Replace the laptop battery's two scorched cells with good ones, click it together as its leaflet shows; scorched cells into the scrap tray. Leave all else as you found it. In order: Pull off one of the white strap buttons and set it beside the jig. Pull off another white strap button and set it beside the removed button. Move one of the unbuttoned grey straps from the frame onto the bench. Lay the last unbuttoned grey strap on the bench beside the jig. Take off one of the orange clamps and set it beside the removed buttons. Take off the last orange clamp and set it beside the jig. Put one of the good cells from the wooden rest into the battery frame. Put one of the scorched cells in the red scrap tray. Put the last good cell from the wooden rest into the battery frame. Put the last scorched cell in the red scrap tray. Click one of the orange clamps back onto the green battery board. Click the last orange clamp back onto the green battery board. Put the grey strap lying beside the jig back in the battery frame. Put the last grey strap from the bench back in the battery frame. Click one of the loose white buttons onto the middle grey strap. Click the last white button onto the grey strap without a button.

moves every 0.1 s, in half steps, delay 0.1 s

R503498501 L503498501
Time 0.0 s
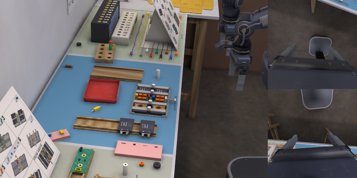C532 R610719694500600500507500400110e656615738 L607717617500600500493500600110e670615597

B503502500
B509506498
R499500498 B519512497
B528518495
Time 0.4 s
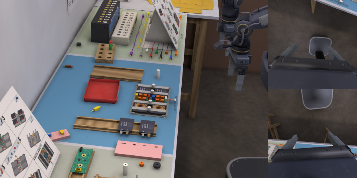C532 R607719692500600500506500400110e653615735 L604717615500600500494500600110e666616595

B537523494
L498502496 B543527493
B548530492
B553533491
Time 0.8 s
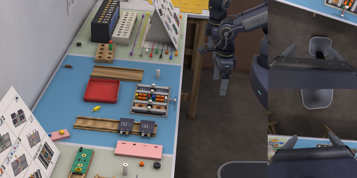C532 R590719681500600500504500400110e637615724 L585717604500600500496500600110e647616583

B557536490
B557536490
L503498501 B556535491
B554534491
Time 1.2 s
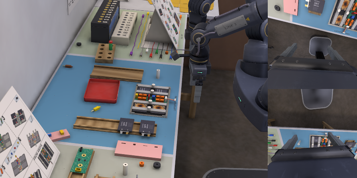C532 R566719667500600500501500400110e615615709 L559717590500600500499500600110e621616568

B550531492
B544527493
B537524494
B529519495
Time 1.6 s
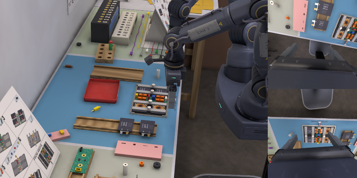C532 R548719657500600500499500400110e597615698 L539717580500600500501500600110e600615556

B521513496
B511507498
hold
hold
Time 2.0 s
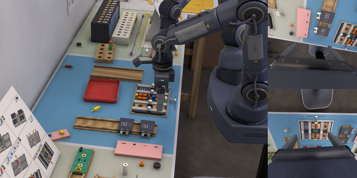C532 R542719654500600500499500400110e592615694 L533717577500600500502500600110e594615553

hold
hold
hold
hold
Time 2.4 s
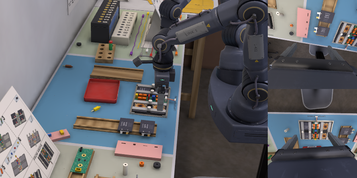C532 R542719654500600500498500400110e592615694 L533717578500600500502500600110e594616553

hold
R500498500496508500460 L501498515500500500460
R496498502489520501460 L496500533500502500460
R489500505476540500460 L492510566500504500460
R485498505463560498500 L488522595500506500460
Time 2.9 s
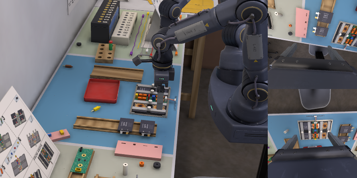C532 R541719654499600491483491402110e593615697 L532718585500600500503500600093e590616555

R481498507456574492500 L486540609500506500460
R480500505453578485460 L485556613501508502460
R482518504452574479465 L485562612501508502465
R479536503451572472500 L486562611500506500500
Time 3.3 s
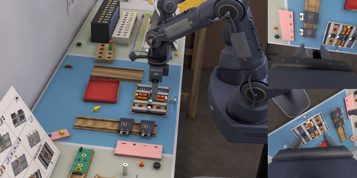C532 R537719655496593463438469428063e594616703 L529727606500600500508500600043e574621569

R480552505451568466500 L488562596501506502500
R480560505448566461500 L491562578501506502500
R480564505447562454500 L494558547
R480560505452554454500 L497548517
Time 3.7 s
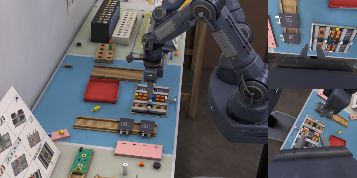C532 R532731656493575434405475481050e579627712 L526741625500600499512501599030e562629583

R487556504462542463500 L501534502
R490550503475526474500 L503516496
R496534502487512486500 L503504496
R500518500496504495500
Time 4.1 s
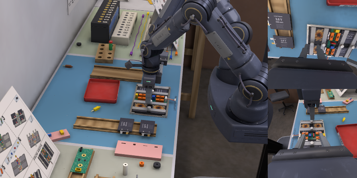C532 R529744658490558419401500512050e568641720 L526748626500600500512500599030e560631585

R504506498
hold
hold
hold
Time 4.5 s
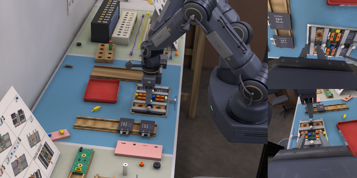C532 R529745658490557419401500512050e567642721 L526748626500600500512500599030e560631585

hold
L502500499
hold
R503498496
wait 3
R504512500 L506506499
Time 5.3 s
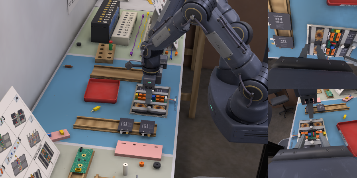C532 R529745658490557419401500512050e567641721 L526748626500600500512500599030e560631585

R509526500 L510514497
R507540501 L508526498
R504544498 L504532498
R502536499 L502532499
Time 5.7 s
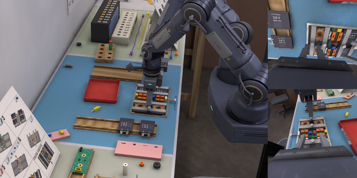C532 R530752658490557419401500512050e563648723 L527752626500600500512500599030e558633587

R502526499 L502528499
R502524499 L502520499
R501524497 L501510497500500500470
R503528501
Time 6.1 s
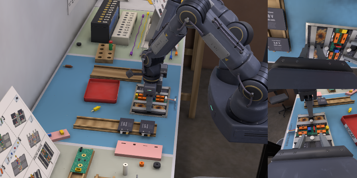C532 R530756657490556417401500511050e561652725 L527757626500600500512500599030e556636589

R502530504
R500532504
hold
hold
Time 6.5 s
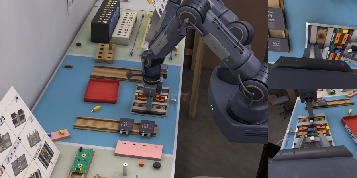C532 R530756657490554416401500511050e561653725 L527758626500600500512500599014e556636589

hold
hold
R503532505 L500494500
L500490500
L500488500
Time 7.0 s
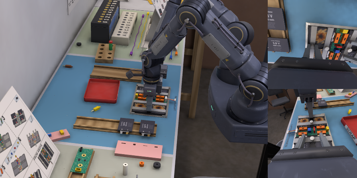C532 R530756657490553416401500511050e561653725 L527757626500600500512500599014e556636589

L500490500
hold
hold
hold
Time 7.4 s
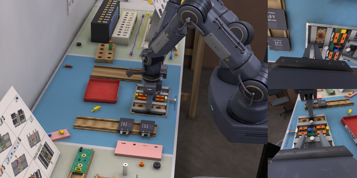C532 R530756657490553416401500511050e561653725 L527756626500600500512500599014e556635589

L502488499
L499478498
L487472502
L469474504
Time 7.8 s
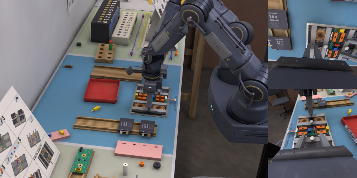C532 R530756657490553416401500511050e561653725 L526752626500600500512500599014e558634587

L436484506
L408498511
L400518512
L412536511
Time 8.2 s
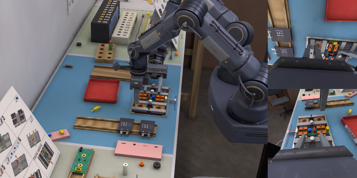C532 R530756657490553416401500511050e561653725 L509751628501600500512500599014e551641588

L441548506
L472548502
L491534500
L499518498501500502510
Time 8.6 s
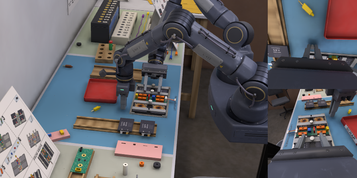C532 R530756657490553416401500511050e561653725 L500761629500600500512500599014e545651591

L500506500501500502509
hold
hold
L502500499
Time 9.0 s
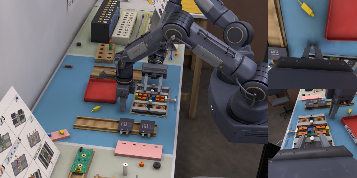C532 R530756657490553416401500511050e561653725 L500762629500600500512500599023e545651591

hold
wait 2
L502490499
L502478499
L500460500
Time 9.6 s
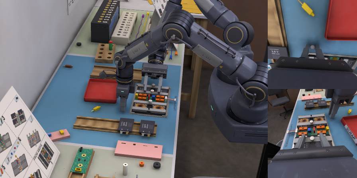C532 R530756657490553416401500511050e561653725 L500760629500600500512500599023e546650590

L503448501500500500507e512476483
L513454505e515474486
L529468510e519472498
L561484522
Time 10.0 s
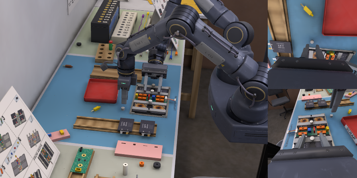C532 R530756657490553416401500511050e561653725 L503751630500600500512500599023e549644588

L588494531
L600498534
L595500532
L568510523
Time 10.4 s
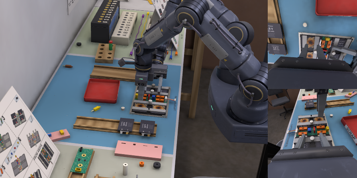C532 R530756657490553416401500511050e561653725 L525750638499600500512500599030e557636593

L539522512
L515532504
L504532500
L502522499
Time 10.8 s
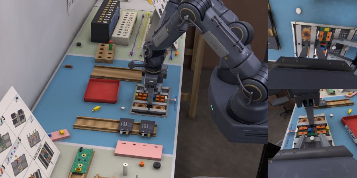C532 R530756657490553416401500511050e561653725 L528756639500600500512500599030e557637597

L500514500
hold
hold
L499498498500500500470
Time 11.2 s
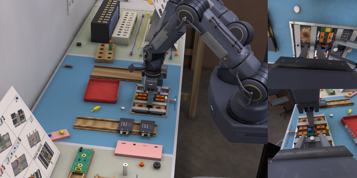C532 R530756657490553416401500511050e561653725 L528757639500600500512500599030e556638598

hold
L500500500
hold
hold
hold
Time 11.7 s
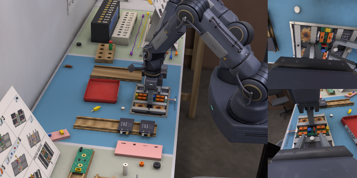C532 R530756657490553416401500511050e561653725 L528757639500600500512500599014e556638598

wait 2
L502496499
L502492499
L502488499
L500490500
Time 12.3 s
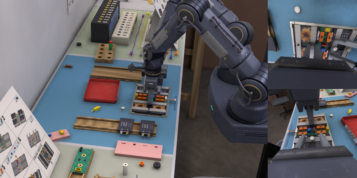C532 R530756657490553416401500511050e561653725 L528756639500600500512500599014e557638597

L500494500
hold
hold
L500490500
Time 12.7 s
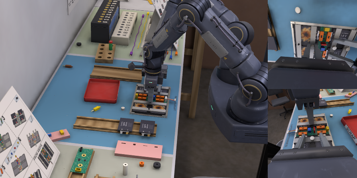C532 R530756657490553416401500511050e561653725 L528755639500600500512500599014e557637597

L497480499
L486474498
L468474498
L437484497
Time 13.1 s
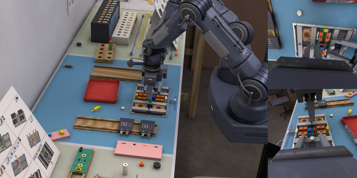C532 R530756657490553416401500511050e561653725 L525750639500600500512500599014e557636595

L408498497
L398518495
L407536496
L437548497
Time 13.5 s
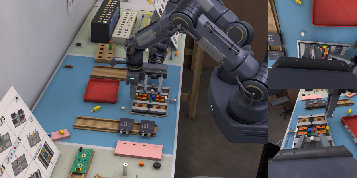C532 R530756657490553416401500511050e561653725 L505754638501600500512500599014e548647595

L473548500
L493534499
L499518498500500500510
L500508500500500500509
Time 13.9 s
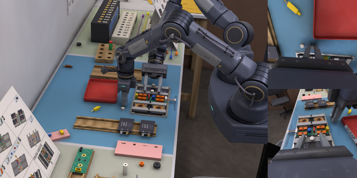C532 R530756657490553416401500511050e561653725 L501761638500600500512500599014e545653597

hold
hold
hold
hold
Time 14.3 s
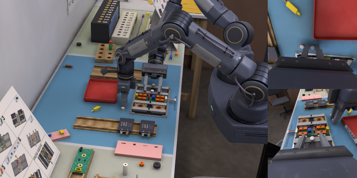C532 R530756657490553416401500511050e561653725 L501762638500600500512500599023e545653597

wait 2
L502490499
L502478499
L500460500
L504450498500500500506
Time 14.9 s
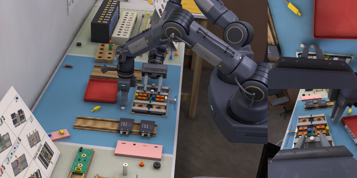C532 R530756657490553416401500511050e561653725 L501756638500600500512500599023e546651596

L514454491
L529470486
L558484472e523458469
L585494459e531450463
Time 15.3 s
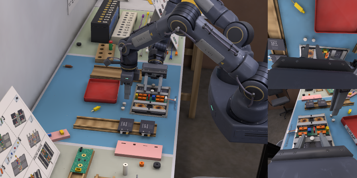C532 R530756657490553416401500511050e561653725 L508750635500600500512500599029e551643592

L597500453e540446468
L590504457
L560516472
L531530485
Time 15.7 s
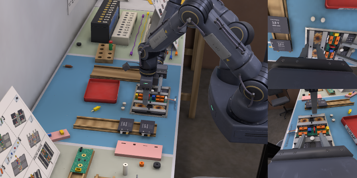C532 R530756657490553416401500511050e561653725 L525751627499600500512500599029e558634587

L511538495
L504536498
L499524498
L499512498
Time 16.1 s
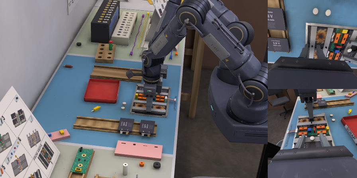C532 R530756657490553416401500511050e561653725 L527758626500600500512500599029e555637589

L500504500
hold
hold
L500500500502500499471
hold
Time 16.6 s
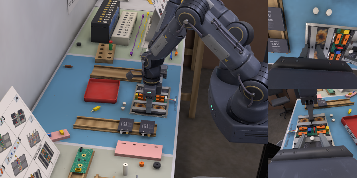C532 R530756657490553416401500511050e561653725 L527759626500600500512500599029e555637589

hold
hold
hold
hold
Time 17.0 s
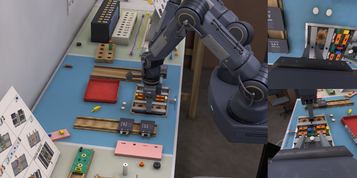C532 R530756657490553416401500511050e561653725 L527759626500600501512499599018e555637589

hold
hold
L502490499
L502478499
L500464500
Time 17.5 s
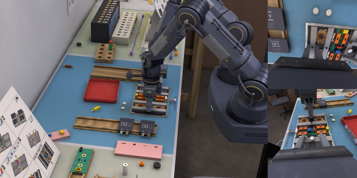C532 R530756657490553416401500511050e561653725 L527757626500600500512499599017e556636588

L499456498
L489466490
L476482478
L451496457
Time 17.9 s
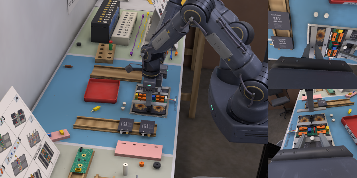C532 R530756657490553416401500511050e561653725 L524750624500600500512499599017e558633584

L429500439
L419500428
L415500423
L415500425
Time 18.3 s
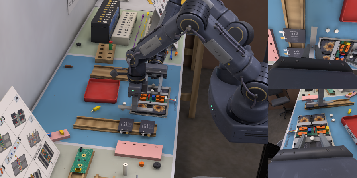C532 R530756657490553416401500511050e561653725 L508750609501600501512499599017e553638575

L415500425
L415500425
L415502425
L415506425
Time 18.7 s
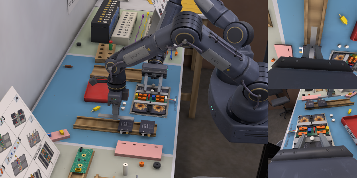C532 R530756657490553416401500511050e561653725 L489750593501600501512499599017e547646567

L420510430
L435524442
L452540459
L475546481
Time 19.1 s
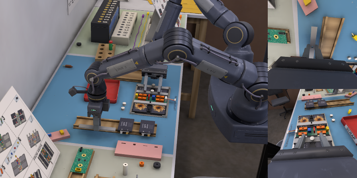C532 R530756657490554416401500511050e561653725 L475755580501600501512499599017e541659564

L493540495
L502526499
L503514501498500501510
L501506502498500501509
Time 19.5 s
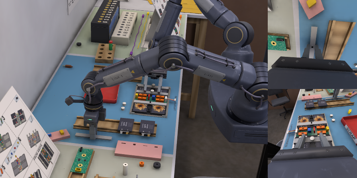C532 R530756657490554416401500511050e561653725 L474762580500600500512500599018e539663564

L501502502500500500500
hold
hold
hold
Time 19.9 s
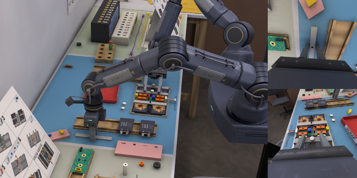C532 R530756657490553416401500511050e561653725 L474762580500600500512500599026e539663564

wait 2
L500488500
L500476500
L501460502
L504452503500500500503
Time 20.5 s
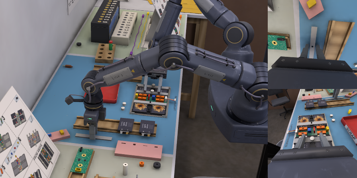C532 R530756657490553416401500511050e561653725 L474759580500600500512500599026e540660564

L510452511
L522468523
L543484548
L562494570e521458516
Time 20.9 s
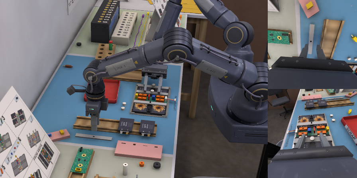C532 R530756657490553416401500511050e561653725 L479750585500600500512500599029e544652565

L574498580
L577498583
L577500583
L578500585
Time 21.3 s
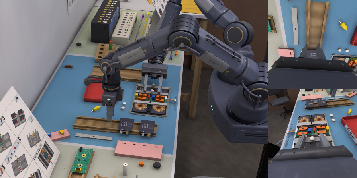C532 R530756657490553416401500511050e561653725 L493750601500600500512500599029e549643572

L577500583
L578498585
L575498582
L577500583
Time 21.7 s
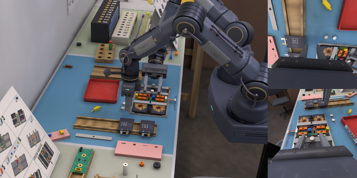C532 R530756657490553416401500511050e561653725 L510750619500600500512500599029e553638582

L577500583
L573502578
L557514559
L532528535
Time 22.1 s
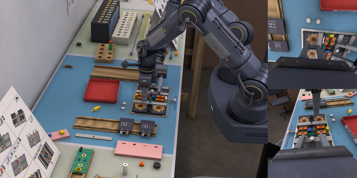C532 R530756657490553416401500511050e561653725 L525750636500600500512500599029e558635594

L514536515
L504536505
L500526500
L499514498
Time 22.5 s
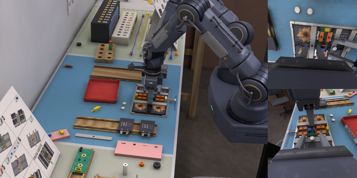C532 R530756657490553416401500511050e561653725 L528758639500600500512500599029e556639598

hold
hold
L500500500500500500471
hold
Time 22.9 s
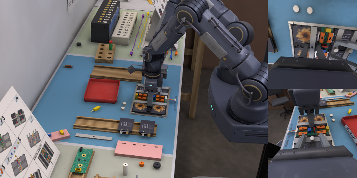C532 R530756657490553416401500511050e561653725 L528759639500600500512500599029e555639598

hold
hold
hold
hold
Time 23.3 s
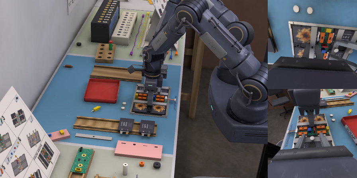C532 R530756657490553416401500511050e561653725 L528759639500600500512500599017e555639599

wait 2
L500490500
L500478500
L502462499
L499454498
L489466492
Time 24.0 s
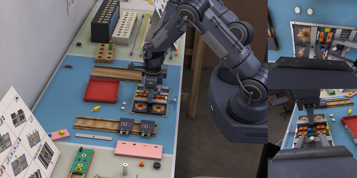C532 R530756657490553416401500511050e561653725 L528753639500600500512500599017e558635596

L473484482
L448496461
L422500444
L412502436e466528452
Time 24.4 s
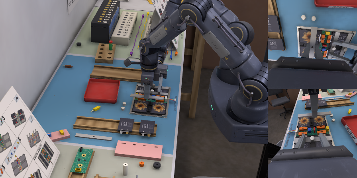C532 R530756657490553416401500511050e561653725 L520750633500600500512500599017e555637589

L412508436
L421524442
L439540456
L466546474
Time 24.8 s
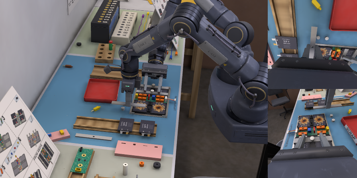C532 R530756657490553416401500511050e561653725 L502753620501600500512500599017e547645582

L486544489
L497530499
L500514500501500502510
L502504499501500502509
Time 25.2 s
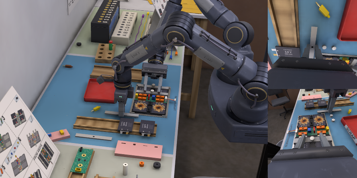C532 R530756657490553416401500511050e561653725 L499761618500600500512500599017e545650583

hold
hold
hold
hold
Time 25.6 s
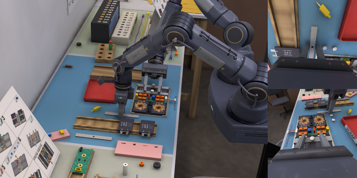C532 R530756657490553416401500511050e561653725 L499761618500600500512500599026e545650583

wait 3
L500490500
L500478500
L501462502
L504450503500500500490
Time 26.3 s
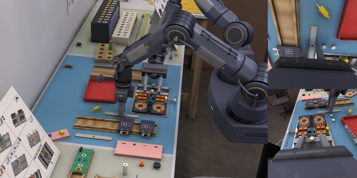C532 R530756657490553416401500511050e561653725 L499757618500600500512500599026e546647582

L510456511
L518472524
L536488552
L555494578
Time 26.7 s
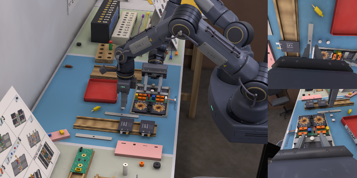C532 R530756657490553416401500511050e561653725 L503750624500600500512500599016e550642585

L565498589
L564500587
L555502578
L545506563
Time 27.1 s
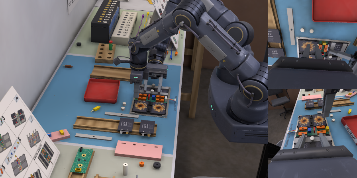C532 R530756657490553416401500511050e561653725 L516750643500600500512500599016e554640597

L525512534
L510518511
L500516500
L500510500
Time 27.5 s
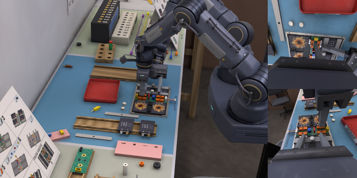C532 R530756657490553416401500511050e561653725 L520753647500600500512500599016e554642601

hold
hold
L499500498
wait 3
L501504497
L501510497
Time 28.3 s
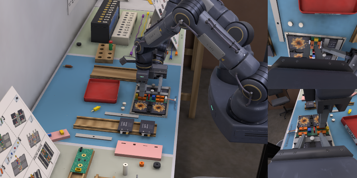C532 R530756657490553416401500511050e561653725 L519754648500600500512500599016e554642601

L501520497
L501524497
L501518497
L499510498
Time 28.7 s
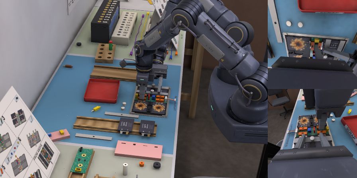C532 R530756657490553416401500511050e561653725 L520758647500600500512500599016e553644602

hold
hold
L502500499500500500484
hold
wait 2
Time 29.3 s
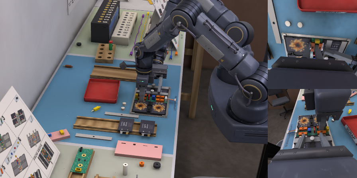C532 R530756657490553416401500511050e561653725 L520759647500600500512500599016e552645603

hold
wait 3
L499496498
L499490498
L499486498e499496489
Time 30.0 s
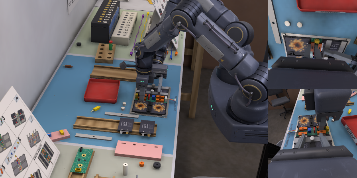C532 R530756657490553416401500511050e561653725 L520758647500600500512500599011e553645602

L501488497
L501494497
hold
hold
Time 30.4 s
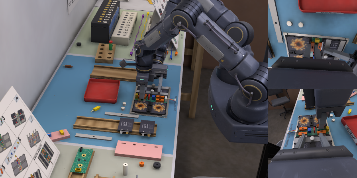C532 R530756657490553416401500511050e561653725 L520757647500600500512500599011e553644601

L501500502
hold
hold
L499490498
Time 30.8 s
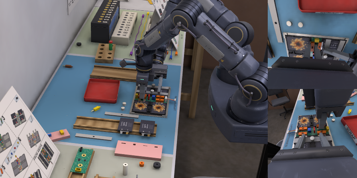C532 R530756657490553416401500511050e561653725 L520757647500600500512500599011e553644601

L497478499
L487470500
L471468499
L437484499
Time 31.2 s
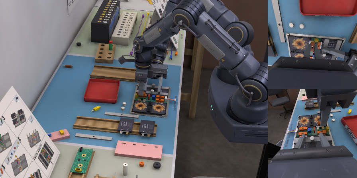C532 R530756657490553416401500511050e561653725 L516751647500600500512500599011e553642599

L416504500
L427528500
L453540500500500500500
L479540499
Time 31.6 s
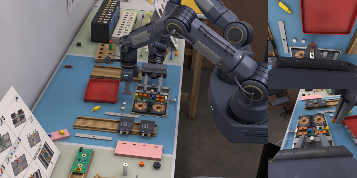C532 R530756657490553416401500511050e561653725 L501757647501600500512500599012e547653601

L495534498
L501524497
L502514499500500500510
L500506500500500500504
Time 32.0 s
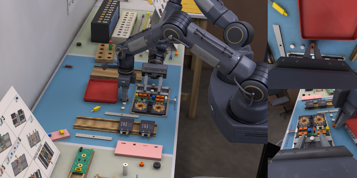C532 R530756657490553416401500511050e561653725 L501761647500600500512500599012e545656602

hold
hold
hold
hold
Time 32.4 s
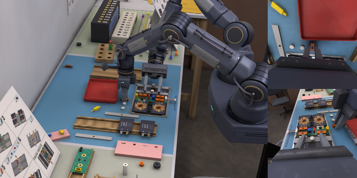C532 R530756657490553416401500511050e561653725 L501761647500600500512500599016e545657602

L502498499
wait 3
L500490500
L502478499
L502460499
L504450498
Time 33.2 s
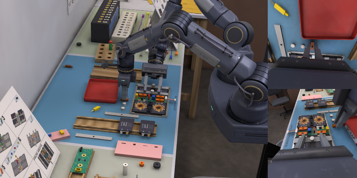C532 R530756657490553416401500511050e561653725 L501757647500600500512500599016e546654601

L514458498
L532472498
L564486496
L592496494
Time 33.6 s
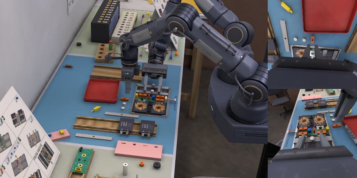C532 R530756657490553416401500511050e561653725 L509750647500600500512500599016e551646599

L607500493
L613500490
L605500492
L583502493e529472501
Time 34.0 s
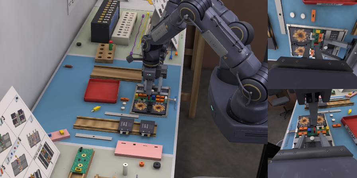C532 R530756657490553416401500511050e561653725 L534750645500600500512500599016e560635599

L551510496e512490503
L521518497
L504518498
L500512500
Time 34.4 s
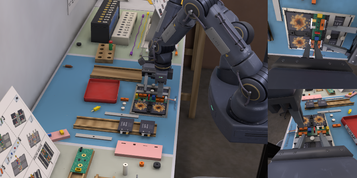C532 R530756657490553416401500511050e561653725 L539753645500600500512500599016e561634601

hold
hold
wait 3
L500506500
L500512500
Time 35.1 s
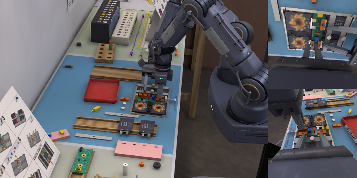C532 R530756657490553416401500511050e561653725 L538754645500600500512500599016e561635601

L500520500
L500524500
L500520500
L500510500
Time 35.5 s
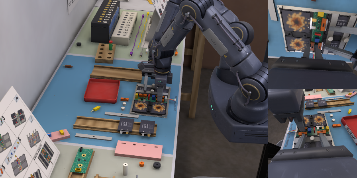C532 R530756657490553416401500511050e561653725 L538758645500600500512500599016e559637603

L502504499
hold
hold
L499500498500500500484
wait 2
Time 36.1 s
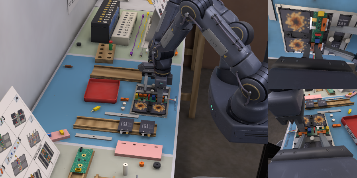C532 R530756657490553416401500511050e561653725 L538759645500600500512500599016e559637603

hold
hold
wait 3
L499496498
L500492500
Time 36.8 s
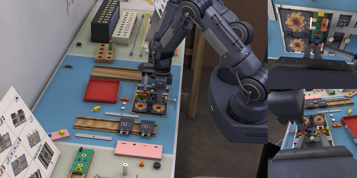C532 R530756657490553416401500511050e561653725 L538759645500600500512500599011e559637603

L500486500
L500488500
L502494499
hold
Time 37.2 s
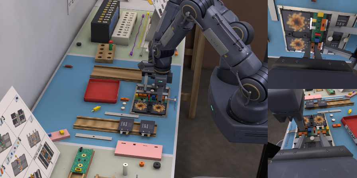C532 R530756657490553416401500511050e561653725 L539757645500600500512500599011e560636603

hold
hold
R502530504 L499490498
R502526504 L498478496
R502522504 L502470486
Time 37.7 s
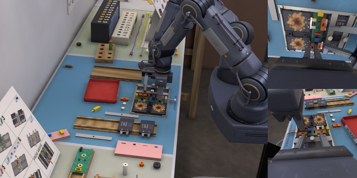C532 R530756657490554416401500511050e561653725 L538754645500600500512500599011e561635601

R502518504 L504470467
R503516501 L505478436
R503516501 L506492406
L509500389
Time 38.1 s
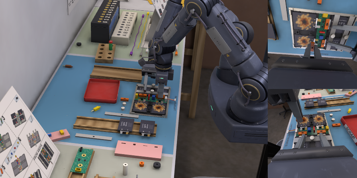C532 R530756657490555417401500512050e562652725 L539750635500600500512500599011e564629591

L509504389
L508520405
L506538424
L504544458
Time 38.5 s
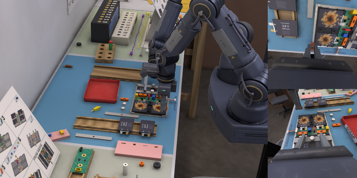C532 R530756657490555417401500512050e562652725 L541753613500600500512500599011e564628581

L504540485
L501528497
L500516500501500502510
L501506502501500502505
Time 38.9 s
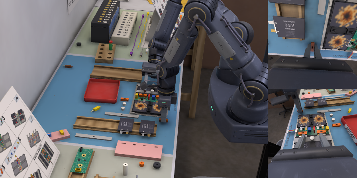C532 R530756657490555417401500512050e562652725 L541761610500600500512500599011e560631583

hold
hold
hold
hold
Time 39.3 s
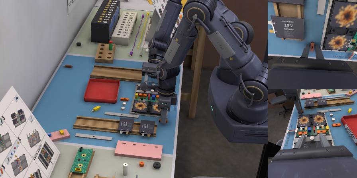C532 R530756657490555417401500512050e562652725 L541761610500600500512500599017e560631584

hold
hold
R503506501 L501490497
R503494501 L501478497
R502472499 L502460499
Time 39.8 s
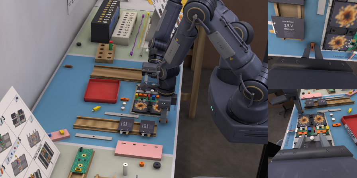C532 R530756658490556418401500512050e562651724 L541760610500600500512500599016e562630582

R503452496502498499516 L502450499500500500540
R505454496504490500500 L500458496500508500540
R503470492507480501500 L493474490500522500540
R501488484514456502500 L482490482500546500540e489508459
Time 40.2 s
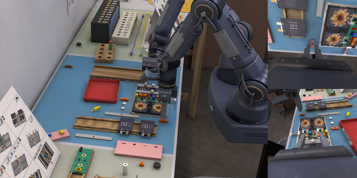C532 R531748657494559419400500507063e565643719 L540751610500600500516500599016e567625576

R503500479521432501500 L474498473500570500540
R503504479525418506500 L469500468500584500540
R504504480525412510500 L469500468500592500500
R500504482525412515500 L470500470500592500500
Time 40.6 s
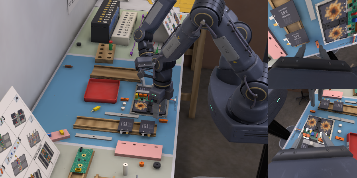C532 R531748653530570435410499457066e556642702 L534750604500600500564500577062e563629565

R497506484522410518500 L469500468500594500500
R495506485517412521500 L470500470500590500500
R492504484514410524500 L470502470500588500500
R488502484510412526500 L475506476501568502500
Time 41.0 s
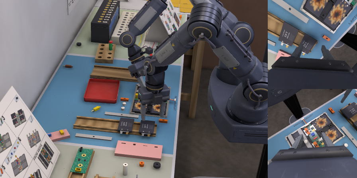C532 R530749650549583475456499410066e551643685 L527750597501600500598499519066e560634555

R485502483506412526500 L484510485501542502500
R484504481501412526500 L495512494498522501500
R483502479496414529500 L499510498
R481502478491414527500
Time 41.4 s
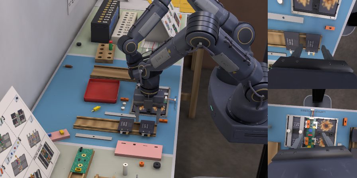C532 R526750646537593508521500402066e552641674 L524752594501600500599499490066e559637553

R480500476487412524500
R480500472484410523500
R484500470481414520500 L503500501
R484500468476416516500
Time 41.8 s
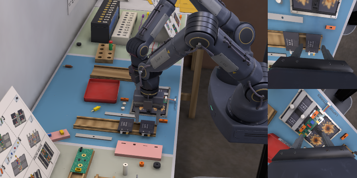C532 R521750640511598514577500437066e555638673 L524753594500600500600500490066e558637553

R485502469477420511500
R489508477483440506500
R495514485488462503500
R498516492494482501500
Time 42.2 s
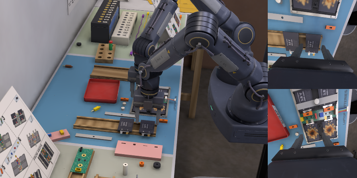C532 R518751634500600502599500483066e553639679 L524753594500600500600500490066e558637553

R501516497
hold
hold
hold
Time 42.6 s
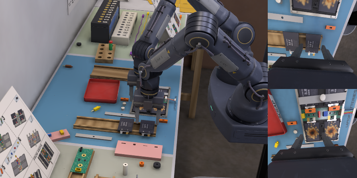C532 R518754633500600500599500488066e552641678 L524753594500600500600500490066e558637553

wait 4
R502500504 L503498501
hold
hold
hold
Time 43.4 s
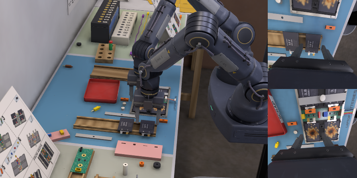C532 R518754634500600500599500488066e552641679 L524753594500600500600500490066e559637553

R503508501 L504506503500502500500
R504518500 L504512505
R504526500500498500500 L504520503500502500500
R503528501 L503524501
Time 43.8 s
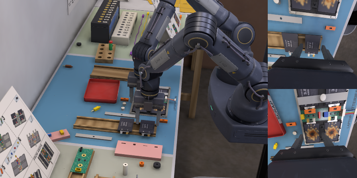C532 R518757634500600500599500488066e551642678 L525755595500600500599499489066e557638554

R501522502 L503518501
R503512501 L503508501
R503504501 L503502501
hold
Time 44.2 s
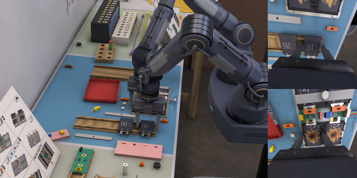C532 R518761634500600500599500489066e550644677 L525758595500600500599500489066e555640554

hold
R500498500498500501478 L500498500501500502478
hold
R503498501 L502500499500500500500
L503500501
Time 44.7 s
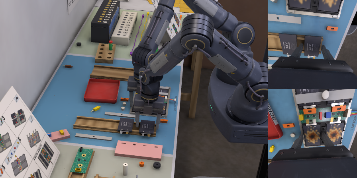C532 R518761634500600499599500489057e550644677 L525758595500600500599500489059e556640554

hold
hold
hold
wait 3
R503490501 L503488501
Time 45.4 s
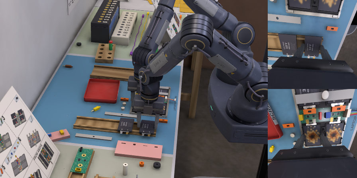C532 R518761634500600500599500489055e550644677 L525758595500600500599500489055e555640554

R504478500 L501476502500498500500
R504460500 L501464506500492500500
R501448502503502501500 L501458511500480500500
R491458509500510500500 L500470522500454500500
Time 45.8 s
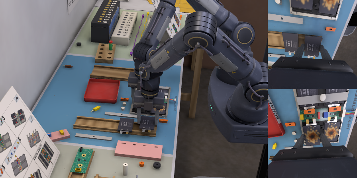C532 R519753634500600500599500488055e553640679 L525752596500600500600500496055e559636554

R476476520500520500500 L495486531500428500500
R452490543500546500500 L494498538500414500500
R429496560500570500500 L495498540500410500500
R418498570500584500500 L495498540500408500500e494496547
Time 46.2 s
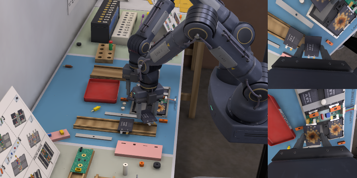C532 R509750642500600500590500457055e553640682 L523750603500600500585500553055e558634563

R413498573500590500500 L495498540500406500500e495498549
R415498572501592502500 L497500539500408500500e496496553
R415498572501590502500 L497498539500408500500e499496554
R417498568501586502500 L496498537500408500500e501498553
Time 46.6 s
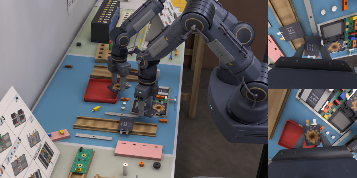C532 R490750657500600500543500410055e549646683 L522750612500600500531500595055e558633575

R419500567500584500500 L496498537500406500500
R438504552501562502500 L496498537500406500500
R461508534501538502500 L497498539500406500500
R483508515501516502500 L497498539501408502500
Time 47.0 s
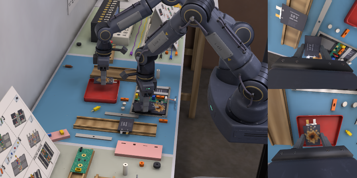C532 R476751669500600500497500400055e543655683 L520750620501600500462500593055e559632587

R495506504 L496498537500408500500
L494498538500410500500
L496498537500410500500
L497498535500416500500
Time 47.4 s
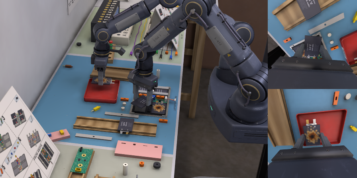C532 R475752670500600500495500400055e543656683 L519750629501600500412500547055e562633600

L497502530501430502500
L499514521501454502500
L500522509500478500500
L501520502
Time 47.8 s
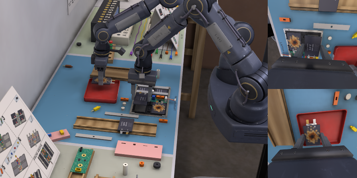C532 R475752670500600500495500400055e543656683 L518753634500600500401500512055e563635607

L500512500
L502506499
hold
hold
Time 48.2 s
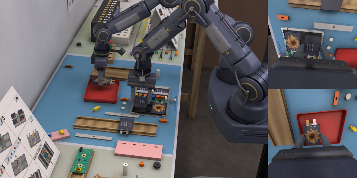C532 R475752670500600500495500400055e543656683 L518755634500600500401500512055e562637608

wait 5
R503498496
hold
hold
hold
R503506501 L501502497
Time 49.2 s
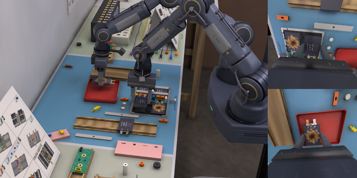C532 R475752669500600500495500400055e543656683 L518755634500600500401500512055e562637608

R503516501 L503506496
R503530501 L503512496
R501536502 L502518499e487514500
R501528502 L502518499e487514502
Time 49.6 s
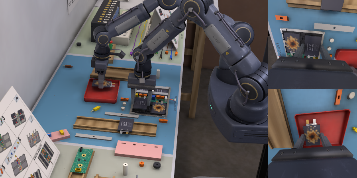C532 R475759670500600500495500400055e541659683 L518759634500600500401500512055e561638608

R502514499498500501510 L502516499e490512503
R504504498498500501505 L502508499e493508503
R504500498500500500500 L502504499e496506502
Le498504501
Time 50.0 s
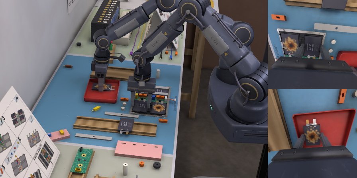C532 R475761670500600500495500400055e541660683 L518760634500600500401500512055e560640609

hold
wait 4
L502498499500500500510
L502498499500500500506
hold
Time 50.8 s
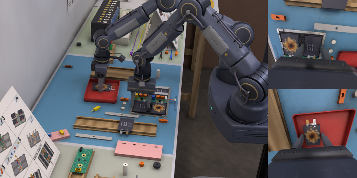C532 R475761670500600500495500400060e541660683 L518760634500600500401500512055e560640609

hold
hold
hold
hold
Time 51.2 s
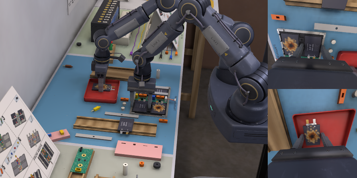C532 R475761670500600500495500400060e541660683 L518760634500600500401500512061e560640609

hold
R502490499 L502490499
R502476499 L502478499
R502458499 L502460499
R504450498500500500506 L501450497500500500505
R514458491500494500500 L498460486
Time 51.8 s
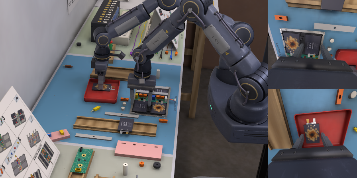C532 R475753670500600500495500400060e543656684 L518753633500600500401500512061e563635607

R529474482500484500500 L490476469
R556488464500464500500 L479490437
R580494449500446500500e528454507 L468496409500498500500
R593498440500436500500 L463498396
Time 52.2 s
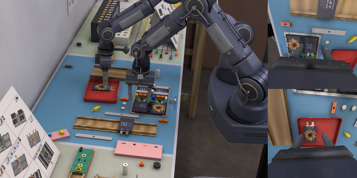C532 R484750664500600500515500401066e548647684 L515750624500600500401500511066e561633599

R597498438500432500500 L462498398
R600498439502430499500 L462500401
R600498439502430499500 L467502412
R598500440499430498500 L481506441498498501500e483510464
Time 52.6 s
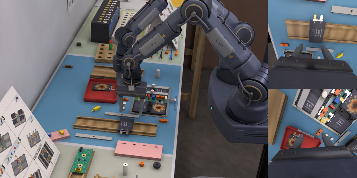C532 R504750651499600500561501421066e555638683 L506750602500600500401500511066e557634586

R598498440499430498500 L492512473e487510482
R597498443500432500500 L499512494e492510497
R594500442500434500500 Le495506503
R583500447500444500500 L503502501
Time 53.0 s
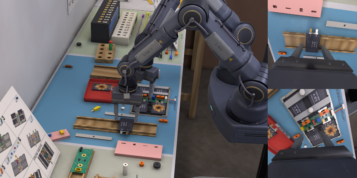C532 R525750638500600500593500462066e559633680 L504753597500600500401500510066e556636584

R567502459499458498500
R541512478499476498500
R518518491
R504516498
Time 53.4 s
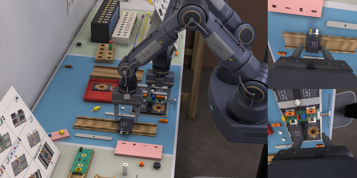C532 R537752631500600500599500489066e559633676 L504753597500600500401500510066e555636584

R500508500500500500500
hold
R503500501
hold
hold
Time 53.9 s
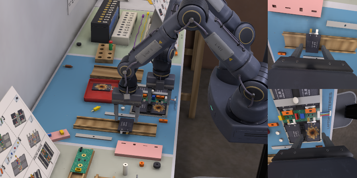C532 R537754631500600500599500489066e558634675 L504753597500600500401500510066e555636584

hold
R502508499 L500504500501502502500
R503518501 L499512498
R503526501 L501522497
R503528501 L502524499
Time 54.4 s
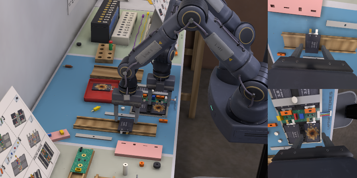C532 R537756631500600500599500489066e557636674 L504755597500600500401500511066e554637584

R502522499 L503516501
R500512500 L502508499
hold
hold
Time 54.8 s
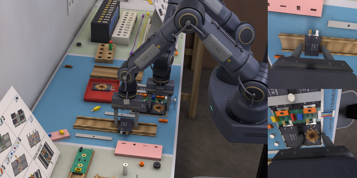C532 R537761631500600500599500489066e555637672 L504758596500600500401500511066e553639585

R503498501500500500478 L501498502500500500478
hold
hold
hold
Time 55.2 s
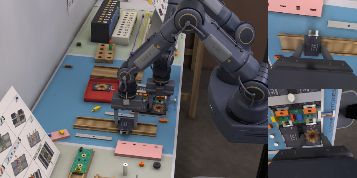C532 R537761631500600500599500489055e555637672 L504758597500600500401500511056e553639585

hold
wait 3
R500490500
R498478501
R500460500
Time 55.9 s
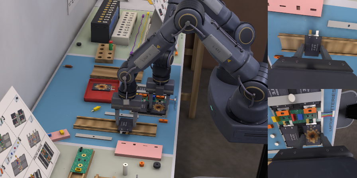C532 R537758631500600500599500489055e556636673 L504758597500600500401500511055e553639585

R501450502500502500500
R489458505500508500500 L503488501
R471476509500518500500 L503478501500502500500
R441490519500538500500 L506464504500510500500
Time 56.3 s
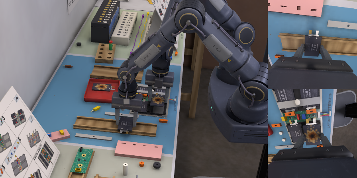C532 R532750633500600500598500478055e559633677 L504755597500600500401500512055e554638584

R413496531500560500500 L511458510500522500500
R399498535500570500500 L520470519500546500500
R395500535501574502500 L529486528499570498500
R393498536501578502500 L534496535500586500500
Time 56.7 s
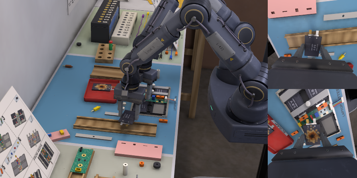C532 R512750639500600500578500437055e555638678 L508750600500600500410500544055e558633582

R395498535501576502500 L534498535500590500500
R393498536500576500500 L534498535500592500500
R397500534500576500500 L534498535500590500500
R397498536501574502500 L536500534500592500500
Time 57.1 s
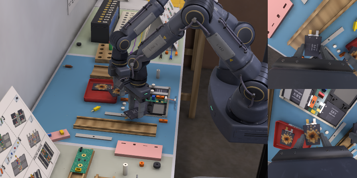C532 R489750646501600500531500405055e547648676 L515750608500600500458500591055e558632580

R405498532501564502500 L534498535500592500500
R433504521499544503500 L535498536499592498500
R464508513499524503500 L534498535499592498500
R486506507 L536500534500592500500
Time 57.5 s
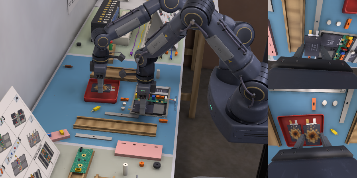C532 R474751652500600500496500400055e542658673 L522750616500600500526500597055e558632578

R496504502 L536498534502592499500
L537498536500594500500e488512488
L534498535500594500500e487514491
L534500535500594500500
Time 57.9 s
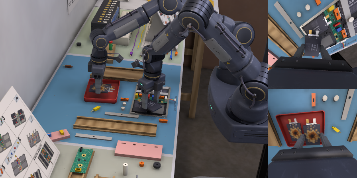C532 R473752652500600500496500400055e541659673 L530750624500600500587500550055e556634577

L534500535500592500500
L533500533500582500500
L532502529500572500500
L520512519500546500500
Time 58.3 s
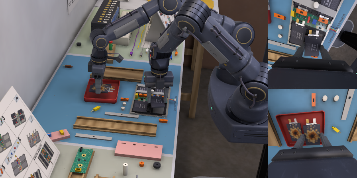C532 R473752652500600500496500400055e541659673 L536751630500600500600500499055e554637578

L511522508500522500500
L504520503
L503512501
L503506501
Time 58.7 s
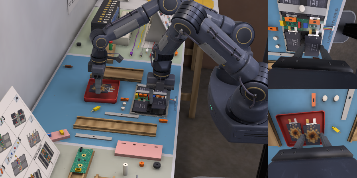C532 R473752652500600500496500400055e541659673 L537755631500600500599500489055e552639580

hold
L502498499500502500500
hold
hold
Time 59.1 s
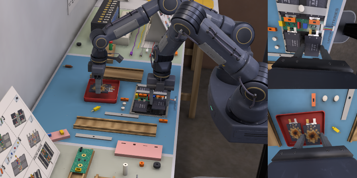C532 R473752652500600500496500400055e541659673 L537755631500600500599500488055e552639580

R502508499500502500500 L500502500
R504518500 L500508500
R504532500 L500514500
R503536501 L502516499501502502500
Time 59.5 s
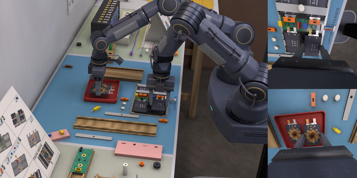C532 R474757652500600500495500400055e540661673 L537757631500600500599500488055e551640581

R501528502 L502518499
R501516502500500500510 L503516501
R502504499500500500505 L503510501
L502504499
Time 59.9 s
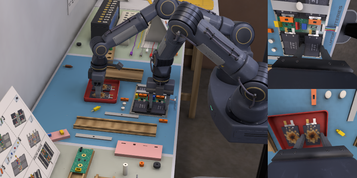C532 R473761652500600500495500400062e539664673 L537760632500600500599500487055e550642582

hold
hold
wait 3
L500500500500500500510
L500500500500500500506
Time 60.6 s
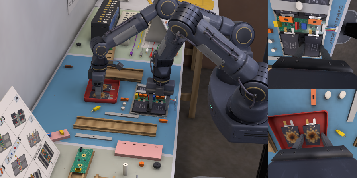C532 R474761652500600500495500400060e539664673 L537760631500600500599500487055e550642582

hold
hold
hold
hold
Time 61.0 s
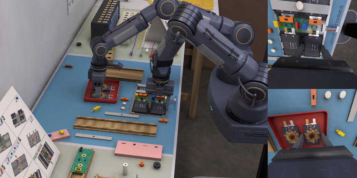C532 R474761652500600500495500400060e539664673 L537761631500600500599500487061e550642582

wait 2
R503490501
R503478501 L503496501
R502460499 L503488501
R502448499500500500490 L502478499
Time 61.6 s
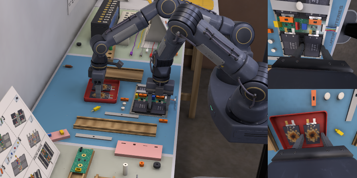C532 R474756652500600500495500400060e540661673 L537760632500600500599500487061e550642582

R513456500496508502500 L502462499
R528472502489518501500 L502450499500498500465
R555488505478540500500 L495458503500490500500
R579494507463560498500e538440579 L482476509500478500500
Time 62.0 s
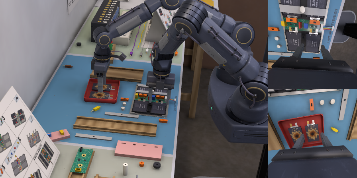C532 R480750652499600491479491403050e545652678 L536751632500600500600500491061e554637579

R590496508456572492500 L462490518500454500500
R593494509451576486500 L444496527500430500500
R595494508449576478500 L434498529500414500500
R595494508449574471500 L432500530500408500500e485522538
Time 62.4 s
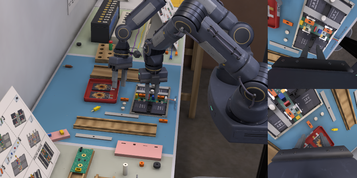C532 R502749654494589455426466442050e555641699 L523750638500600500589500545026e552639584

R595492508448568465500 L434500529500408500500e485526538
R593492509447564459500 L434498529500408500500
R593492509447558454500 L434498529501410502500
R590490508449552453500 L433500527501414502500
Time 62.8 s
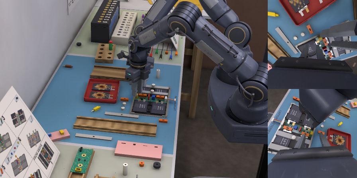C532 R519748656492572431403479490050e566644721 L510750643500600500547500588026e550645593

R572490508460538463500 L446510521500432500500
R552492506474524473500 L460520514500452500500
R527496500487510486500 L481520507501476502500
R510500497 L496512500
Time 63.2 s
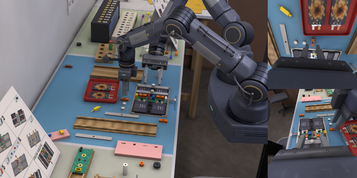C532 R531747658490558419401500513050e572647731 L501754647500600500511500599026e547652600

R504502498 L502506499
R502502499500500500500
hold
hold
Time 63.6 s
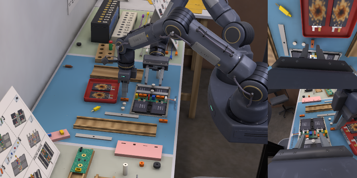C532 R531747658490557419401500513050e571648731 L501754647500600500512500599026e547652600

hold
L501498497
hold
L500498496
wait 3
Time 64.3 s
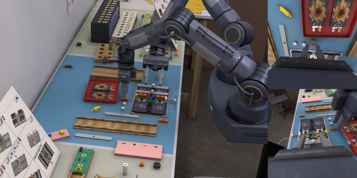C532 R531747658490557419401500513050e571648731 L501754647500600500512500599026e547652600

R501508497 L501506497
R503520496 L501516497
R502530499 L501524497
R502534499 L502528499
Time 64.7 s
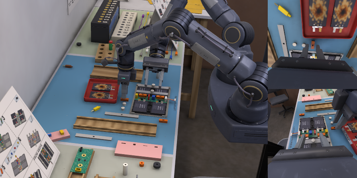C532 R531752658490557419401500513050e569651732 L501758647500600500512500599026e546654601

R502528499 L502522499
R502518499 L501510497500500500474
R502514499 L501502497
R503514496
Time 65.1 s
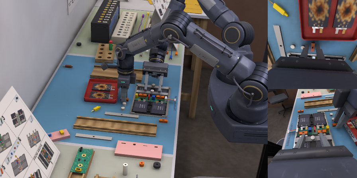C532 R531756658490557419401500512050e567656734 L501761647500600500512500599018e545656601

R502514499
R501516502
hold
hold
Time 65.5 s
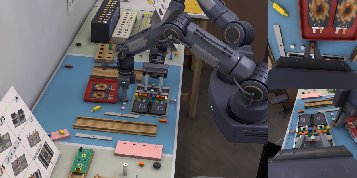C532 R531756658490556418401500512050e567657734 L501761647500600500512500599011e545656602

hold
L502490499
L502478499
L502458499
L504448498
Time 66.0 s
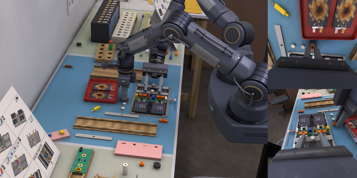C532 R531756658490555417401500512050e567657734 L501756647500600500512500599011e546653601

L515456499
L531472501
L564486500
L587494501
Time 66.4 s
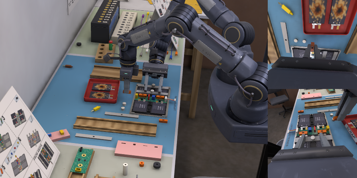C532 R531756658490555417401500512050e567657734 L508750647500600500512500599011e551646599

L578498501
L553502499
L523510498
L508518498e491510500
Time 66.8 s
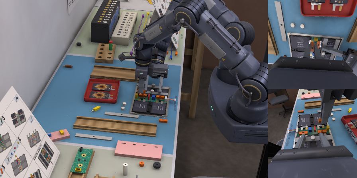C532 R531756658490556417401500512050e567657734 L520750647500600500512500599011e555640600

L502516499
L502510499
hold
L501500497
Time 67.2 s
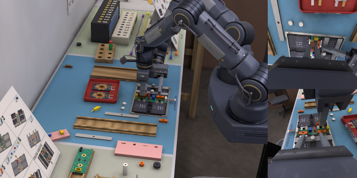C532 R531756658490556417401500512050e567657734 L520753647500600500512500599011e554642600

hold
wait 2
L497504499
L495510498500502500500
L496516497
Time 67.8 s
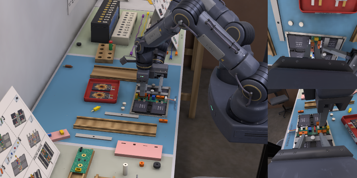C532 R531756658490556417401500512050e567657734 L520754647500600500512500599011e553643600

L502518499
L502512499
L502506499
hold
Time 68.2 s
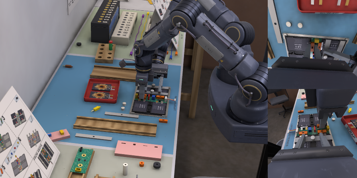C532 R531756658490556417401500512050e567657734 L519757647500600500513500599011e552645601

hold
hold
L501502497
L501506497
L502512499
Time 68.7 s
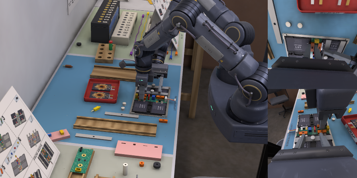C532 R531756658490556417401500512050e567657734 L519758647500600500513500599011e552645601

L502514499
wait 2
L501510497
L501508497
L501502497
L501494497
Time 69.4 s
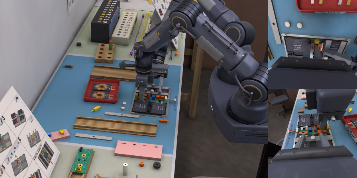C532 R531756658490556417401500512050e567657734 L519759647500600500513500599011e552645602

L501492497
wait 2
L501496497
L501498497500500500510
L501498497500500500505
hold
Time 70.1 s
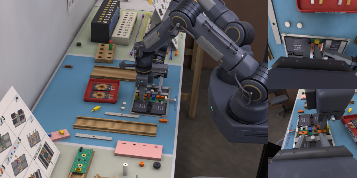C532 R531756658490556418401500512050e567657734 L519759647500600500513500599011e552645602

hold
hold
hold
hold
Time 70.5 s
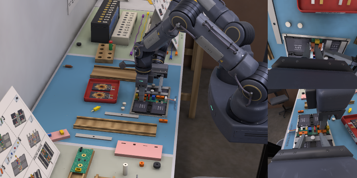C532 R531756658490556417401500512050e567657734 L519759647500600500513500599016e552645601

hold
hold
L502500499
L503502501
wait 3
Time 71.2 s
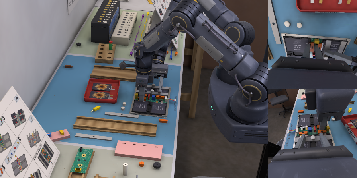C532 R531756658490556417401500512050e567657734 L519759647500600500513500599016e552645602

L499488498
L501476497
L502464499
L503456496500500500510
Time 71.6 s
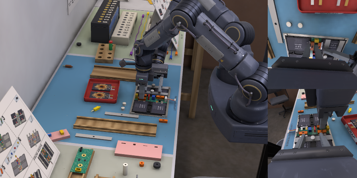C532 R531756658490556417401500512050e567657734 L519755647500600500513500599016e553643600

L507466488
L518484472
L532496442
L546498416
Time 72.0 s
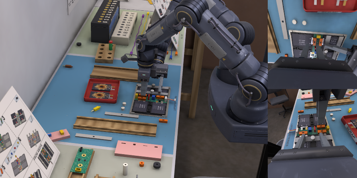C532 R531756658490555417401500512050e567657734 L523750641500600500513500599026e556637595

L557498402
L557500402
L557500402
L552502409
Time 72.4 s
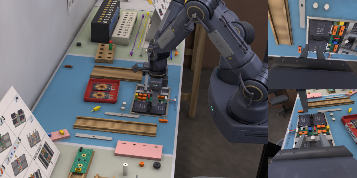C532 R531756658490556417401500512050e567657734 L535750620500600500513500599026e563628583

L542512429
L527522454
L512520479
L505512493
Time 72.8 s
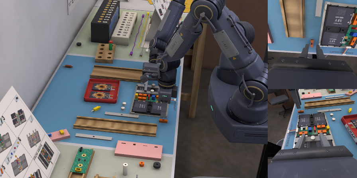C532 R531756657490556418401500512050e567657734 L541754610500600500513500599026e565627579

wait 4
L500500500
hold
hold
hold
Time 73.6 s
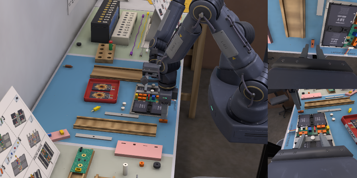C532 R531756657490556418401500512050e567657734 L541754610500600500513500599026e564627579

L500508500
L498516501500498500500
L498524501
L500528500
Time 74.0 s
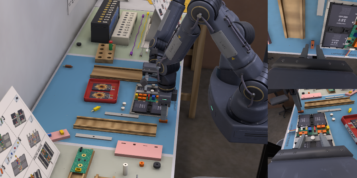C532 R531756658490556418401500512050e567657734 L541758610500600500512500599026e562629581

L502522499
L500512500
hold
L502500499
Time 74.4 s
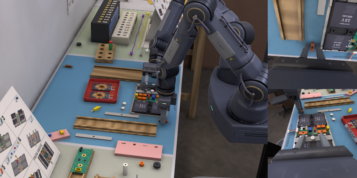C532 R531756658490556418401500512050e567657734 L541761610500600500512500599026e560631583

L502498499501500502474
hold
hold
hold
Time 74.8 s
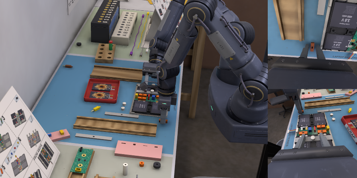C532 R531756658490556418401500512050e567657734 L541761610500600500512500599023e560631584

L502500499
hold
hold
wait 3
L502490499
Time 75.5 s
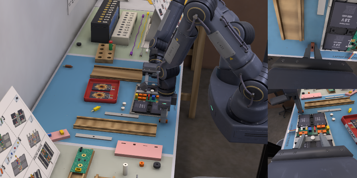C532 R531756658490556418401500512050e567657734 L541761610500600500512500599011e560631584

L502478499e508490480
L502462499
L501452502
L500458513
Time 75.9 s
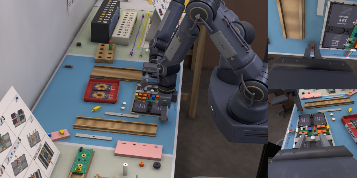C532 R531756657490556418401500512050e567657734 L541755610499600500512500599011e564627579

L499474529
L497488563
L495496596
L495498611
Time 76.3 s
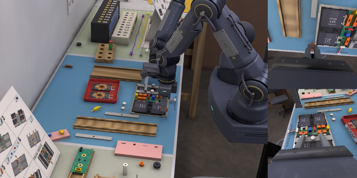C532 R531756657490556418401500512050e567657734 L540750620500600500512500599011e565627585

L495498611500502500500
L495500591
L496502571
L498508538
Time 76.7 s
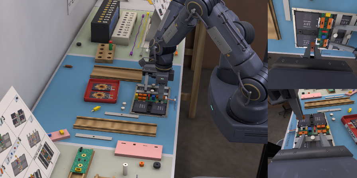C532 R531756658490556417401500512050e567657734 L539750643500600500513500599011e563632599

L500516513
L500518500
L501514497
hold
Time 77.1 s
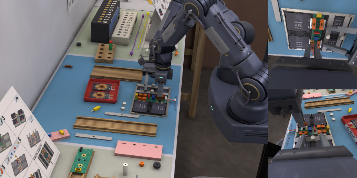C532 R531756658490556417401500512050e567657734 L538754645500600500513500599011e561634601

hold
hold
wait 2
L501504497
L501510497500498500500
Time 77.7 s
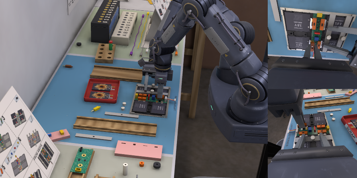C532 R531756658490556417401500512050e567657734 L538754645500600500513500599011e561634601

L501516497
L502516499
L502512499
L500506500
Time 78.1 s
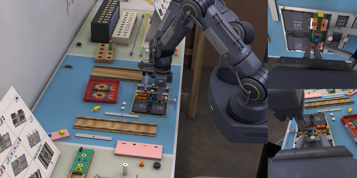C532 R531756658490556417401500512050e567657734 L538757645500600500512500599011e560636603

hold
hold
hold
L502504499
L502508499
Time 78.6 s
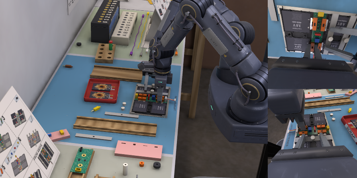C532 R531756658490556417401500512050e567657734 L538758645500600500512500599011e560637603

L501512497
L501512497
L501514497
hold
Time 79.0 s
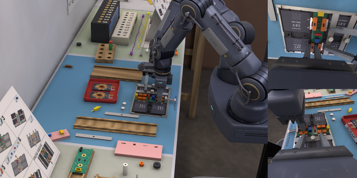C532 R531756658490556418401500512050e567657734 L538759645500600500512500599011e560637604

hold
L501508497
L501502497
L501494497
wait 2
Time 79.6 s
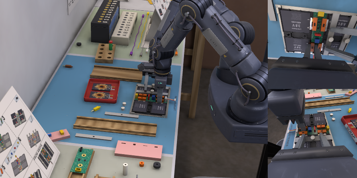C532 R531756658490556417401500512050e567657734 L538759645500600500512500599011e560637604

L501496497
L501500497500500500510
L501500497500500500505
hold
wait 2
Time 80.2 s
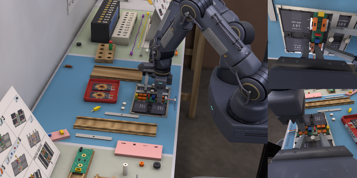C532 R531756658490556418401500512050e567657734 L538759645500600500512500599016e560637604

hold
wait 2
L502490499
L502478499
L502462499
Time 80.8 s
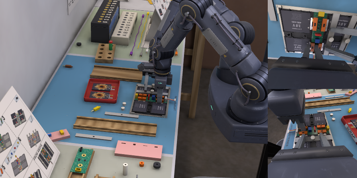C532 R531756658490556417401500512050e567657734 L538757645500600500512500599016e560636603

L499456498500500500513
L491466491
L475484481
L447496463e476510463
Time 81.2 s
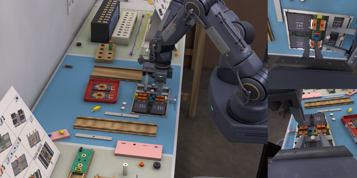C532 R531756658490556417401500512050e567657734 L536750643500600500512500599020e562633598

L422498444
L412500436
L409500435
L407500436
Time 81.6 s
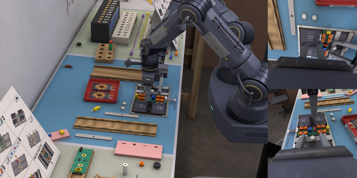C532 R531756658490556417401500512050e567657734 L520750632500600500512500599029e555637588

L410500437
L423510446
L439518456
L466518476
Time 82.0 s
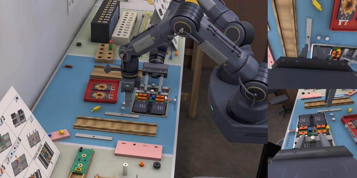C532 R531756658490556418401500512050e567657734 L502751620500600500512500599029e548644581

L489514490
L499508498
hold
hold
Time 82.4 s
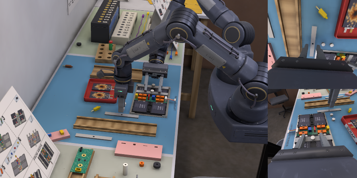C532 R531756658490556418401500512050e567657734 L499754618500600500512500599029e547646581

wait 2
L501508502
L502520504
L501530502500502500500
L502532499
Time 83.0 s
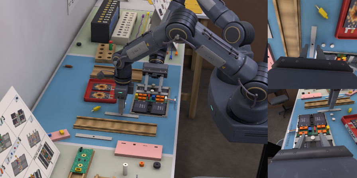C532 R531756658490556418401500512050e567657734 L499758618500600500512500599029e546648582

L502524499
L502514499
hold
hold
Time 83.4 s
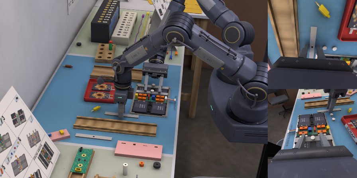C532 R531756658490556418401500512050e567657734 L499762618500600500513500599029e545650583

L502498499500500500471
hold
hold
hold
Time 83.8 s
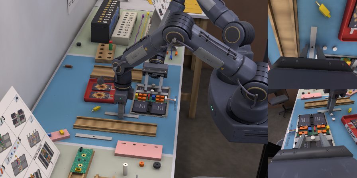C532 R531756658490556418401500512050e567657734 L499762618500600500513500599018e545650583

hold
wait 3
L501490497
L501478497
L500460500
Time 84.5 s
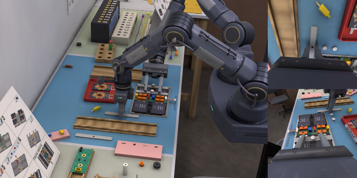C532 R531756658490556418401500512050e567657734 L499760618500600500513500599017e545649583

L504448503
L512454507
L527468516
L553482537
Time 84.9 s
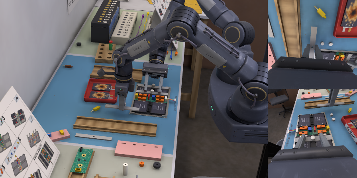C532 R531756657490556418401500512050e567657734 L501751619500600500513500599017e549643582

L579494553
L589500562e527474534
L592500562e526478536
L581502554
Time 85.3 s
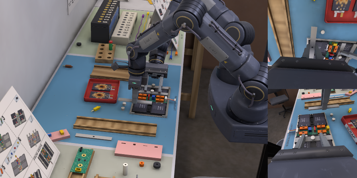C532 R531756658490556417401500512050e567657734 L517750631500600500513500599017e555637590

L563506543
L538514524
L515522508
L503520501
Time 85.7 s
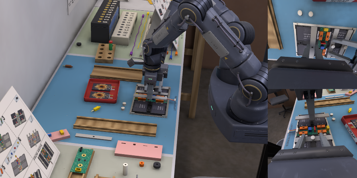C532 R531756658490556417401500512050e567657734 L528752639500600500513500599017e557636595

L499512498
L501504497
hold
hold
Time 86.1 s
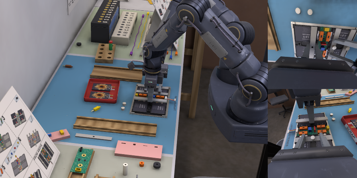C532 R531756658490556417401500512050e567657734 L528755639500600500513500599017e557637596

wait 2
L502504499500498500500
L502510499
L500516500
L499518498
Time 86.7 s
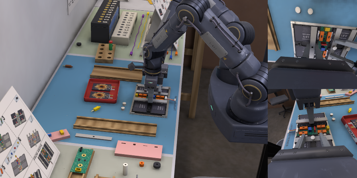C532 R531756658490556417401500512050e567657734 L528756639500600500512500599017e556638597

L501514497
L502508499
hold
hold
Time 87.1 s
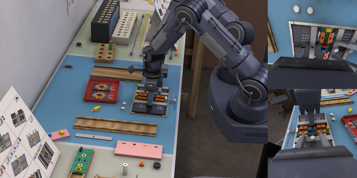C532 R531756658490556418401500512050e567657734 L528759639500600500512500599017e555639598

L502500499500500500510
L502500499500500500509
hold
hold
hold
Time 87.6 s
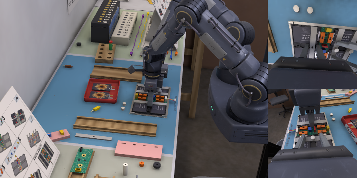C532 R531756658490556417401500512050e567657734 L528759639500600500512500599026e555640598

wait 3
L499488498
L501476497
L502464499
L501456497501500502503
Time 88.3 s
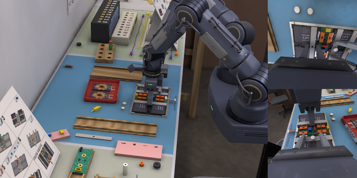C532 R531756658490556417401500512050e567657734 L528755639500600500512500599026e557637596

L492466488
L479482475500500500500
L456494450
L438498430
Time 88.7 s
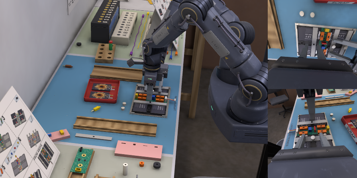C532 R531756658490556417401500512050e567657734 L525750635500600500512500599029e557635591

L425500418
L425500416
L426500415
L425498416
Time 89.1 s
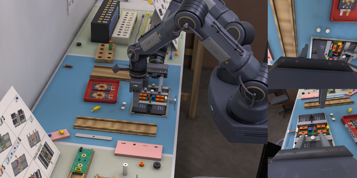C532 R531756658490556417401500512050e567657734 L507750616500600500512500599029e552639579

L425498416
L427500417
L425500418
L425500418
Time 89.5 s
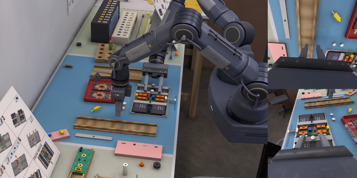C532 R531756658490556418401500512050e567657734 L493750600500600500512500599029e548645570

L425500418
L429502421
L447512439
L467520463
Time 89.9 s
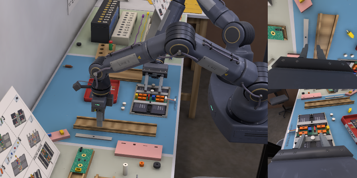C532 R531756657490556418401500512050e567657734 L477751583500600500512500599029e543655564

L485518483
L496512495
hold
hold
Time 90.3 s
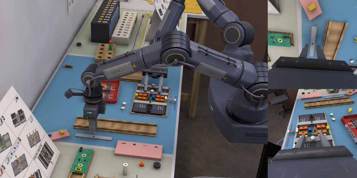C532 R531756657490556418401500512050e567657734 L474754579500600500512500599029e541658563

hold
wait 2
L503510501500502500500
L505520502
L505530502
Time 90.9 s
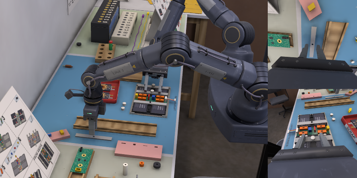C532 R531756657490556418401500512050e567657734 L474757580500600500513500599029e541659563

L503534501
L500526500
L502512499
L502502499
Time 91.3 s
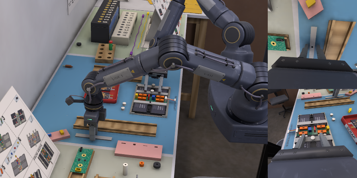C532 R531756657490556418401500512050e567657734 L474762580500600500513500599029e539662564

hold
L500500500500500500471
Le499506494
hold
hold
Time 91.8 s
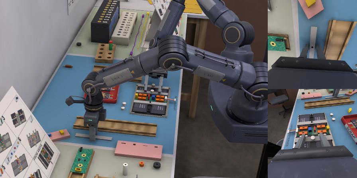C532 R531756657490556418401500512050e567657734 L474762580500600500513500599018e539663563

hold
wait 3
L502488499
L502476499
L501460502
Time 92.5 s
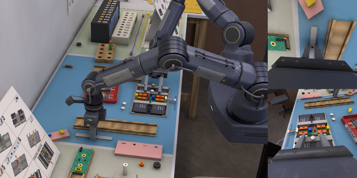C532 R531756657490556418401500512050e567657734 L474760579500600500513500599017e540661563

L504450503
L511452510
L526468521
L549484543
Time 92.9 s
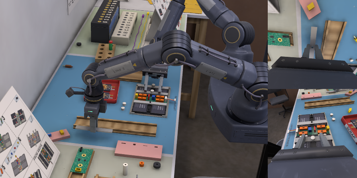C532 R531756657490556418401500512050e567657734 L476751581500600500513500599017e543654563

L571494561
L583498571
L586498574
L589498575
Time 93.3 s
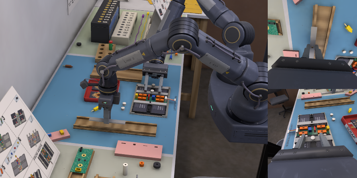C532 R531756657490556418401500512050e567657734 L491750594500600500513500599017e549644568

L586498574502498499500
L587500576
L586500574
L585500572
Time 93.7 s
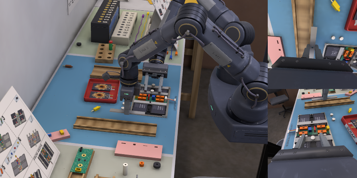C532 R531756657490556418401500512050e567657734 L509750611500600500512500599017e554636577

L582498569
L566504555
L547510538e506498526
L525518519e494508516
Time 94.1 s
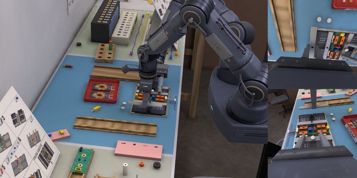C532 R531756658490556417401500512050e567657734 L526751625500600500512500599017e558633585

L508522507e490512511
L500516500e492510506
L499510498e495506503
Le498502501
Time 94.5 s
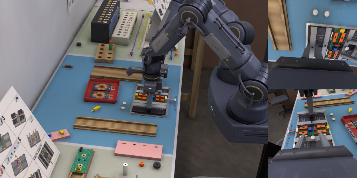C532 R531756658490556417401500512050e567657734 L527755626500600500512500599017e557635587

hold
hold
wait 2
L502504499
L502508499
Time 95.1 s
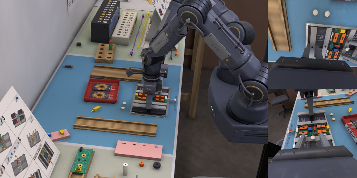C532 R531756658490556418401500512050e567657734 L527755626500600500512500599017e556635587

L502516499
L501520497
L501516497
L502506499
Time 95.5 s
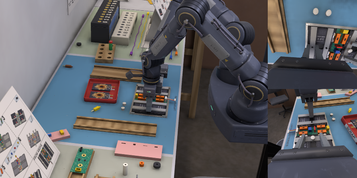C532 R531756658490556417401500512050e567657734 L527759626500600501512500599017e555637589

L502502499
hold
hold
L502500499498500501510
L502500499498500501509
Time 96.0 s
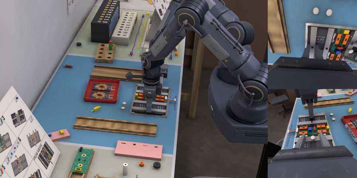C532 R531756658490556418401500512050e567657734 L527759626500600500512500599017e555637589

hold
hold
hold
hold
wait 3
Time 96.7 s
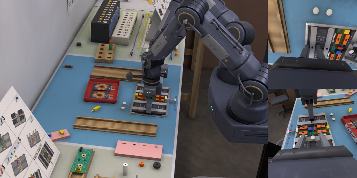C532 R531756658490556418401500512050e567657734 L527759626500600500512500599026e555637590

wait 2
L502490499
L502478499
L500462500
L498454501502500499504
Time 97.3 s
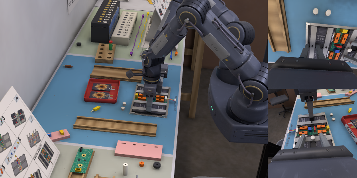C532 R531756658490556417401500512050e567657734 L527755626500600500512500599026e557635588

L488466503
L472482511
L444494527
L419500539
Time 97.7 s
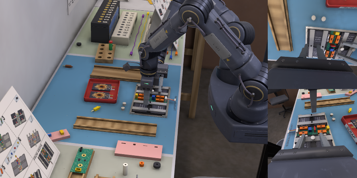C532 R531756658490556418401500512050e567657734 L518750630500600500512500599030e556636587

L408502544
L415504541
L440512528
L468520513
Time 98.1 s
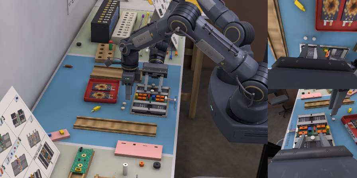C532 R531756658490556417401500512050e567657734 L503751638501600500512500599030e548647593

L488518503
L497512499
L502504499
hold
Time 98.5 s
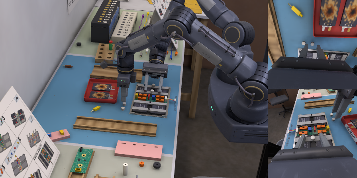C532 R531756658490556418401500512050e567657734 L501754638500600500512500599030e547649594

hold
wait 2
L500508500
L500520500
L499530498
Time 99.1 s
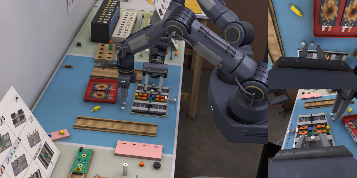C532 R531756658490556417401500512050e567657734 L501756638500600500512500599030e546650595

L502532499
L502524499
L502512499
hold
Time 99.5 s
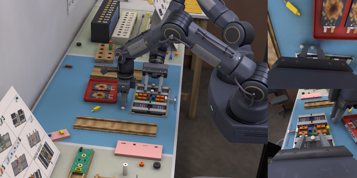C532 R531756658490556417401500512050e567657734 L501761638500600500512500599030e545653596

hold
L502500499500500500470
hold
hold
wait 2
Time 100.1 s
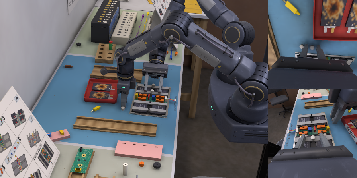C532 R531756658490556417401500512050e567657734 L501762638500600500512500599016e545654596

hold
hold
hold
L501490497e500496491
L501476497e504490489
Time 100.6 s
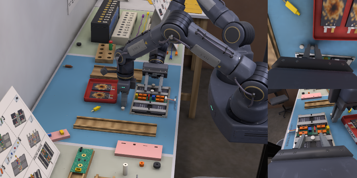C532 R531756658490556417401500512050e567657734 L501761638500600500512500599014e545653596

L502460499e509480491
L504450500e514472491
L515454499e517470490
L533468500
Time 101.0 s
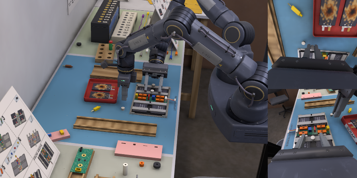C532 R531756658490556417401500512050e567657734 L502752638500600500512500599014e548647594

L564484500
L591494501
L602500500
L593504500
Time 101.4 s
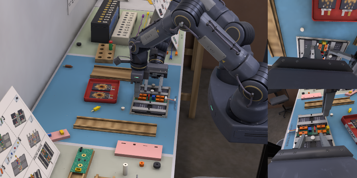C532 R531756658490556417401500512050e567657734 L519750639500600500512500599014e555638593

L564514500
L530522499
L511522499
L504514498
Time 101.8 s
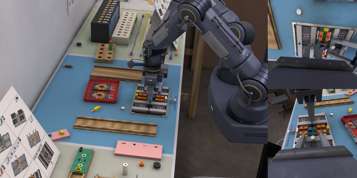C532 R531756658490556417401500512050e567657734 L528754639500600500512500599014e557637596

hold
hold
L499500498
hold
hold
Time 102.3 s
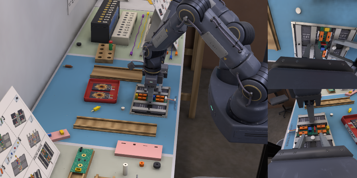C532 R531756658490556417401500512050e567657734 L528755639500600500512500599014e557637596

hold
L502502499
L502504499
L502508499
L502510499
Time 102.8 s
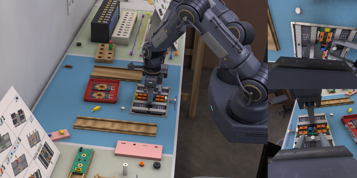C532 R531756658490556417401500512050e567657734 L528756639500600500512500599014e556638596

L502510499
L500506500
L500508500
L501510497
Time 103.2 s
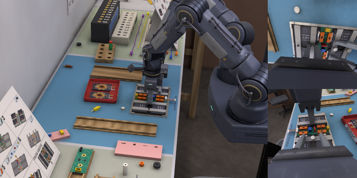C532 R531756658490556418401500512050e567657734 L528757639500600500512500599014e556639597

L501510497
L501510497
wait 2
L500502500
L500496500
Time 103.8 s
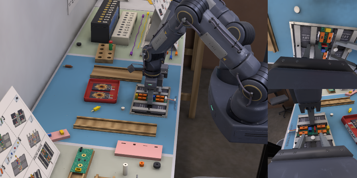C532 R531756658490556417401500512050e567657734 L528758639500600500512500599014e556639597

L502494499
L502494499501500502500
hold
hold
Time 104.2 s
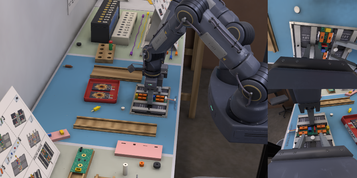C532 R531756658490556418401500512050e567657734 L528758639500600500512500599014e556639597

L500496500
L500498500500500500510
L500500500500500500509
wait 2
L503500496
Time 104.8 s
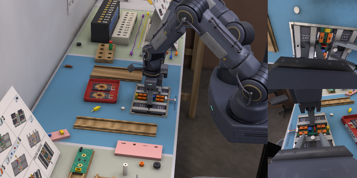C532 R531756658490556418401500512050e567657734 L528758639500600500512500599023e556639597

hold
hold
hold
L502490499
L499478498500500500507
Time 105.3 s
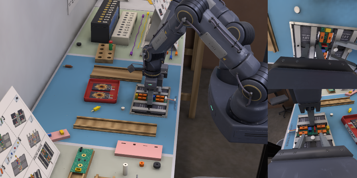C532 R531756658490556417401500512050e567657734 L528757639500600500512500599023e556638597

L488466494
L470462488
L439472478
L412488469
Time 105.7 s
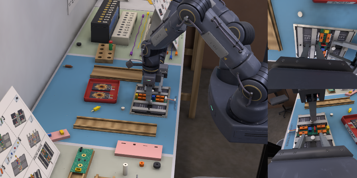C532 R531756658490556418401500512050e567657734 L523751637500600500512500599030e556637592

L403500464
L406504465e462542476
L430514474e468538484
L462522485e478530495
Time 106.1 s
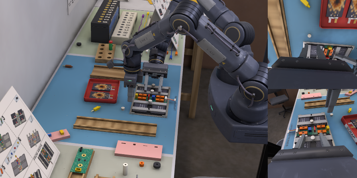C532 R531756658490556418401500512050e567657734 L502751630501600500512500599030e548645588

L484518494
L495510498
L502504499
hold
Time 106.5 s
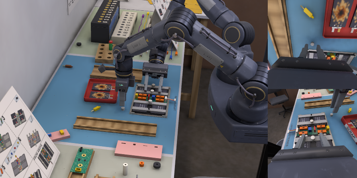C532 R531756658490556418401500512050e567657734 L500754629500600500512500599030e546648588

hold
hold
hold
L502508499
L502520499
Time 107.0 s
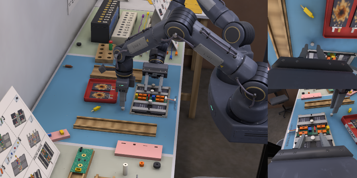C532 R531756658490556418401500512050e567657734 L500755629500600500512500599030e546648588

L502530499
L502532499
L502524499
L502512499
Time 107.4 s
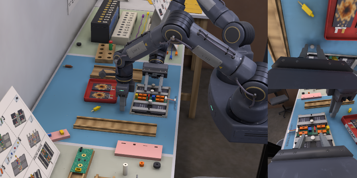C532 R531756658490556417401500512050e567657734 L500761629500600500512500599030e545652590

L500504500
hold
hold
L502498499500498500470
hold
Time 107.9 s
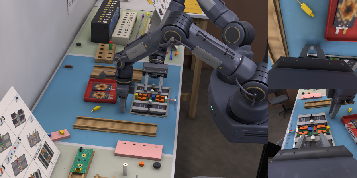C532 R531756658490556418401500512050e567657734 L500762629500600500511500599030e544652590

hold
hold
hold
hold
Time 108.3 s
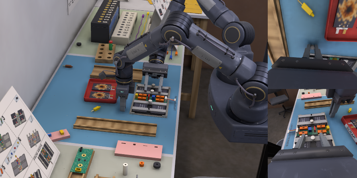C532 R531756658490556418401500512050e567657734 L500762629500600500511500599014e544652590

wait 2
L502490499
L502478499
L502460499
L504448498
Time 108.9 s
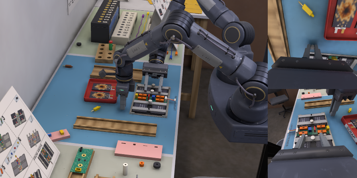C532 R531756658490556417401500512050e567657734 L500757629500600500511500599014e546649589

L514454498
L533468495
L564486490
L591496487500502500500
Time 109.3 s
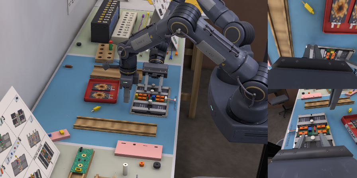C532 R531756658490556417401500512050e567657734 L510750628500600500511500599014e551641587

L600500488
L591502486
L559514489
L527524496
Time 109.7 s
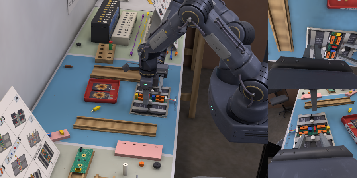C532 R531756658490556418401500512050e567657734 L526752626500600500512500599014e558633587

L508522498
L504512498
L502506499
hold
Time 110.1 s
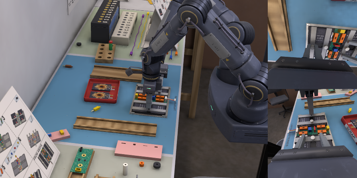C532 R531756658490556418401500512050e567657734 L526755626500600500512500599014e557635588

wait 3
L502500499
L504502498
L504506498
L502510499
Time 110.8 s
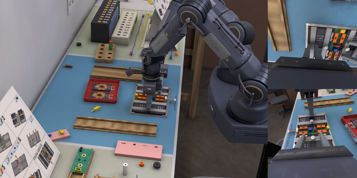C532 R531756658490556418401500512050e567657734 L527756626500600500512500599014e556635588

L502510499
L501508497
L501508497
L502510499
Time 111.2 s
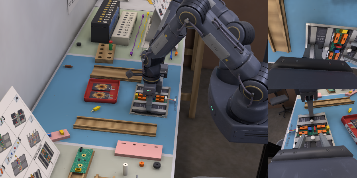C532 R531756658490556418401500512050e567657734 L527757626500600500512500599014e556636589

hold
L502510499
hold
L502508499
L502500499
L502494499
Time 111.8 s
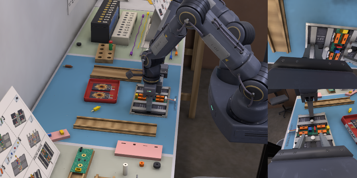C532 R531756658490556417401500512050e567657734 L527758626500600500512500599014e556636589

hold
hold
L502496499
L500498500501500502510
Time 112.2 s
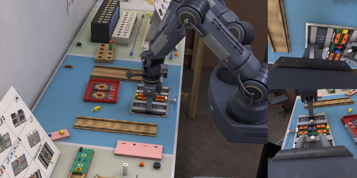C532 R531756658490556418401500512050e567657734 L527758626500600500512500599014e556636589

L500498500500500500509
hold
hold
hold
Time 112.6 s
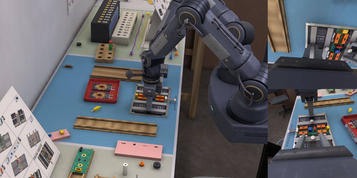C532 R531756658490556418401500512050e567657734 L527758626500600500512500599023e556636589

hold
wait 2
R503510501 L501494497
R503502501 L501486497
R502484499 L504474498
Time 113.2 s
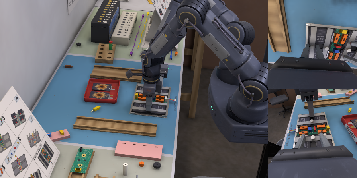C532 R531756658490557418401500513050e567656734 L526756626500600500512500599023e556635588

R504464498502500499510 L507462497500500500537e514482478
R507454501 L515452486
R512452507 L527448474
R527440520 L544438461
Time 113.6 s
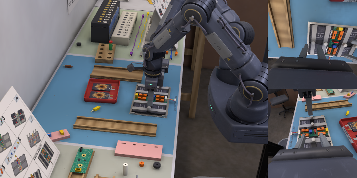C532 R532748659490557419401500513060e572648732 L529747624500600500512500599046e562629582

R541426531 L555428452
R549418537 L557426448
R546422536 L551434454
R534444526 L534456468
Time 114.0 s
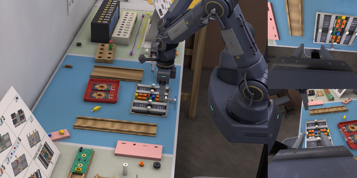C532 R541731666489557419401500513060e588632728 L541732614500600500512500599060e577619570

R521466516 L516478483500500500500
R508486507 L505492493
R503496501500500500500
hold
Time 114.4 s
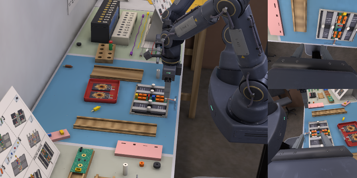C532 R543727669490557419401500513060e593628725 L542729611500600500512500599060e581617567

hold
hold
hold
hold
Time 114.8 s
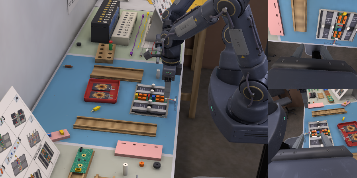C532 R543727669490557419401500513060e593628726 L542729611500600500512500599060e581617568

hold
R502500499
hold
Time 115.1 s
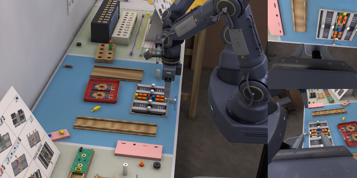C532 R543727669490557419401500513060e593628726 L542729612500600500512500599060e581617568

hold
hold
hold
hold
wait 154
done
